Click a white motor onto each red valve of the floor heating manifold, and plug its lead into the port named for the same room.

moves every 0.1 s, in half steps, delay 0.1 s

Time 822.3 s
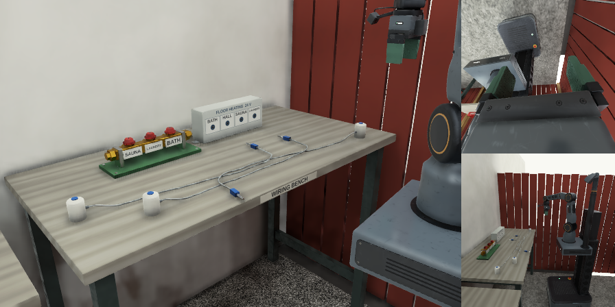C521 R613540520501600500569500572094e610481437

hold
R500494500
R500480500e500482500
R500464500e500464500
R500458500e500454500
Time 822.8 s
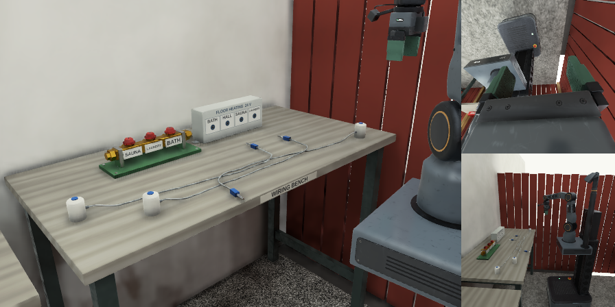C521 R613537520501600500569500572094e610480437

R500464500e500458500
R500476500e500472500
hold
hold
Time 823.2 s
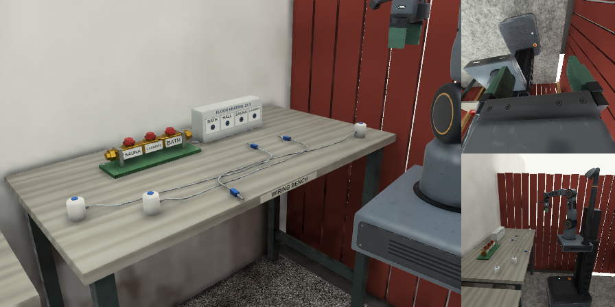C521 R613530520501600500569500572094e610472437

hold
hold
hold
B506500498
B518500493
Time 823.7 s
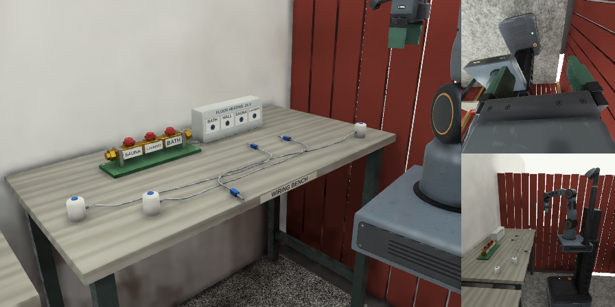C521 R613530520501600500569500572094e610472437

B532500487
B544499481
B554499478
B560499476
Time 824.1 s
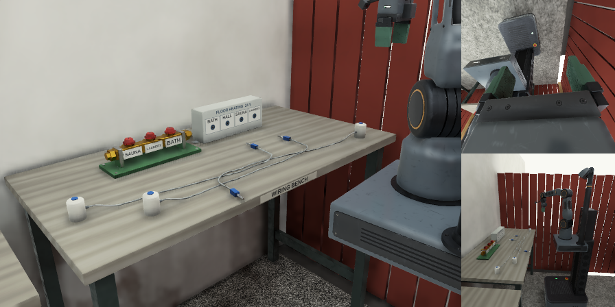C521 R607530530500600500572500569094e602472445

B563499476
B563498475
B559499477
B551499481
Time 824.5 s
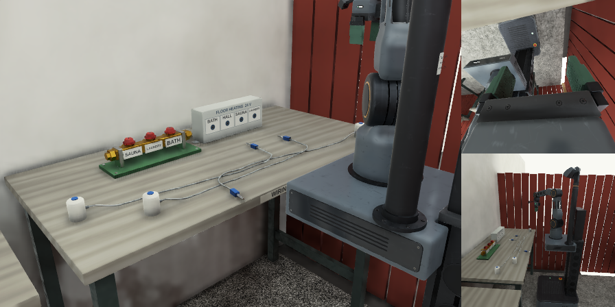C521 R596530550501600500577500564094e586472465

B542499484
B530499488
B515500495
hold
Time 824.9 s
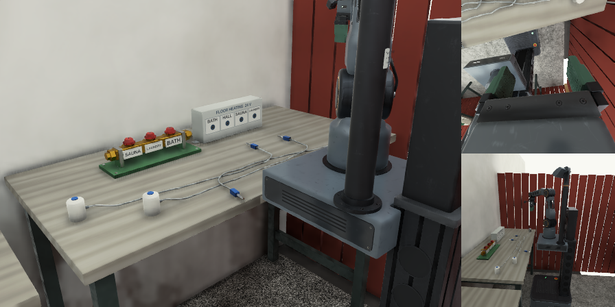C521 R590530563501600500579500561094e575472480

hold
hold
hold
hold
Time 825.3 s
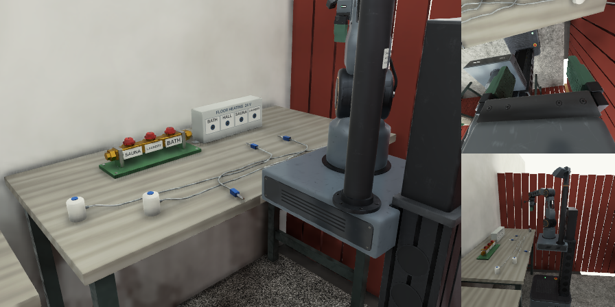C521 R591530562501600500579500561094e574472480

R498500498500500500470
R481506489500498500500
R456514480500494502500
R421524472502486502500
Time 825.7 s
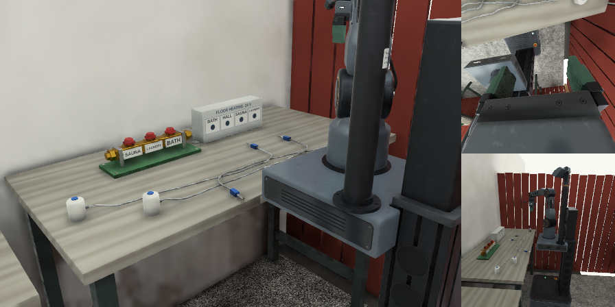C521 R588531561501600500579500562091e574472479

R393532470502480502500
R375536486502476502500
R367538501503474504500
R363538498503474504500
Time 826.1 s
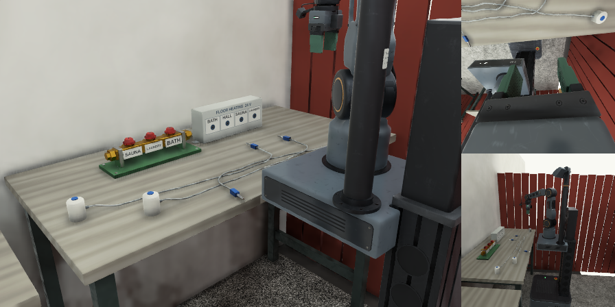C521 R565538557499600501569500573064e573471473

R361536480501472504500
R364532462501470504500
R367532453503470506500
R372532443503470506500
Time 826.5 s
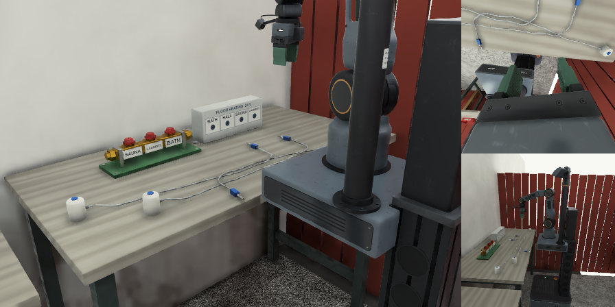C521 R537545552496600503552499585064e571471476

R375534433501468506500
R381534422501468506500
R386534413501466506500
R395534404501464508500
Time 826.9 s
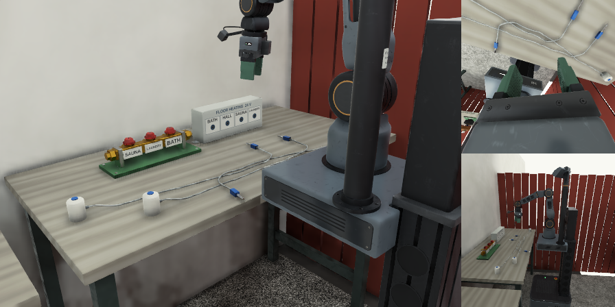C521 R511552537492600503531499595064e568472477

R404536399499462508500
R407540395499458508500
R407542393499456508500
R399542404499456508500
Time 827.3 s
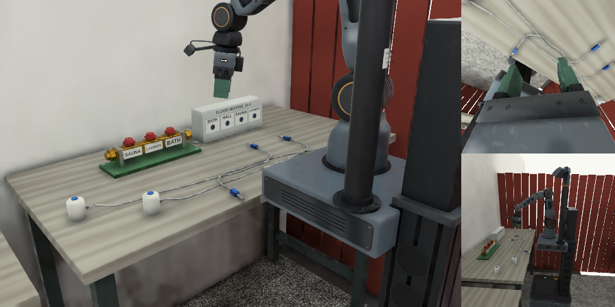C521 R491560516487599501503500600064e563472478

R388542417499456508500
R380540428497458508500
R376540432497460508500
R375540433497464508500
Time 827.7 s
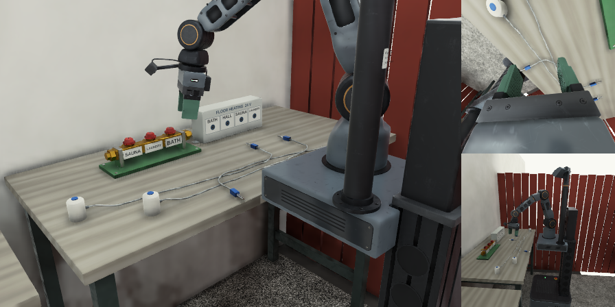C521 R468569498483598495473500596064e548476480

R375540433497464508500
R375540435497466506500
R375540435497468506500
R377544436497472506500
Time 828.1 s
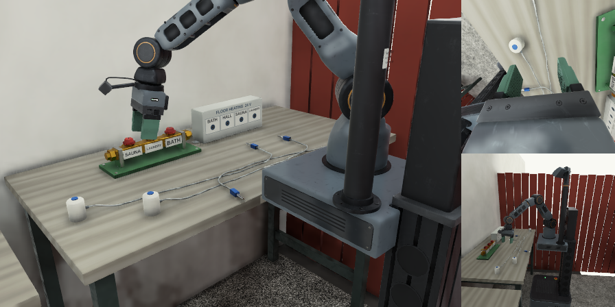C521 R442577484482598489449500586064e527486479

R381550438497474506500
R400570447497478506500
R423588460498482504500
R456582478498490504500
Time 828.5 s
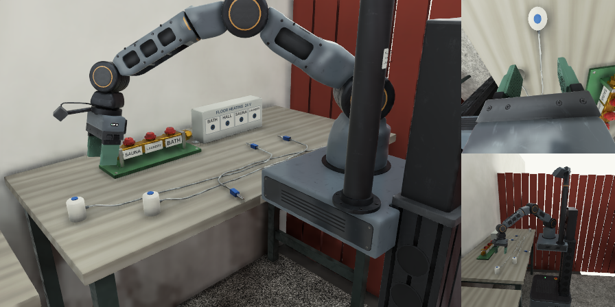C521 R419589472481597484435500576064e508505476

R481564493
R496534501
hold
R500502502500500500500
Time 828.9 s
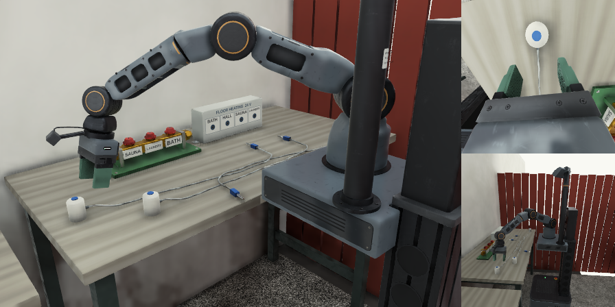C521 R415600470481597483433500574064e501517475

hold
hold
hold
hold
R493506495500500500490
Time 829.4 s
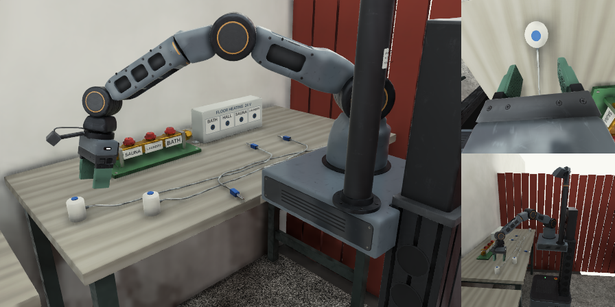C521 R415600470481597483433500574064e501517475

R483516488
R473530478
R465538471
R463544471
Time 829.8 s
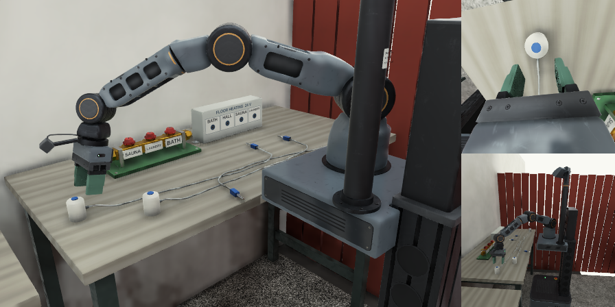C521 R411605467481597483433500574054e499523474

R467548474
R478540481
R487528488
R495514495
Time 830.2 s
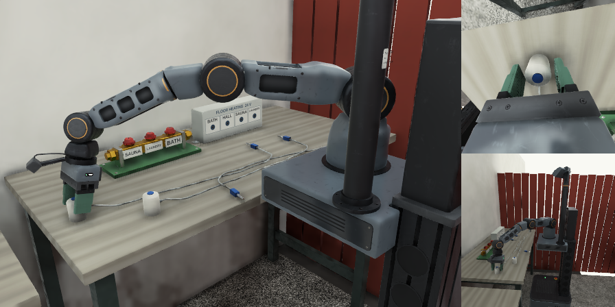C521 R405613462481597483433500574054e495538472

hold
R500500500
R500500500500500500460
R500500500500500500460
R500500500500500500460
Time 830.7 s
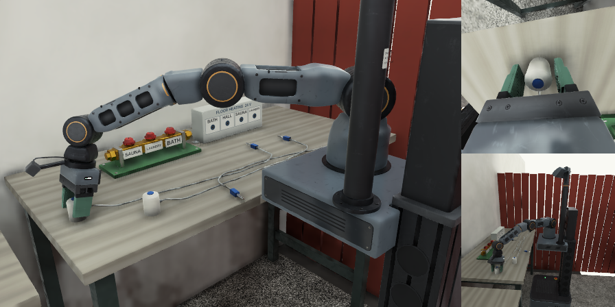C521 R404615462481597483433500574054e495541471

hold
hold
hold
hold
hold
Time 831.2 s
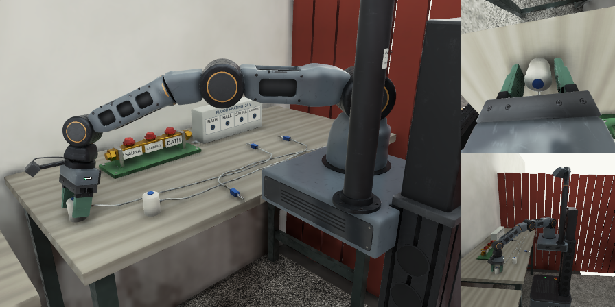C521 R404615462481597483433500574053e495542471

R500500500500500500460
R500500500500500500460
hold
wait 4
R500480500
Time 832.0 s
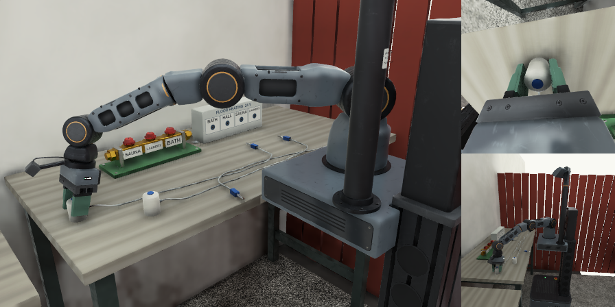C521 R404615462481597483433500574039e495542471

R500456500500502500500
R500420502500510500500
R501396506500522500500
R509386527500540500500
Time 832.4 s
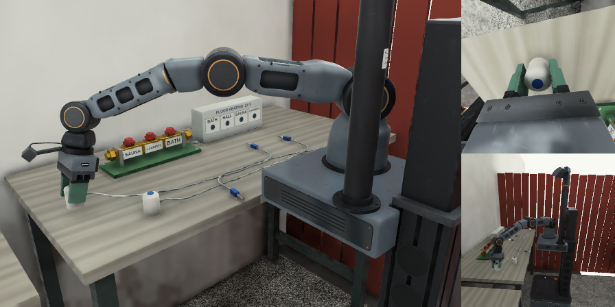C521 R404603462480597484437500577039e496535471

R521394555500554500500
R533426587500566498500
R543460606500572498500
R546488615500574500500
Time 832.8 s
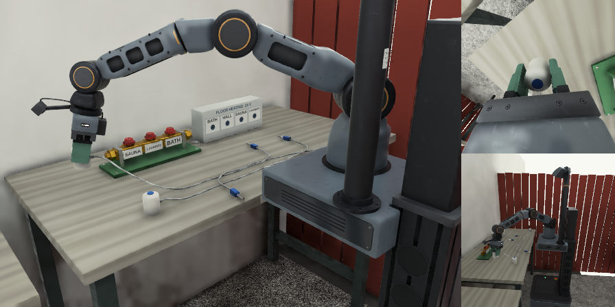C521 R409585475475597493474500596039e502516474

R546496615500574500500
R546500615500574498500
R543500617500574498500
R541502622500572500500
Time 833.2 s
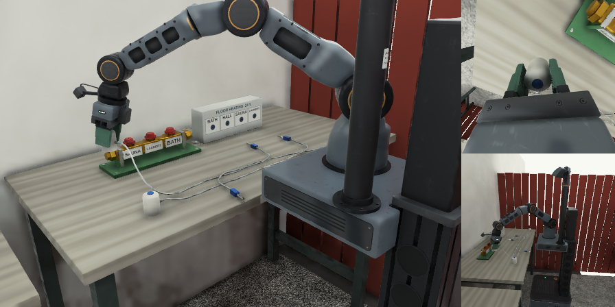C521 R419584500475597507527500596039e509506482

R532504627500570500500
R516506625500560500500
R503508615500546500500
R497508586502528500500
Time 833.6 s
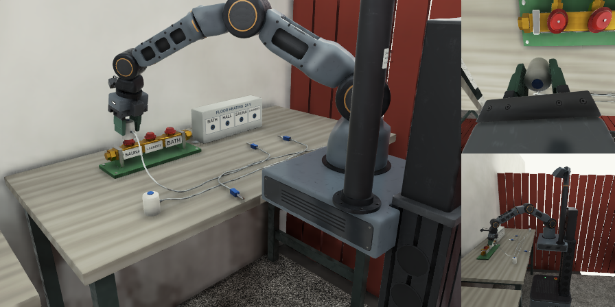C521 R424585526481597517568501573039e510507492

R493506558502514500500
R494502528
hold
hold
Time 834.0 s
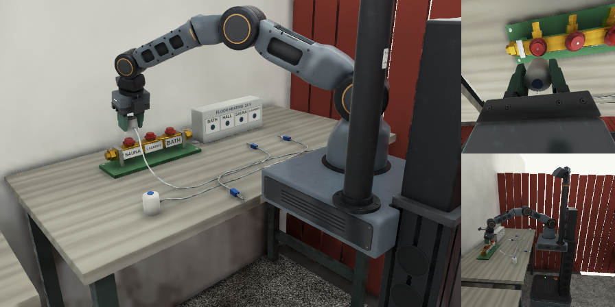C521 R423586537483597520575500566039e508514498

hold
hold
hold
hold
R491502511
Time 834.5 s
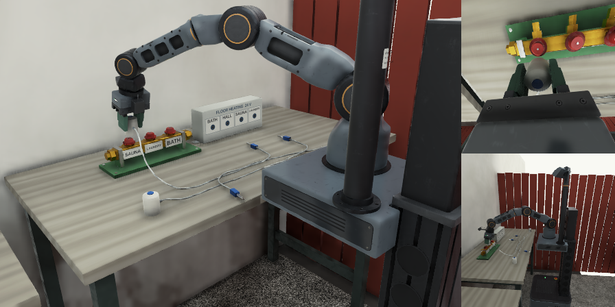C521 R423586537482596520575500567039e508514498

R481506524
R478514529
R483518524
R490520515500500500500
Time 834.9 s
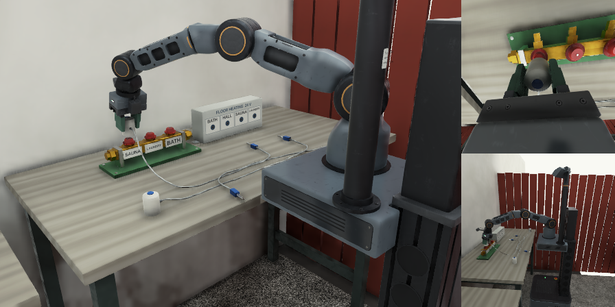C521 R420588541483597519575500567039e505521500

R495524505
R500526502
R500526500
R500528500
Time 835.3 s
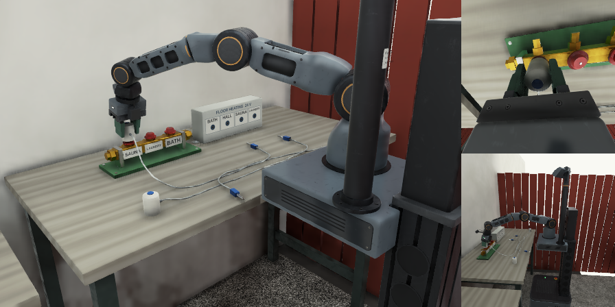C521 R419593543483597519575500567039e504527501

R500532500
R502540498
R502548498
hold
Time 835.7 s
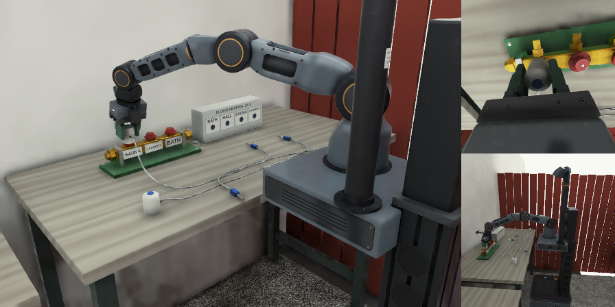C521 R419594543482596520575500567039e503528501

hold
R502536500
R502524500
R502510500
R502498498
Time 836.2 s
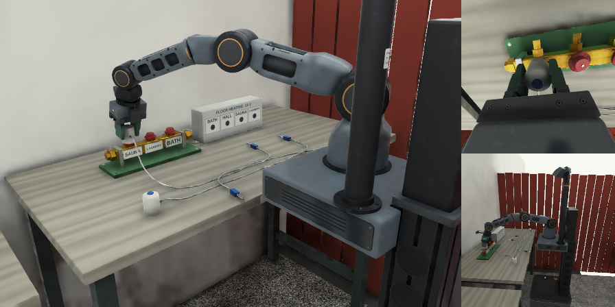C521 R419594543482596520575500567039e503528501

R502494498
hold
hold
R500496498
R500498498498500498510
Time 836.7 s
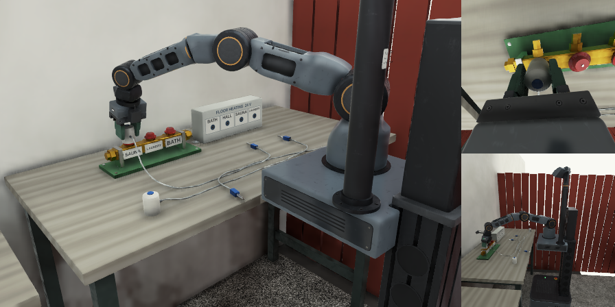C521 R419594543482596520575500567039e504527501

R500500500498500498509
hold
hold
hold
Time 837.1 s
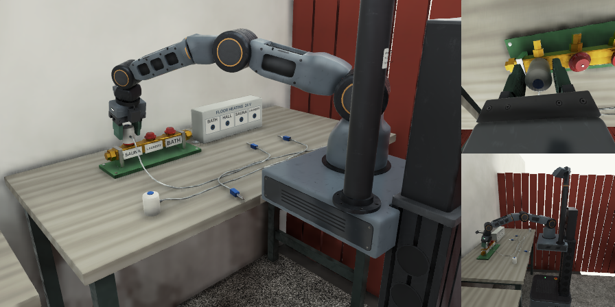C521 R418594543482596520575500567049e503528501

hold
hold
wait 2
R505480495500500500509
R509458489500500500517
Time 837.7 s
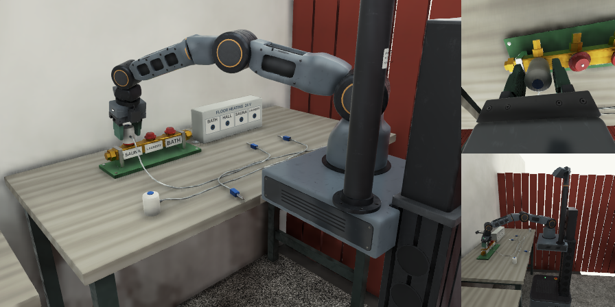C521 R419594543483597519575500567048e503528501

R520432468500494500500
R533426446500486500500
R547444417500464500500
R556476396500444500500
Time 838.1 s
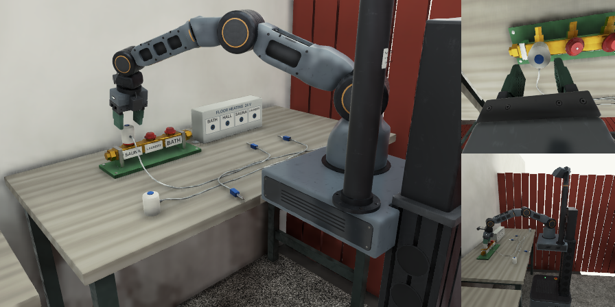C521 R423582536482597519571500570058e508513497

R556500392500430500500
R552510396498426500500
R549516401498424498500
R549516405500424498500
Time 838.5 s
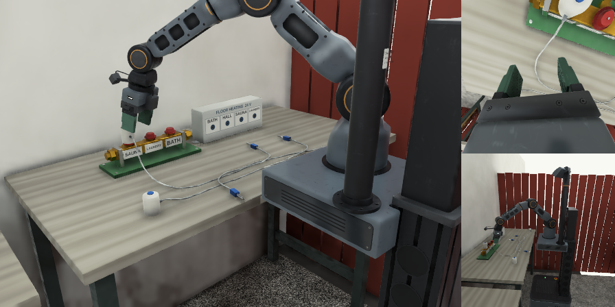C521 R434580515475596508532500595065e519495488

R549516405500424500500
R549516405500424500500
R551520400498424500500
R552530398498426500500
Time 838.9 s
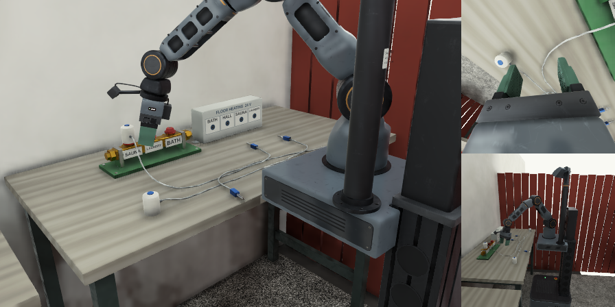C521 R445583494475597495478499597065e525488482

R548554411500436500500
R537576432500450500500
R521574460500470498500
R508554487
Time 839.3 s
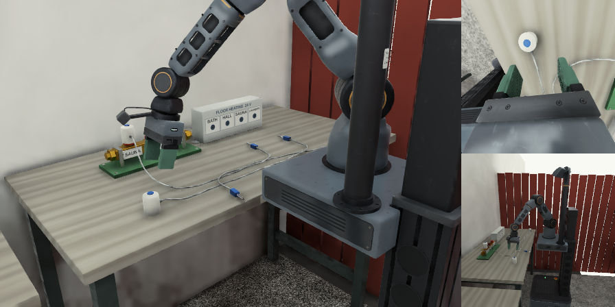C521 R455594476480597484436500577065e525488477

R502528498
hold
R500500500
hold
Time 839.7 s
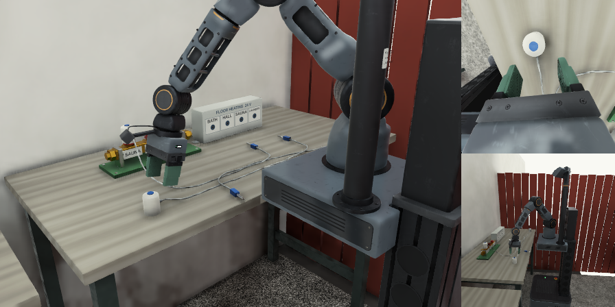C521 R456601474481597483432500574065e521491477

hold
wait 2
R491512493500500500489
R484526482
R476544471
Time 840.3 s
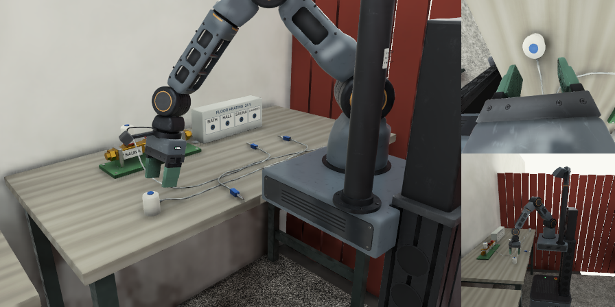C521 R455603473481597483433500574065e520491477

R472552466
R475548473498500502500
R482536484
R493520493
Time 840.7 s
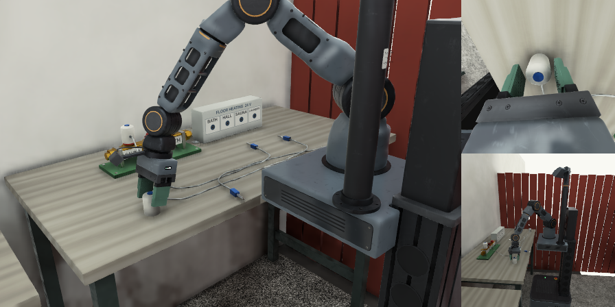C521 R449613467481597482433500574054e513499474

hold
hold
R500498502500500500460
R500500502500500500460
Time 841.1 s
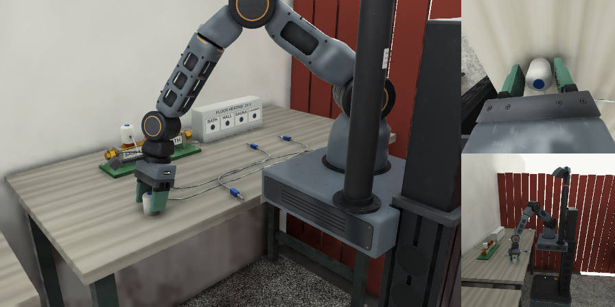C521 R449615466481596482433500574054e511501474

R500500500500500500460
hold
hold
R500500500500500500460
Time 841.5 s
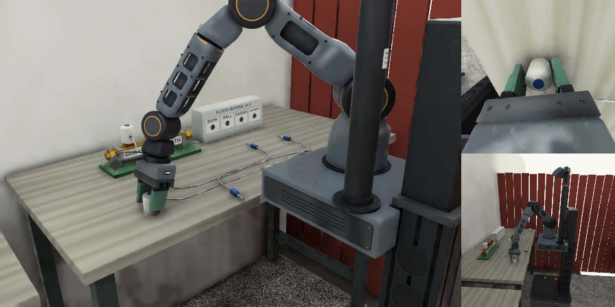C521 R449615466481596482433500574042e511501474

R500500500500500500461
hold
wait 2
R500478500
R500454500500502500500
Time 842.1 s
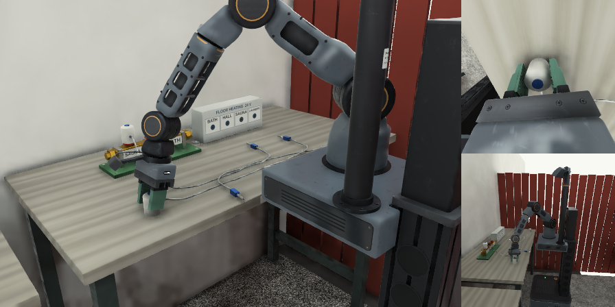C521 R449614466481596482432500574039e511501474

R500420502500510500500
R499394508500522500500
R496384534500540500500
R494396566500554498500
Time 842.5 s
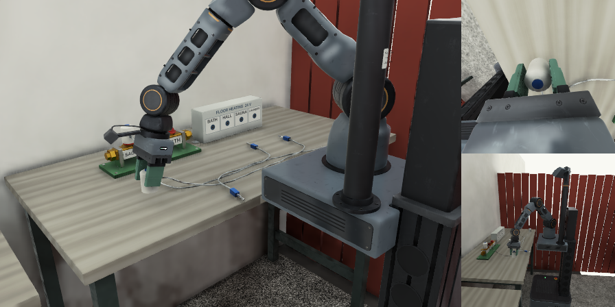C521 R448596468478596484441500581039e519492474

R491432602500564498500
R488466623500572500500
R489488634500576500500
R489498634500576500500
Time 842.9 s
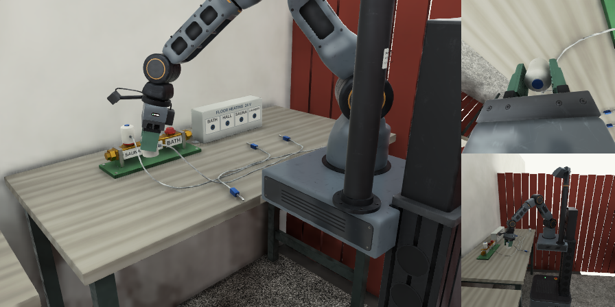C521 R446583490474596496486501599039e527486479

R490502636500578498500
R491502636500576498500
R488504638502574500500
R483506635502568500500
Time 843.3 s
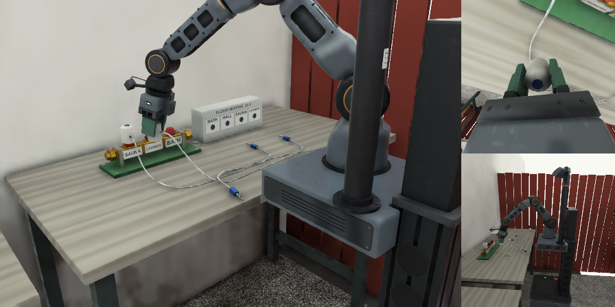C521 R444583518477597510541501591039e524490488

R477510630500558500500
R475510618500546500500
R478510590502528500500
R482508560502514500500
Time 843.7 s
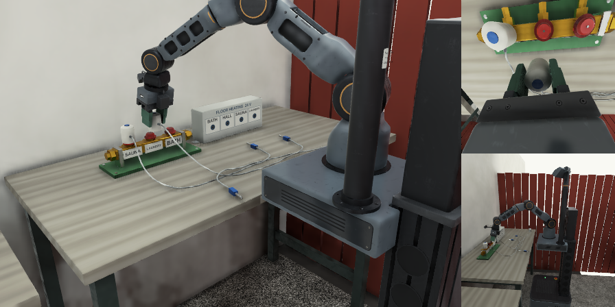C521 R440585544482597518573500569039e518501499

R490506529
hold
hold
hold
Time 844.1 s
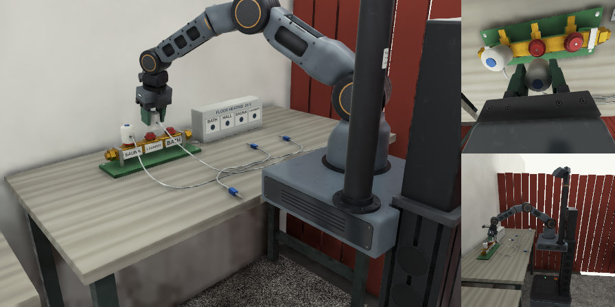C521 R438586550483597519575500566039e515506503

hold
hold
hold
R488502513
R479506523
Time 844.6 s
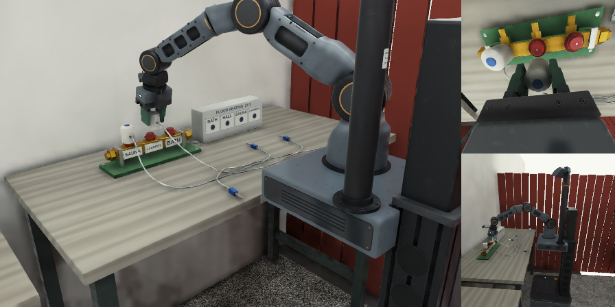C521 R438586550483597519575500567039e515506503

R476512527500500502500
R479516523
R488520515
R495524505
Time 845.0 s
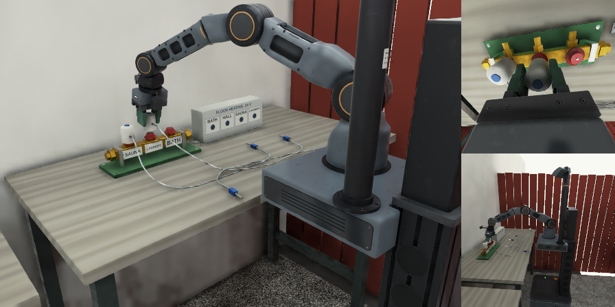C521 R433589555482597519575500567039e512513506

R500524500
R500524500
R500528500
R500530500
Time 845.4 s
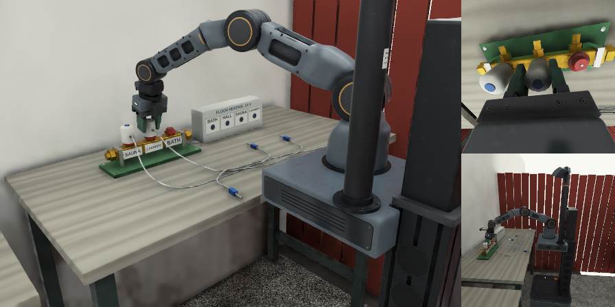C521 R433594555482596519575500567039e511517507

R500536500
R500544500
hold
hold
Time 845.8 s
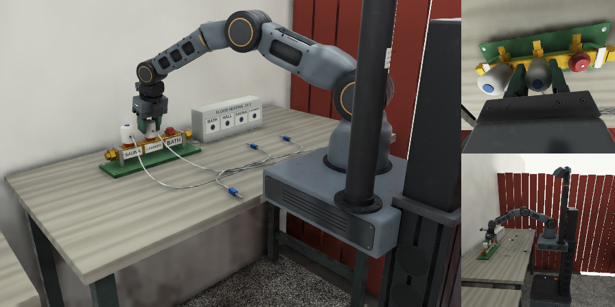C521 R433594555481596520575501567039e510517507

R500532502
R500522502
R500508502
R498498502
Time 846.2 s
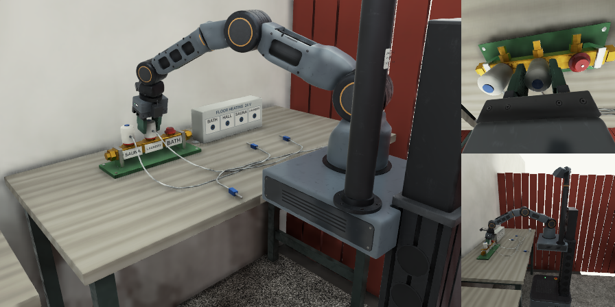C521 R433594555482596520575500567039e511517507

R498494500
hold
hold
R500496500
R500498500500500498510
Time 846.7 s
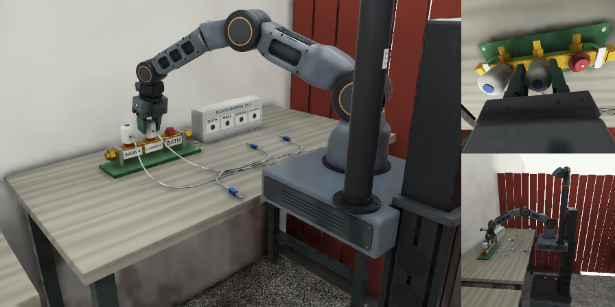C521 R433594555482596520575500567039e511516507

R500500500500500498508
hold
hold
hold
hold
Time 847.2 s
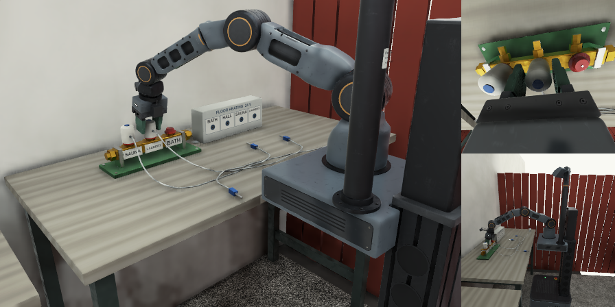C521 R433594555482596520575500567047e511517507

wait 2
R504478497500500500509
R513454492500500502517
R537428493500502502500
R566420501498506500500
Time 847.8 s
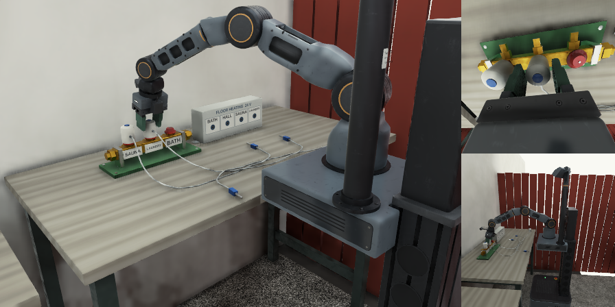C521 R434590554482596520575500567047e512513506

R599440515498514498500
R626474526500522498500
R637498534500528500500
R639504536500530500500
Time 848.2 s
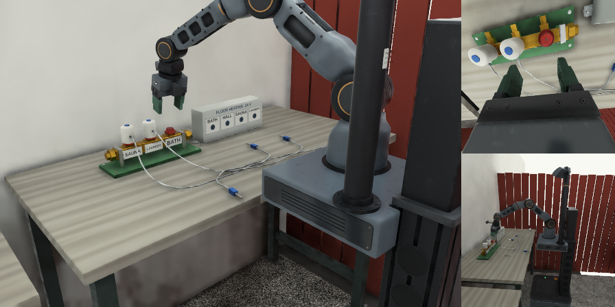C521 R453578556484596521580500559064e525496503

R639508536498532498500
R639508536498536498500
R638508538500538498500
R640508538500540500500
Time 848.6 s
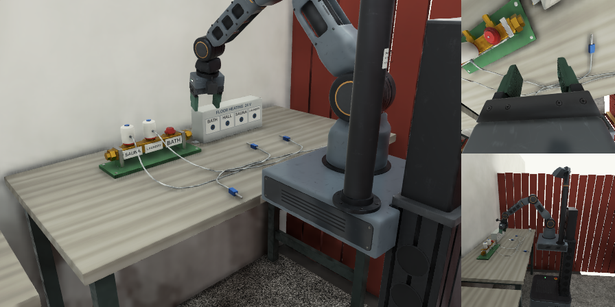C521 R482579564489596524592501539064e539486503

R641510536500542500500
R641510536500544498500
R641510536498544498500
R641508536498544498500
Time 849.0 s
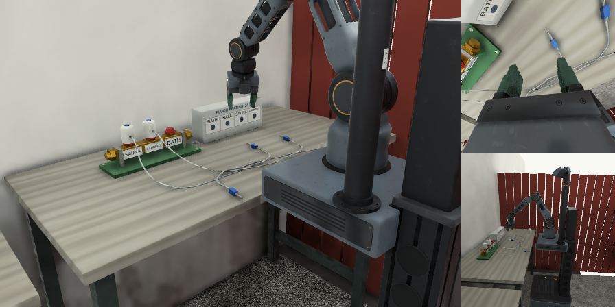C521 R511581571496596526599501511064e551481504

R641508536500544498500
R641508536500544498500
R641508536500544500500
R641510536500542500500
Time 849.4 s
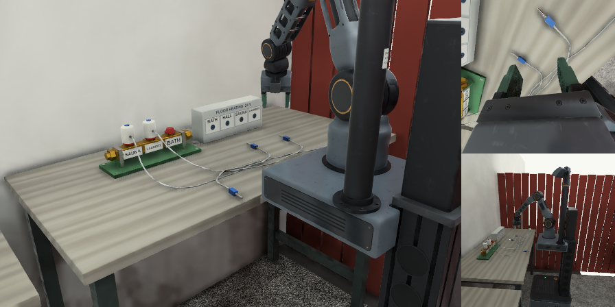C521 R540583579505597525598500479064e560480506

R641510536500540498500
R641508536500540498500
R641508536500538498500
R641510534500536498500
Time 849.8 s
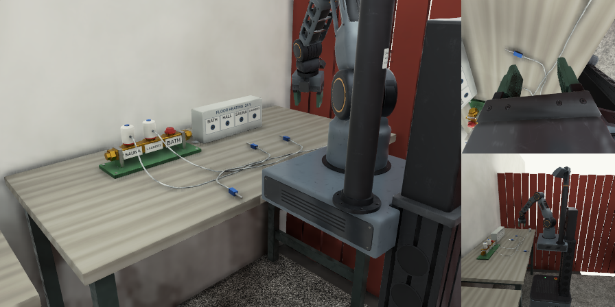C521 R569584586512597523588500452064e569482511

R639514534500532500500
R637520534500528500500
R619544530500524498500
R594570524500520498500
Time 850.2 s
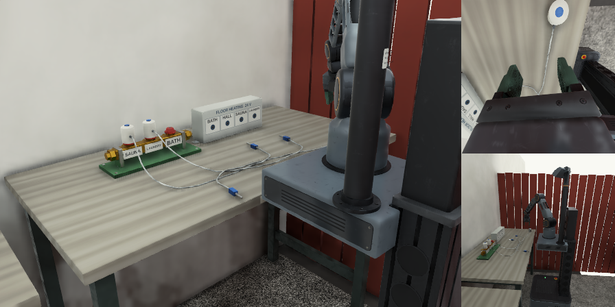C521 R598587593516597519574501433064e580487518

R553572515500512498500
R521558507
R504532501
R502512500
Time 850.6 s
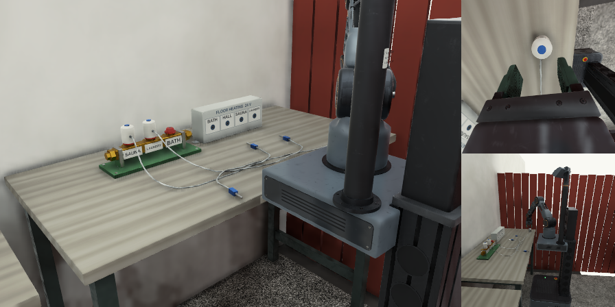C521 R610600596519597517568500426064e586496527

hold
hold
hold
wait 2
R510510503
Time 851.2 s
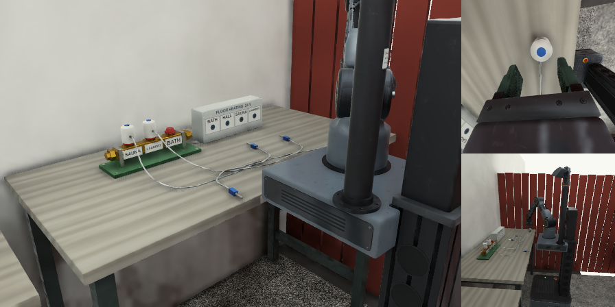C521 R611602597519597517568500426064e587496528

R521524507500500500503
R529542512
R530554514
R523550513
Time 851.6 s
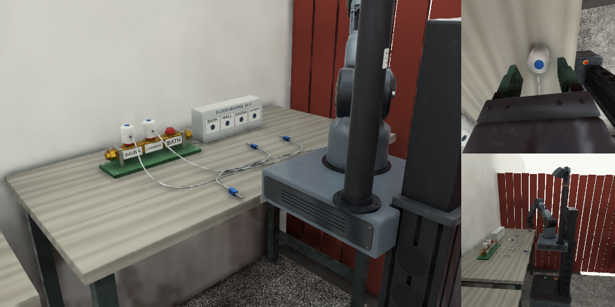C521 R615608598519597517568500426064e589500530

R513538510
R505520505
hold
hold
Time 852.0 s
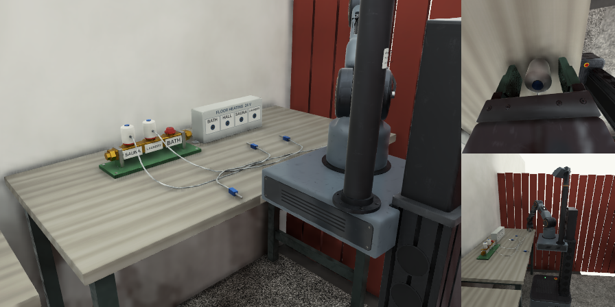C521 R618615600519597517568500426067e592507535

R500498500500500500460
R500500500500500500460
R500500500500500500460
R500500500500500500460
R500498500500500500460
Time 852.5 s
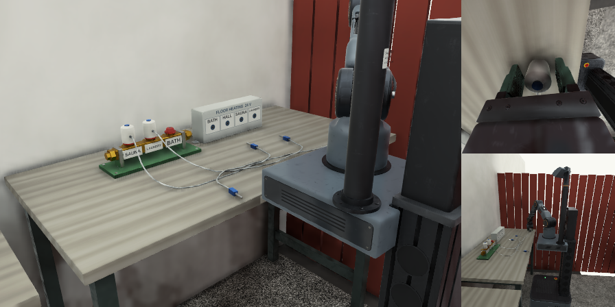C521 R618615600519597517568500426052e592507535

R500500500500500500460
R500500500500500500490
R500500500500500500490
R500498500500500500490
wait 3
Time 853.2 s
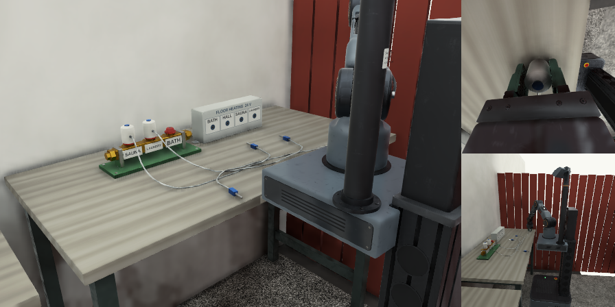C521 R618615600519597517568500426039e592507535

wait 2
R500480500
R498454500
R498418500500496500500
R492392499500490500500
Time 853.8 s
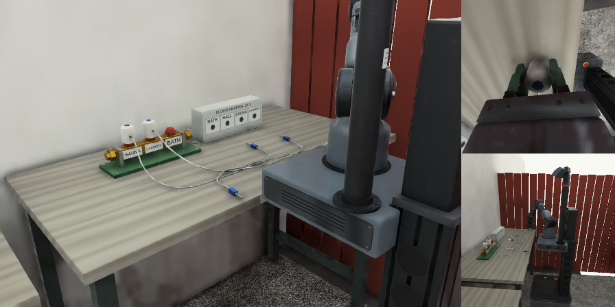C521 R618608600519597517568500427039e591504533

R467384492500482500500
R436396484500476500500
R402430475500472500500
R381466469498470502500
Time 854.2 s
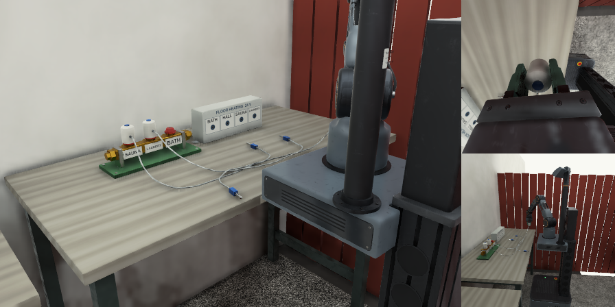C521 R609586598517596521577500437039e586491522

R370490463498468502500
R366498462500466500500
R366500462500464500500
R368500463500462502500
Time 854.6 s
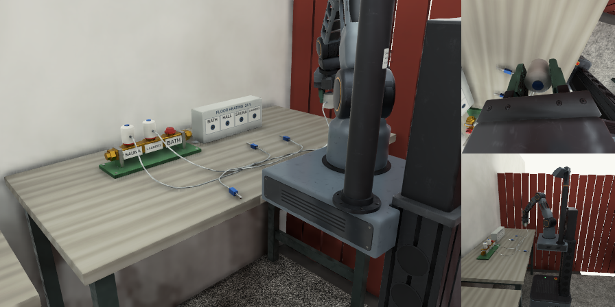C521 R581584590512596523590499457039e575483513

R366502462500460502500
R364500462500458502500
R364500462500458500500
R366500462500458502500
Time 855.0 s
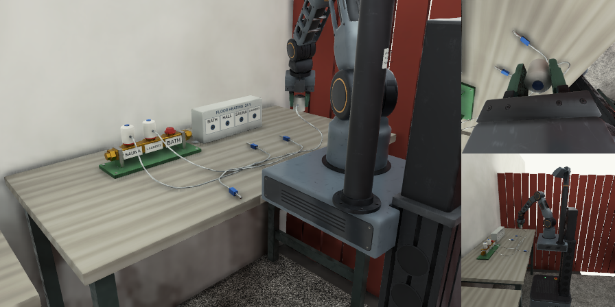C521 R553583582504597526599500485039e566480508

R366502462500458502500
R364502460500458502500
R364500460500458500500
R364500460500460500500
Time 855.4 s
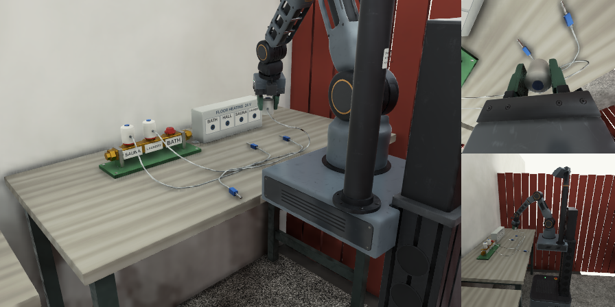C521 R526584574496597526599500515039e558480504

R364500462498462502500
R364500462498462502500
R364502460500464502500
R366502462500466502500
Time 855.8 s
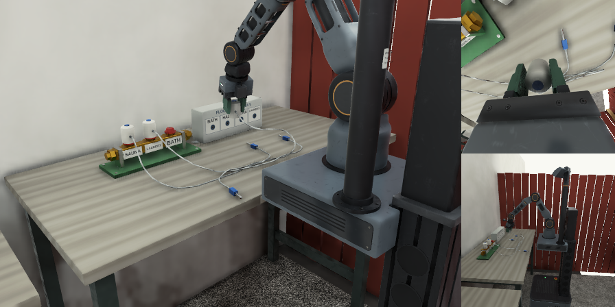C521 R498583566490597523591500541039e547483504

R365504470500468502500
R363506480500472500500
R368508495500476500500
R378508506500480502500
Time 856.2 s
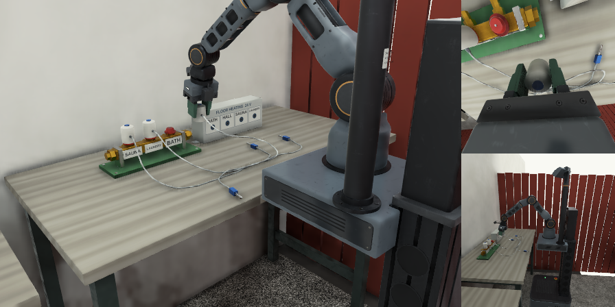C521 R469584560485597520580500560039e534490504

R408508512500486502500
R438508510
R469504506
hold
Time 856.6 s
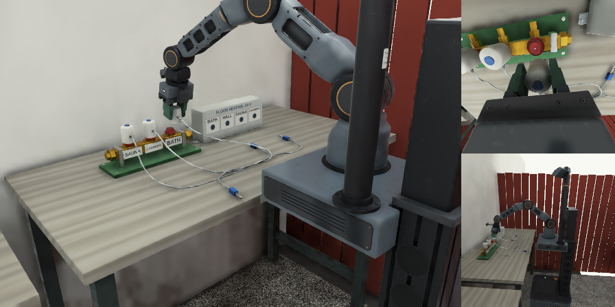C521 R452585562483597519575500566039e523501508

R500500502
hold
hold
hold
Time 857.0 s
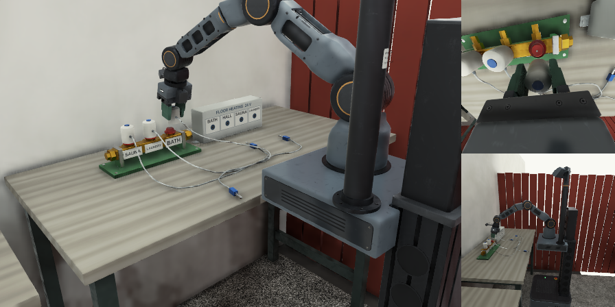C521 R452586562483597519575500566039e522502508

hold
R488502513
R479506525
R476512529
R479516523
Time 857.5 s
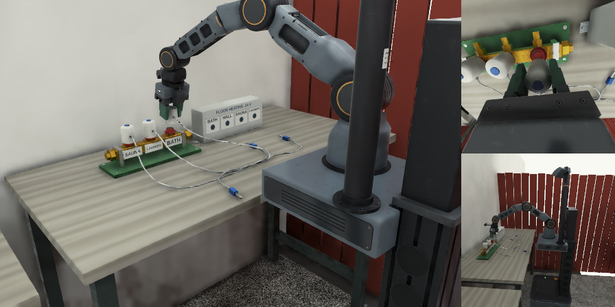C521 R449587566483597519575500566039e521505510

R488522515
R495526505
R500526502
R500526500
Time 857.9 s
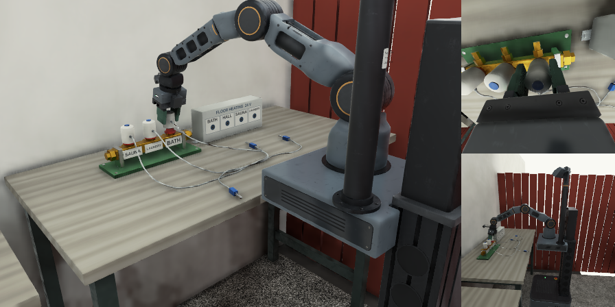C521 R446591568483597519575500566039e518511512

R500528500
R500536502
R498536504
R497538506
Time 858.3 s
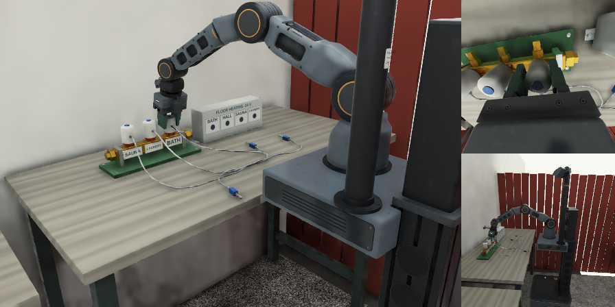C521 R447594567483596520575500566039e517513513

R497540506
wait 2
R497530506
R497520506
R497508506
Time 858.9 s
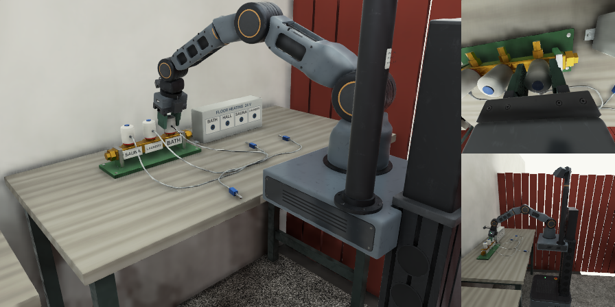C521 R447594567483597520575500566039e517513513

R497496506
R497494506
hold
hold
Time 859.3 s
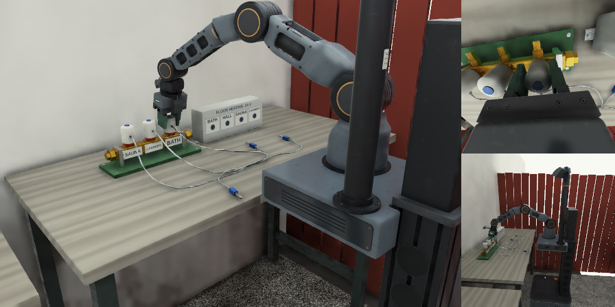C521 R447594567483597519575500566039e517512513

R498496504
R500498502500498500510
R500498502500498500508
hold
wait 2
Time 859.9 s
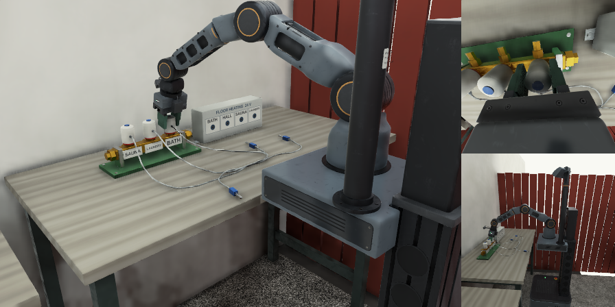C521 R447594567483597519575500566039e517512513

hold
R500500498
hold
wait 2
R502478496500500500509
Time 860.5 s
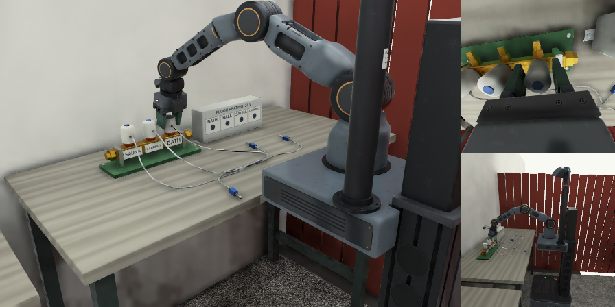C521 R447594568483597519574500567047e518512513

R511456493
R539434491500502500500
R574430491
R607456498500504500493
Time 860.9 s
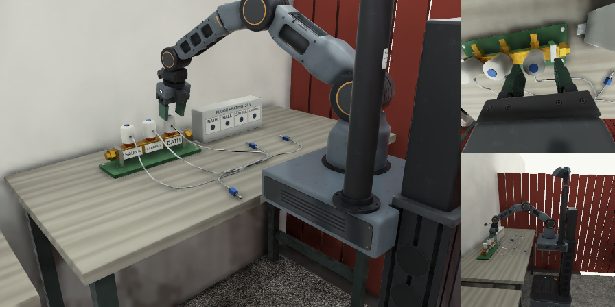C521 R452584566483597519575500566056e521505510

R628498505500506500500
R638524510498508500500
R640530512498508500500
R640532512500508500500
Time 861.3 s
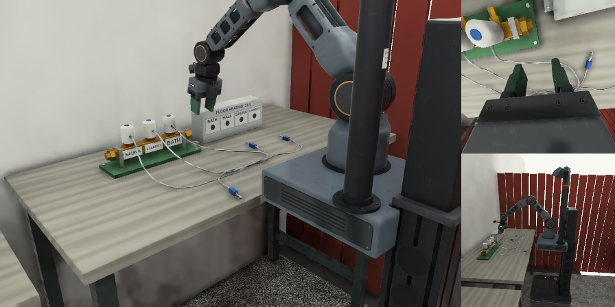C521 R479584567483597520578501563046e536490507

R638534510500508498500
R636538510500510498500
R632546511500508498500
R610568508500506498500
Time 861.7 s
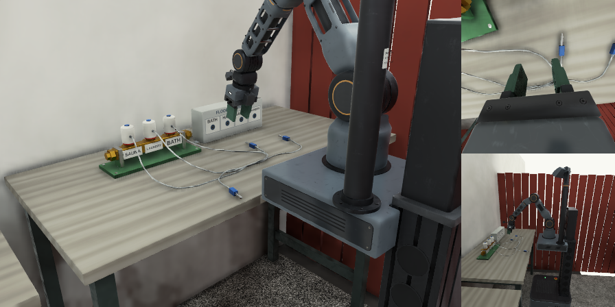C521 R508591569484597521581501558046e548485508

R580586506500506500500
R544582504
R518562502
R504532501
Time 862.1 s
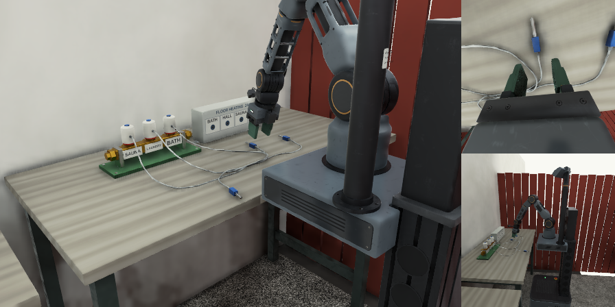C521 R522607570485597521583501556046e551489516

R500512500
hold
hold
hold
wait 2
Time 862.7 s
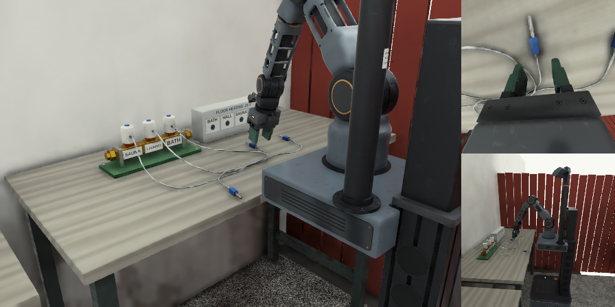C521 R522610570485597521583501556046e550491519

R496508503
R491518511500502498482
R486528516
R483534520
R486532516
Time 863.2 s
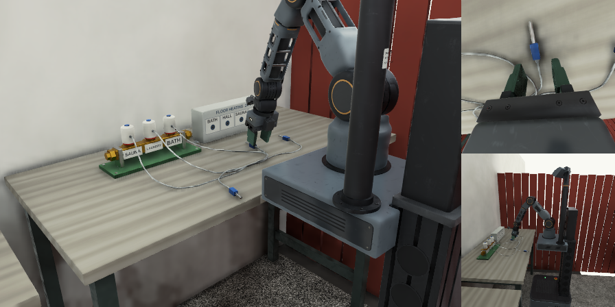C521 R520613572486597521584500555046e548494521

R490524513
R495512507
hold
hold
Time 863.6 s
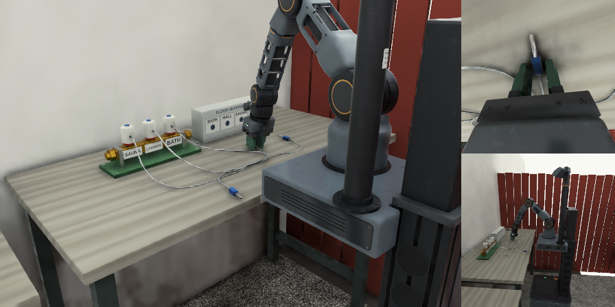C521 R518619575486597521584500555028e546499525

R500500500500500500472
hold
hold
hold
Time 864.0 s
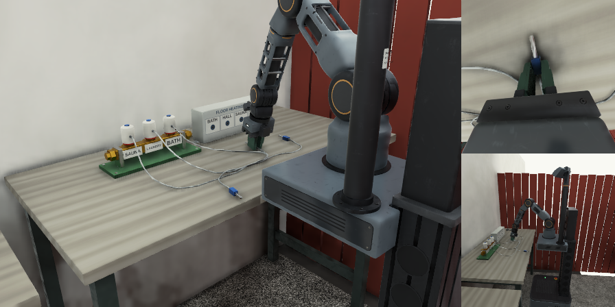C521 R518619575486597521584500555014e546499525

hold
hold
R500478500
R500452500
R500418500500498500500
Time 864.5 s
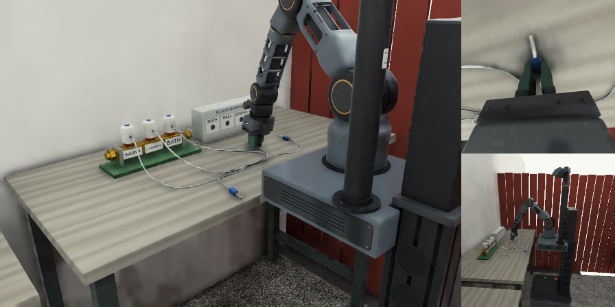C521 R518615575486597522584500555013e546498524

R500392502500496500500
R504374513500492500500
R510378530500490500500
R522412567500488502500
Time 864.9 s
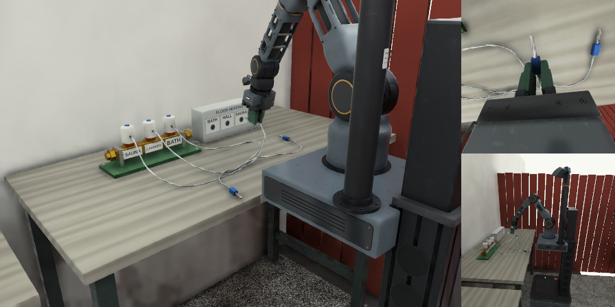C521 R519593577485597521581500558013e552487514

R529456603500488500500
R511490620500488500500
R485504615500490500500
R473510587
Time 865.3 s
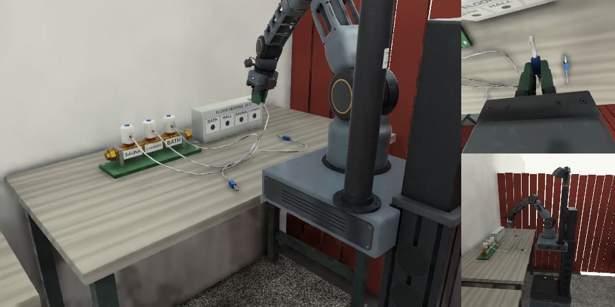C521 R522584597483597519576500565013e555489519

R474510557502498500500
R484506528
hold
R498500500
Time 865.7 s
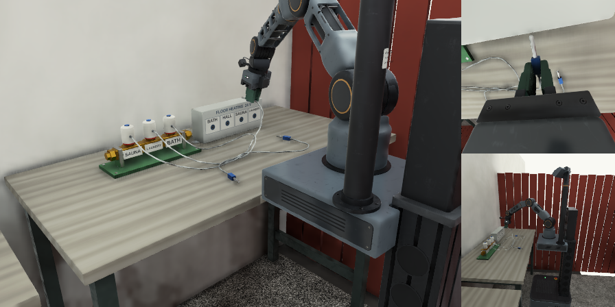C521 R518585608483597519575500566013e552499528

hold
hold
hold
hold
R500520500
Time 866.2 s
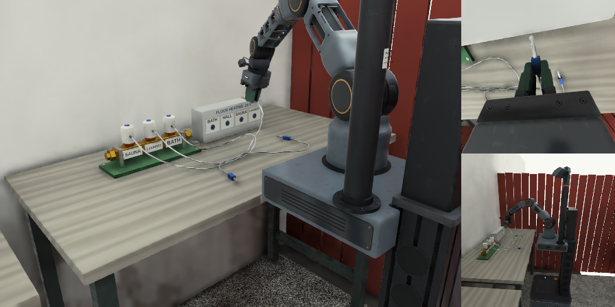C521 R517585608483597520575500566013e552499528

R500544498
R507570489
R514578482
R512572487
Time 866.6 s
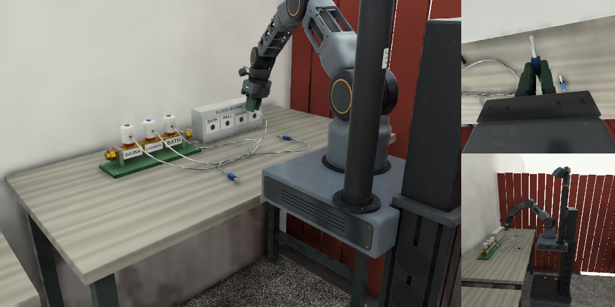C521 R518596606483597519575500566013e552502530

R500558498
R491536509
R486516512
R486504516
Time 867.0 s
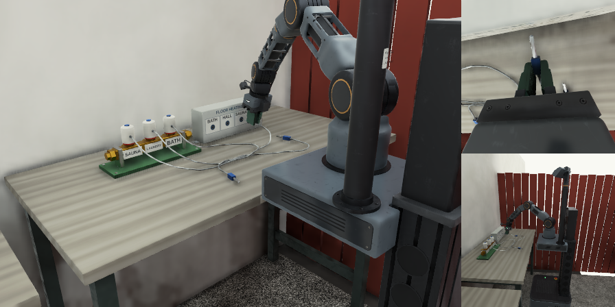C521 R518606607483597519575500566013e550507534

R483500520
R481500522
R477498525
R475498525
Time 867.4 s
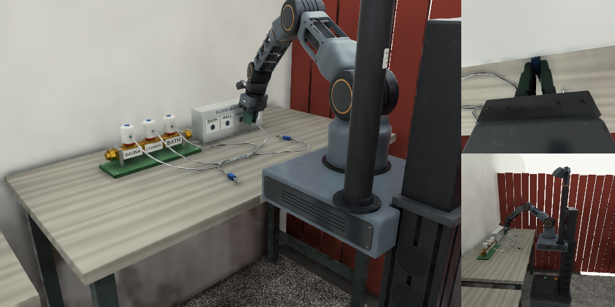C521 R515607611483597519575500566013e549511536

R475498525
R477498523
R484500518
R484500514502498502500
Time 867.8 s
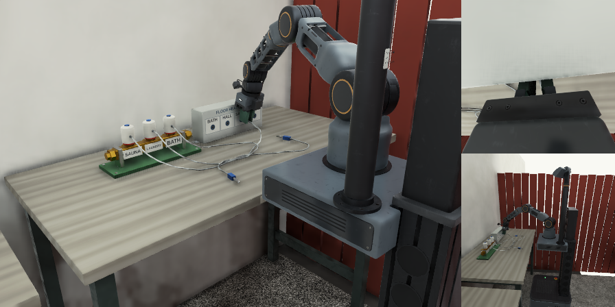C521 R512607614484597518575500566013e547516538

hold
R484500514
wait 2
R487500510
R491500507
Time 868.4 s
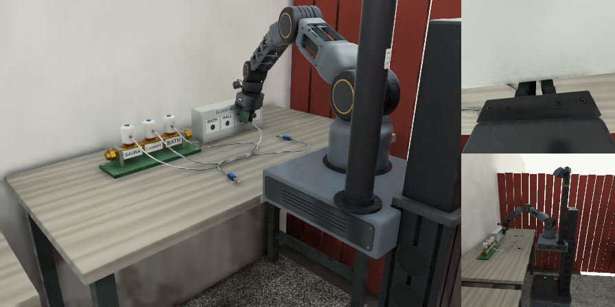C521 R512606614484597518575501566013e547516538

R496500501
R500498498
R502498498
hold
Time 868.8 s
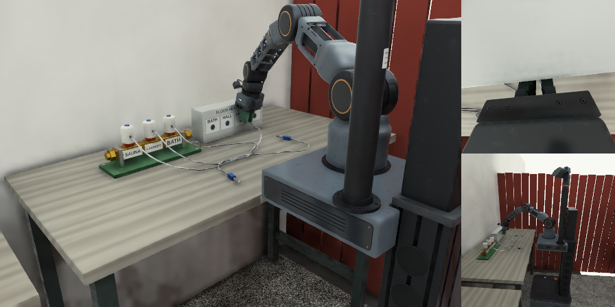C521 R512607614483597519575500566013e547515537

hold
R498498500
R496498499500498500510
R498500502500498500508
R498500502
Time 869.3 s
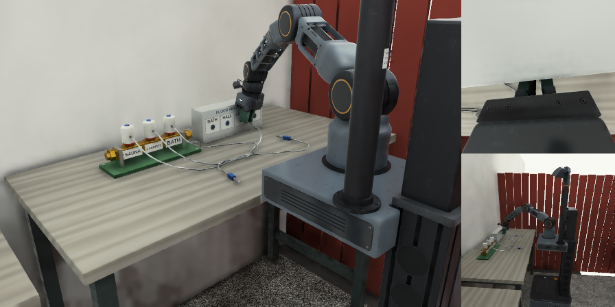C521 R512607614483597519575500566013e547515537

hold
R498500500
hold
hold
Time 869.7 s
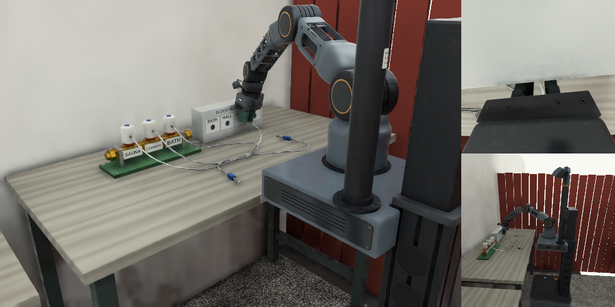C521 R512607614483597519575500567021e547515537

hold
R507484493500500500509
R518466482
R539450467
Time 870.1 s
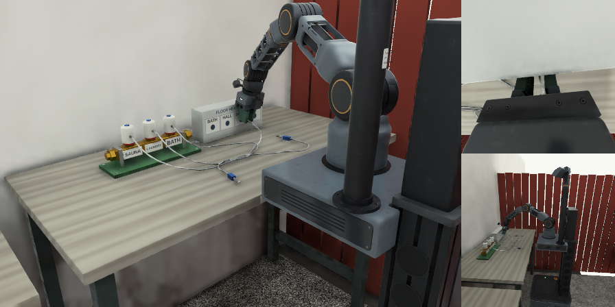C521 R513604613483597519575500567021e547514537

R559448451500502500525
R584464440500508500500
R601488434500512500500
R607512435500514500500
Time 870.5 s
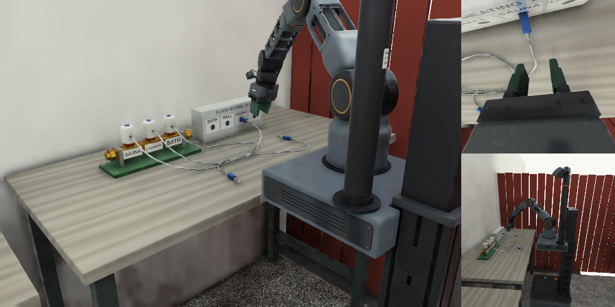C521 R527596602483597520577500564044e554499529

R607526439500516500500
R598542444500514500500
R581552452498510498500
R550552470
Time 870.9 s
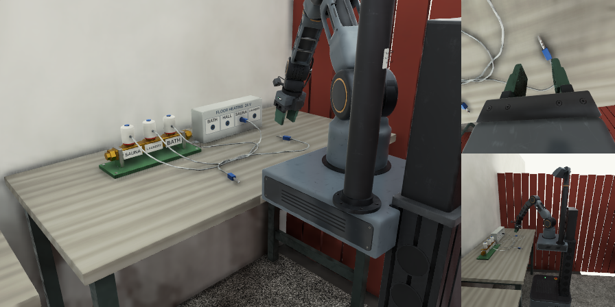C521 R548602590485596522583500556046e564491524

R522544489
R506526497
hold
R500500500
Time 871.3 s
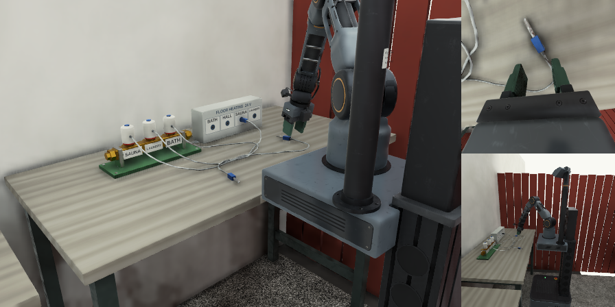C521 R553610587486597521583500555046e566494527

hold
hold
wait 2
R500502512502488500500
R501508524502472500482
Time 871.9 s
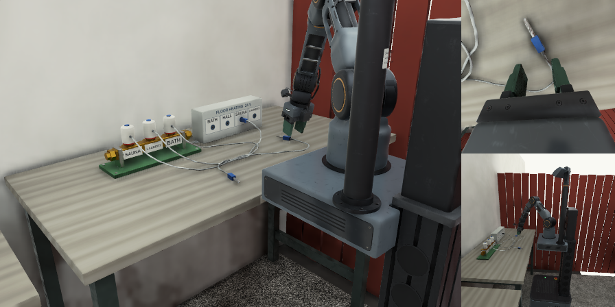C521 R553610587486597521583500555046e566494527

R498522530500456500500
R492534527500448500500
R490536519500464502500
R491532511500486500460
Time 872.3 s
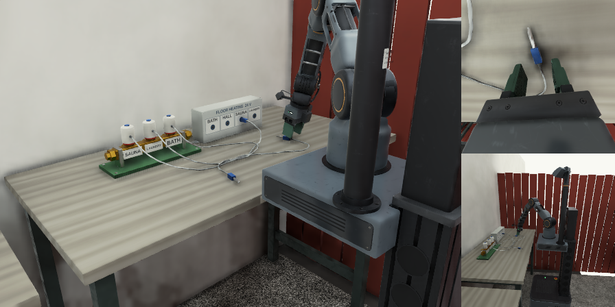C521 R552614593481597517565500576043e567500532

R493520505500498500466
hold
hold
hold
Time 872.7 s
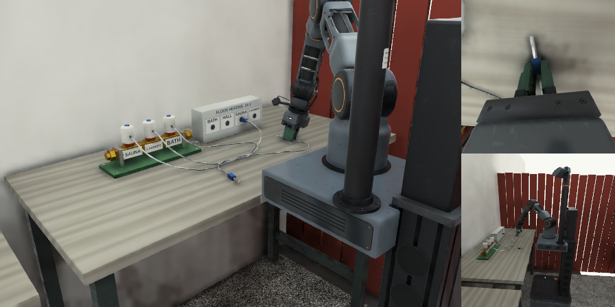C521 R551619594479597515560500580013e567504535

hold
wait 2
R500480500
R500456500
R500422500500502500500
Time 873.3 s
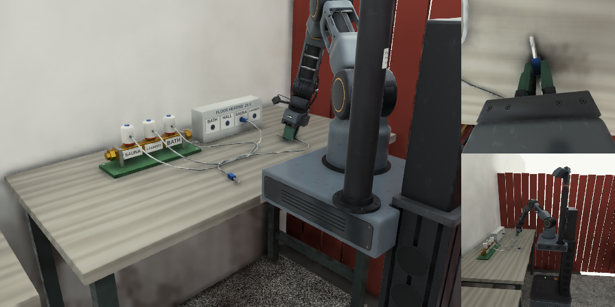C521 R551616594479597516560500580013e567503534

R500398500500506500500
R495380505500510500500
R488382515500514500500
R468408544500518500500
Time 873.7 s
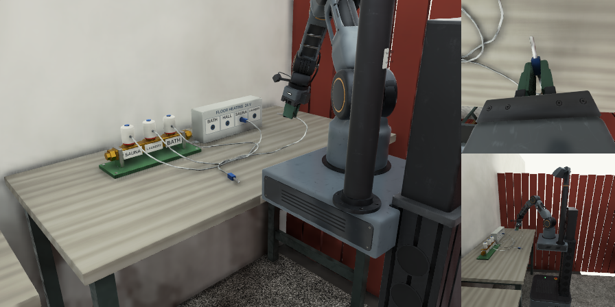C521 R550594595480596517564500577013e567492525

R446444574498518500500
R430482588498516500500
R428502586500512500500
R443510565502508500500
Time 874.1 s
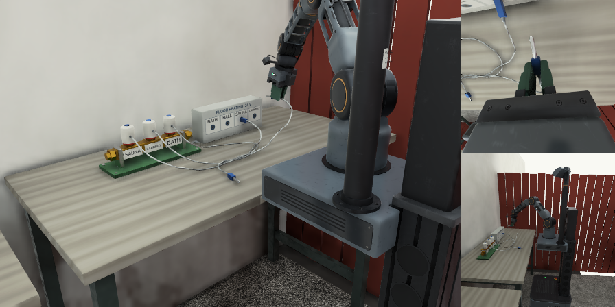C521 R539584610483597518573500568013e563494526

R462508544
R481504522
hold
hold
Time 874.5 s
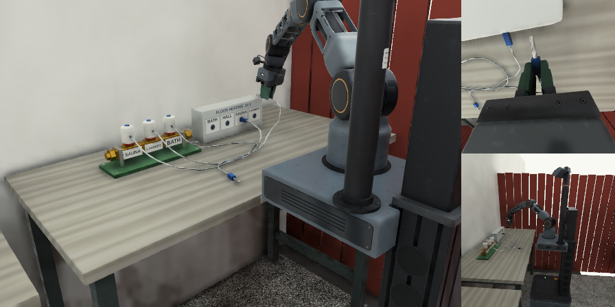C521 R532585618483597519575500566013e558503533

R502500500
hold
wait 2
R500522500
R502546500
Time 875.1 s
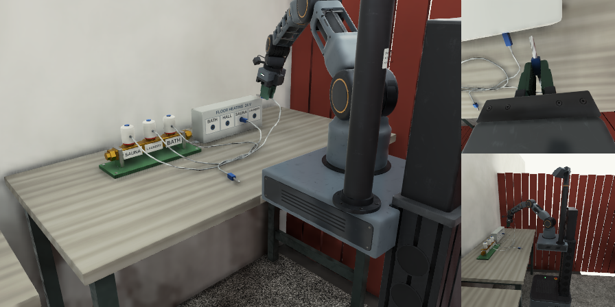C521 R532585618483597520575499566013e558503533

R504570499
R507580495
R502574496
R498556504
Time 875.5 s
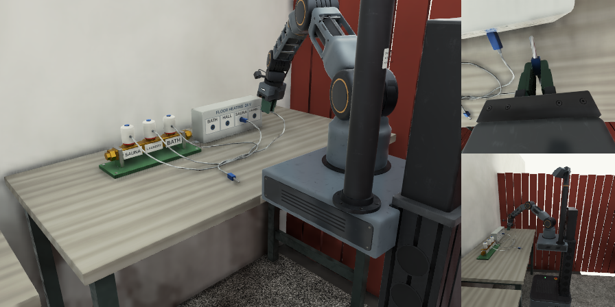C521 R533600617483597519575500567013e558508537

R491534511
R488516513
R486504516
R484500518
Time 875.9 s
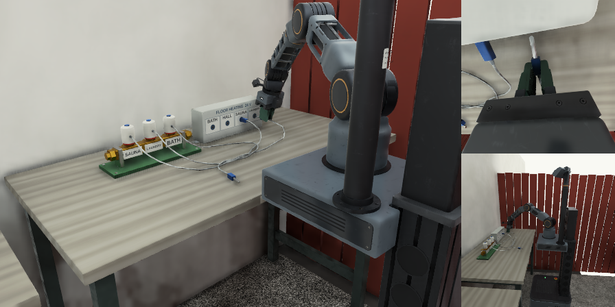C521 R531607619483597519575500567013e557514540

R479500521
R477500525
R476500527
R476500529
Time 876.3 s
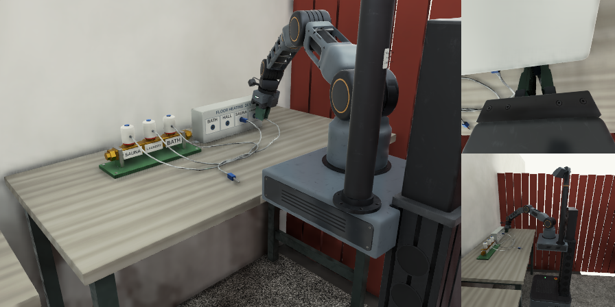C521 R527607624484597519575500566013e555519542

R476500527502500502500
R479500525
R484500518
hold
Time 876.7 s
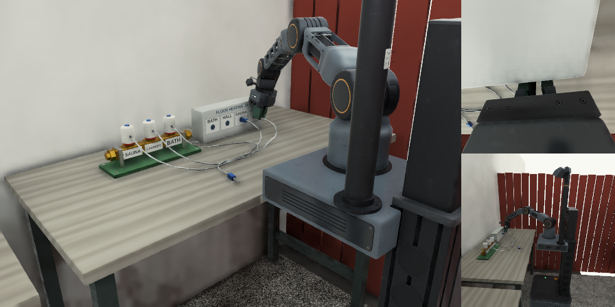C521 R525606626483597517575501566013e554524543

hold
R488500513
R493500509
R498500504
R500498498
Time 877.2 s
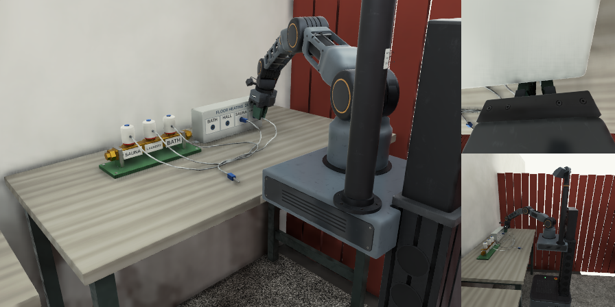C521 R525606626484597518575501566013e554523543

R502498498
hold
hold
R498498500
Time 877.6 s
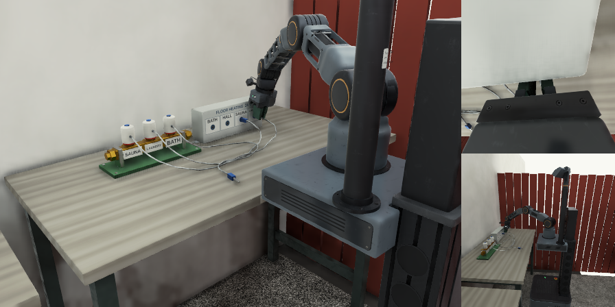C521 R525607626483597519575500566013e554522543

R496498501502498500510
R496498501502498500508
hold
hold
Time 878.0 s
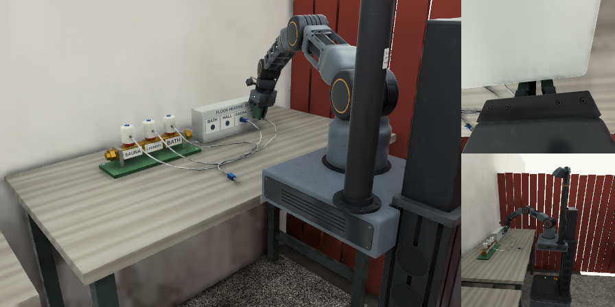C521 R525607626484597519575500566013e554522543

hold
hold
hold
hold
R507480493500500500509
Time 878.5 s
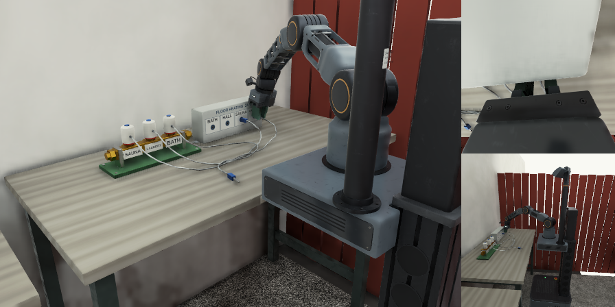C521 R525606626483597520575500567021e554522543

R512456485500498500525
R516422468500492500500
R515404449498480500500
R500412419500456500500
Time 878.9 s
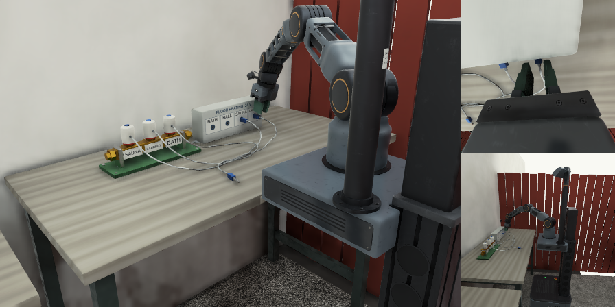C521 R527598622483597519573500568026e555513539

R482438393500434500500
R465470384498422500500
R458492390498420500500
R457504400498418500500
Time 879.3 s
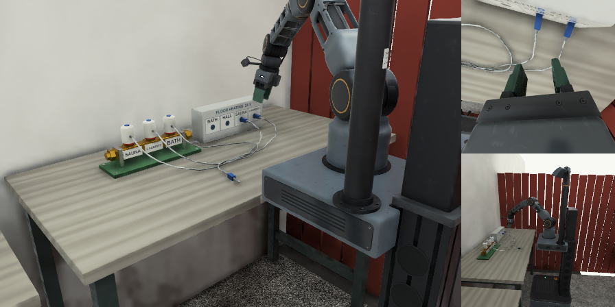C521 R524584602476597511539499592046e557495526

R460506404500418500500
R462506406500418500500
R463506409500418500500
R465506411498418500500
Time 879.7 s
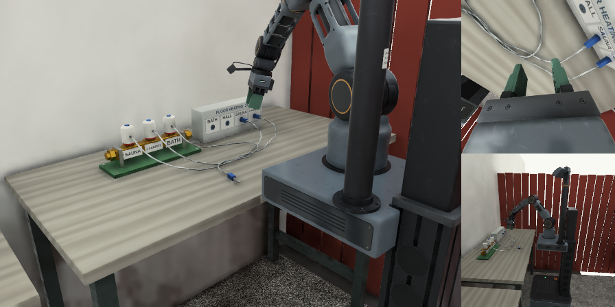C521 R516585582475597496481499598046e554490519

R465506413498420500500
R467504415500420500500
R469506415500420500500
R469504413500420500500
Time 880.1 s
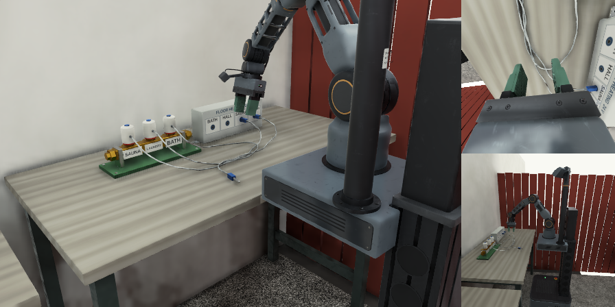C521 R509586563482597482429500571046e550487513

R467506411498420500500
R465506409498420500500
R464508407500420500500
R462518402500422502500
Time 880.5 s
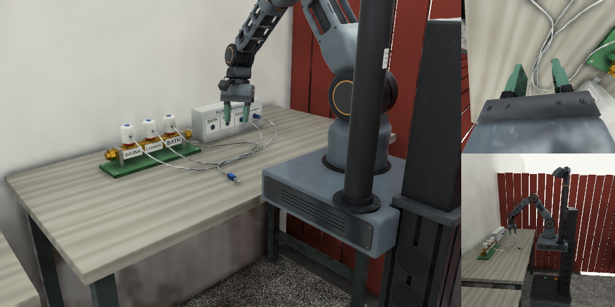C521 R502587544496597475402500519046e545485507

R462538402500422502500
R472570424500430500500
R481596447500442500500
R491590473498466500500
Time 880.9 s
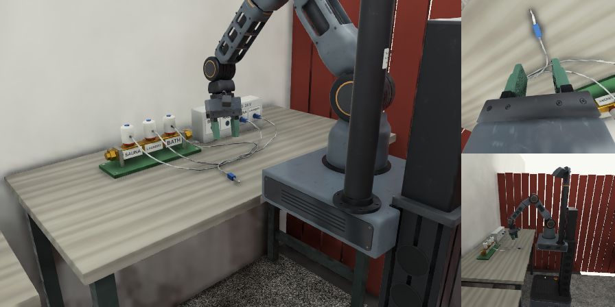C521 R495595525509597477407500463046e536487501

R497564492
R500532500
hold
hold
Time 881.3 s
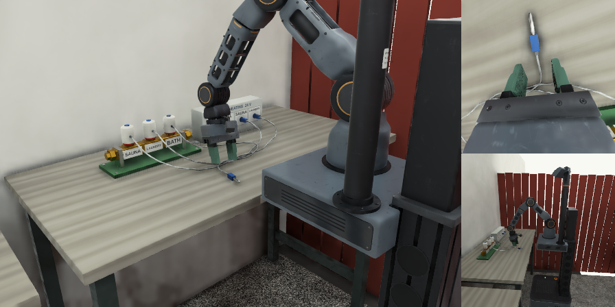C521 R494610522513596477414500450046e528494504

hold
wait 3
R505508495500500500482
R510516487
R515528478500502500500
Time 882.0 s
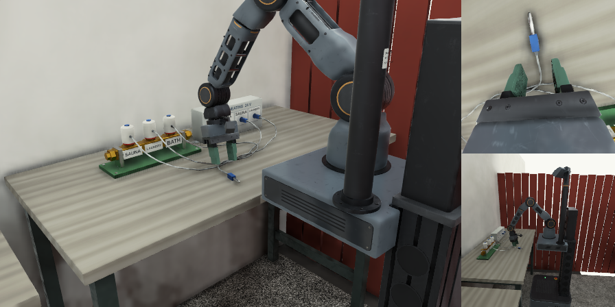C521 R494610521513597477413500450046e528494504

R515534474
R513532477500502500500
R510522485
R505512493
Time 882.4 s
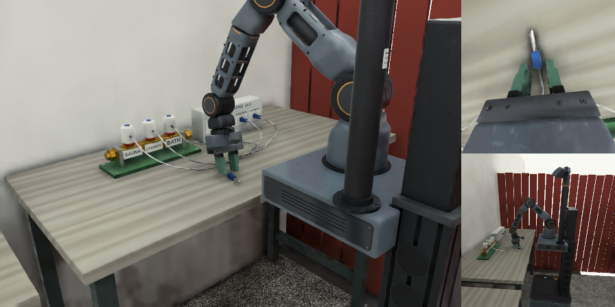C521 R497617517513597477413500451028e526496504

hold
hold
R500500500500500500472
hold
hold
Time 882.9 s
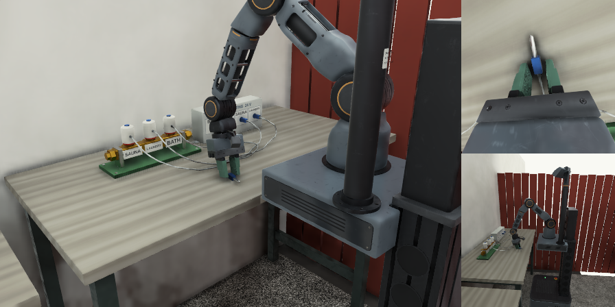C521 R497618516512597477413500451028e525496504

hold
hold
hold
hold
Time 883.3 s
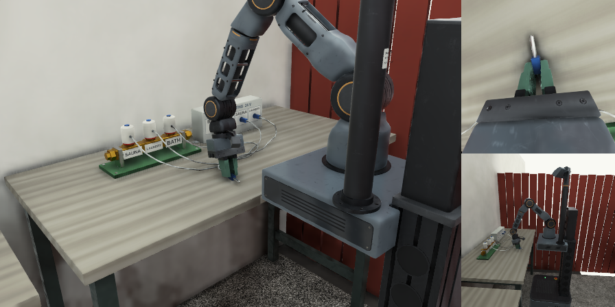C521 R497618516512597477413500451013e525496504

hold
R500476500
R500450500500504500500
R500418500500524500500
R498400500500546500500
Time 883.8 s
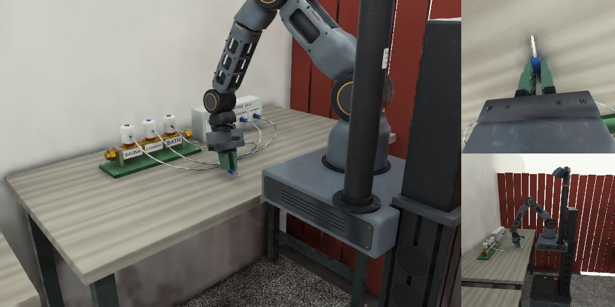C521 R497611515512597477411500454013e528493502

R497398508500564500500
R498412516498576498500
R498428530498582500500
R498442544500582500500
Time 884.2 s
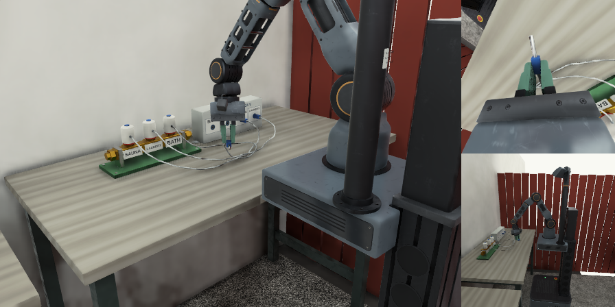C521 R497591518500597474400500501013e541482496

R501460557500580500500
R500476563498580500500
R501488567500580500500
R501496567500580500500
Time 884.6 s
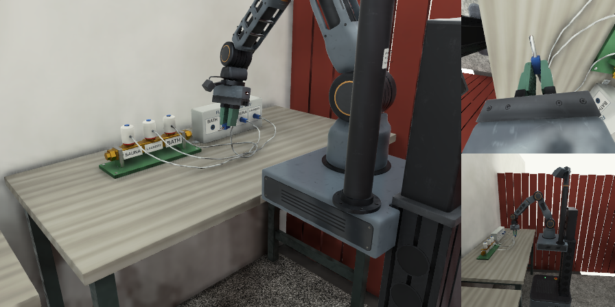C521 R497584530485596478418500557013e548479496

R501498567500580500500
R503500567500582498500
R503500567500580498500
R503500569500580500500
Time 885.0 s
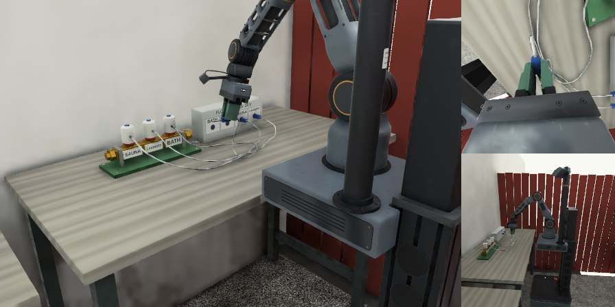C521 R497583544476597490464500593013e550480499

R503502571500582500500
R501502573500582500500
R498502578500582500500
R495502582500580500500
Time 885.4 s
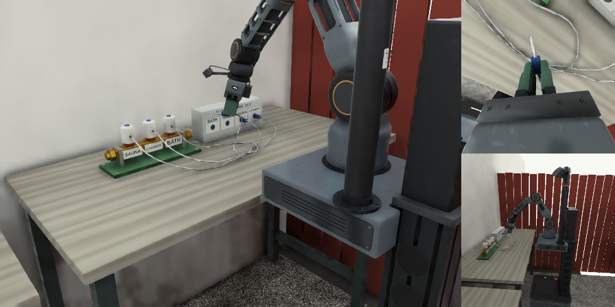C521 R497584559475597505522501597013e549482503

R489506587500578500500
R483508588500572500500
R482508576500552500500
R484506558502528500500
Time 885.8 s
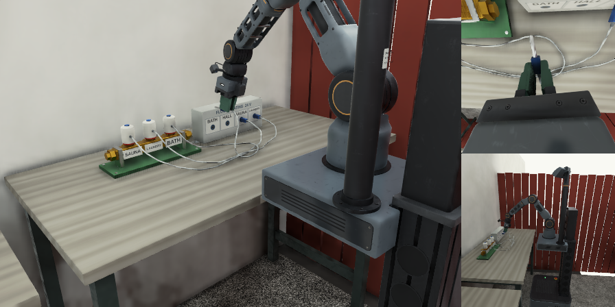C521 R495585577481597517569501572013e545488511

R490502531502510500500
hold
hold
hold
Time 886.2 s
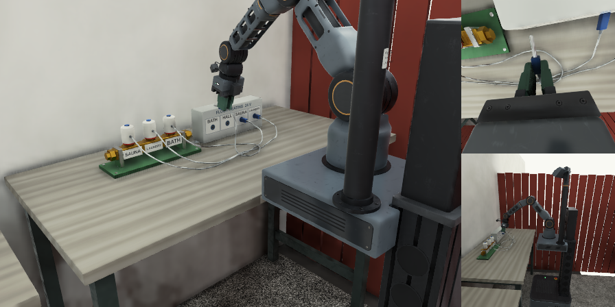C521 R493585583482596520575500567013e543492515

hold
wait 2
R500520500
R500544498
R502568496
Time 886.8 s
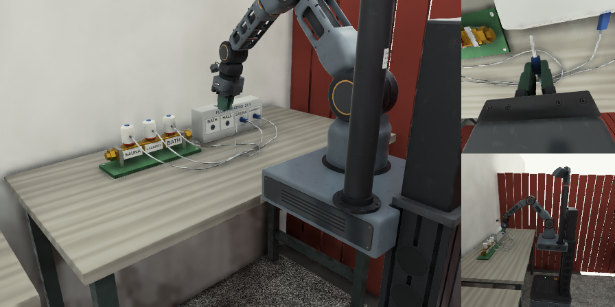C521 R493587583482596520574500567013e542492516

R503576494
R502570496
R498554502
R493532509
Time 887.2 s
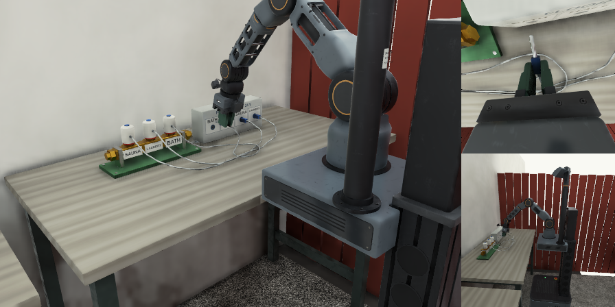C521 R493601582482596519574500567013e539498520

R488516515
R486506516
R484502518
R479498521
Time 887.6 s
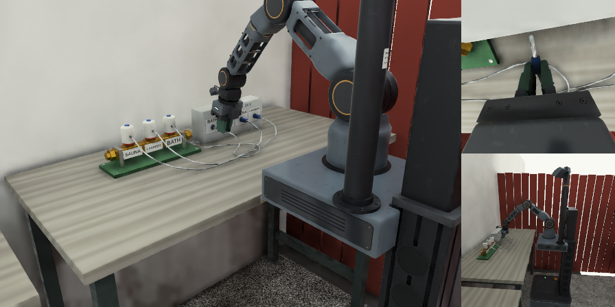C521 R491606585482597519574500567013e537503523

R474498527500500500500
R474498527
R474498527
R477498525
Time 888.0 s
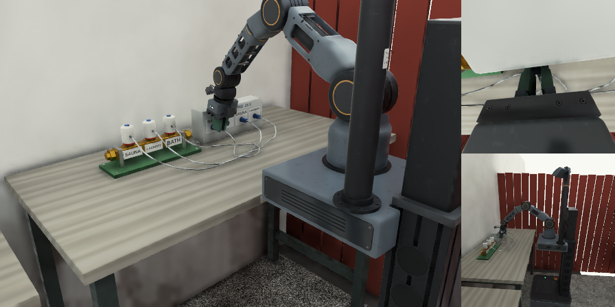C521 R487606589484597519575500566013e535507526

R474498527
R474500527
R484498518
hold
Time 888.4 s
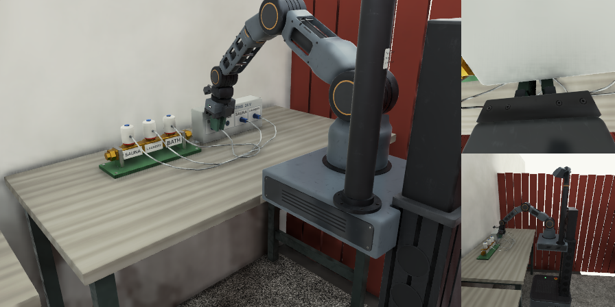C521 R486606591484597518575500566013e534509526

hold
R491498511
R493498507
R498498502
R500498498
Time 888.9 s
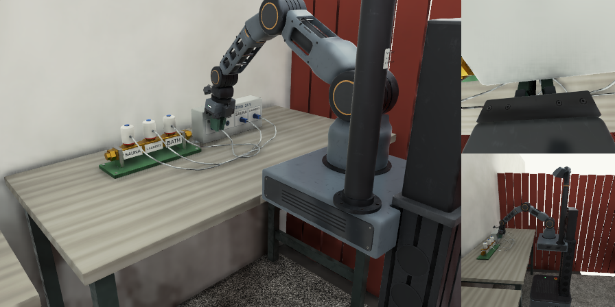C521 R486606591484597518575500566013e534509526

hold
R500498498
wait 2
R500498500
R498498500502498502510
R498498502502498502508
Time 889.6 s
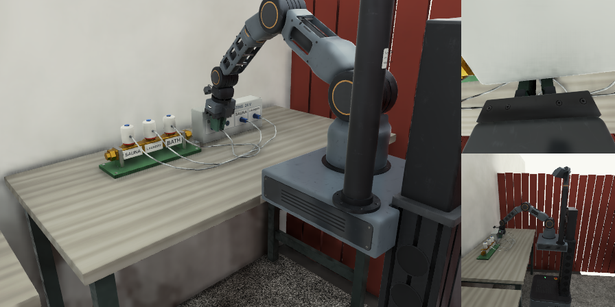C521 R486606591483597519575500566013e534509526

hold
R500500500
R500500500500500500500
R500500500
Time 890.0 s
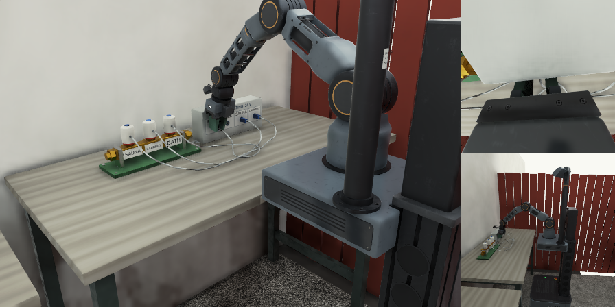C521 R485606591483597519575500567021e534508526

hold
hold
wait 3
R509482491500500500509
R519460480500500500540
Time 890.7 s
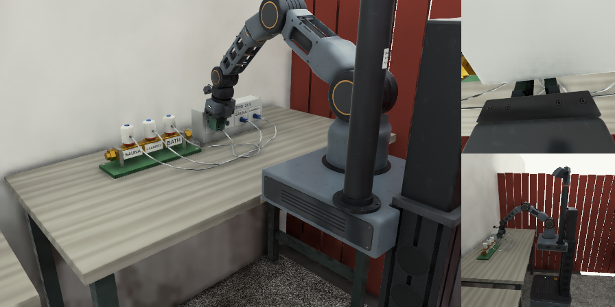C521 R485606591483597519575500566021e534509526

R533432462500500500540
R547416446500500500540
R559412435500500500540
R561420431500500500537
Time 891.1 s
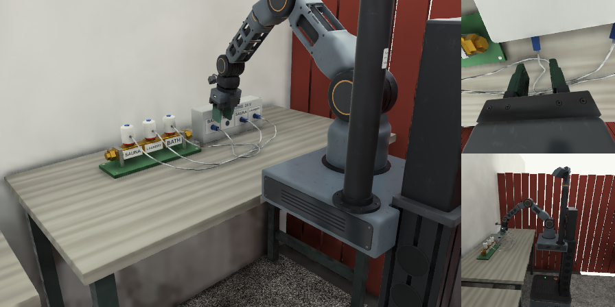C521 R492594584483596520575500567043e540496518

R550442442
R536462458
R519482480
hold
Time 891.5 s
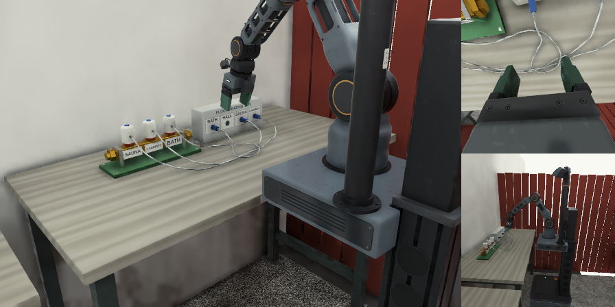C521 R503581572482596520575500567079e550483506

hold
hold
hold
hold
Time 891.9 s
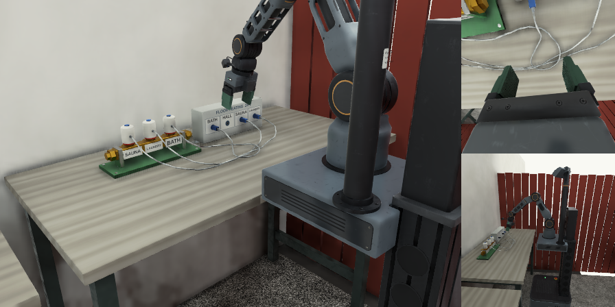C521 R503580571483596520575500567080e550482505

hold
hold
hold
hold
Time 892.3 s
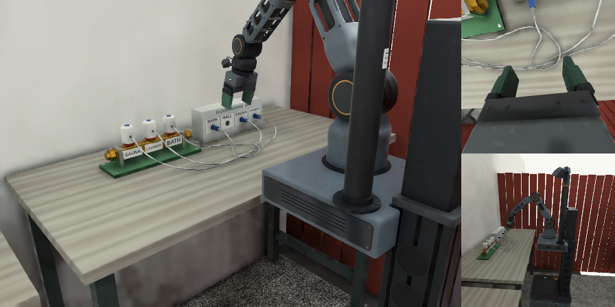C521 R503580571483596520575500567080e550482505

hold
hold
hold
hold
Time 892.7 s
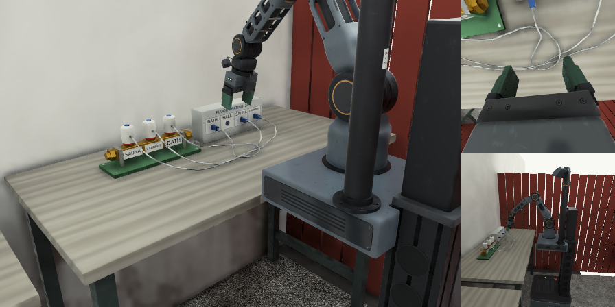C521 R503580571483596520575500567080e550482505

done
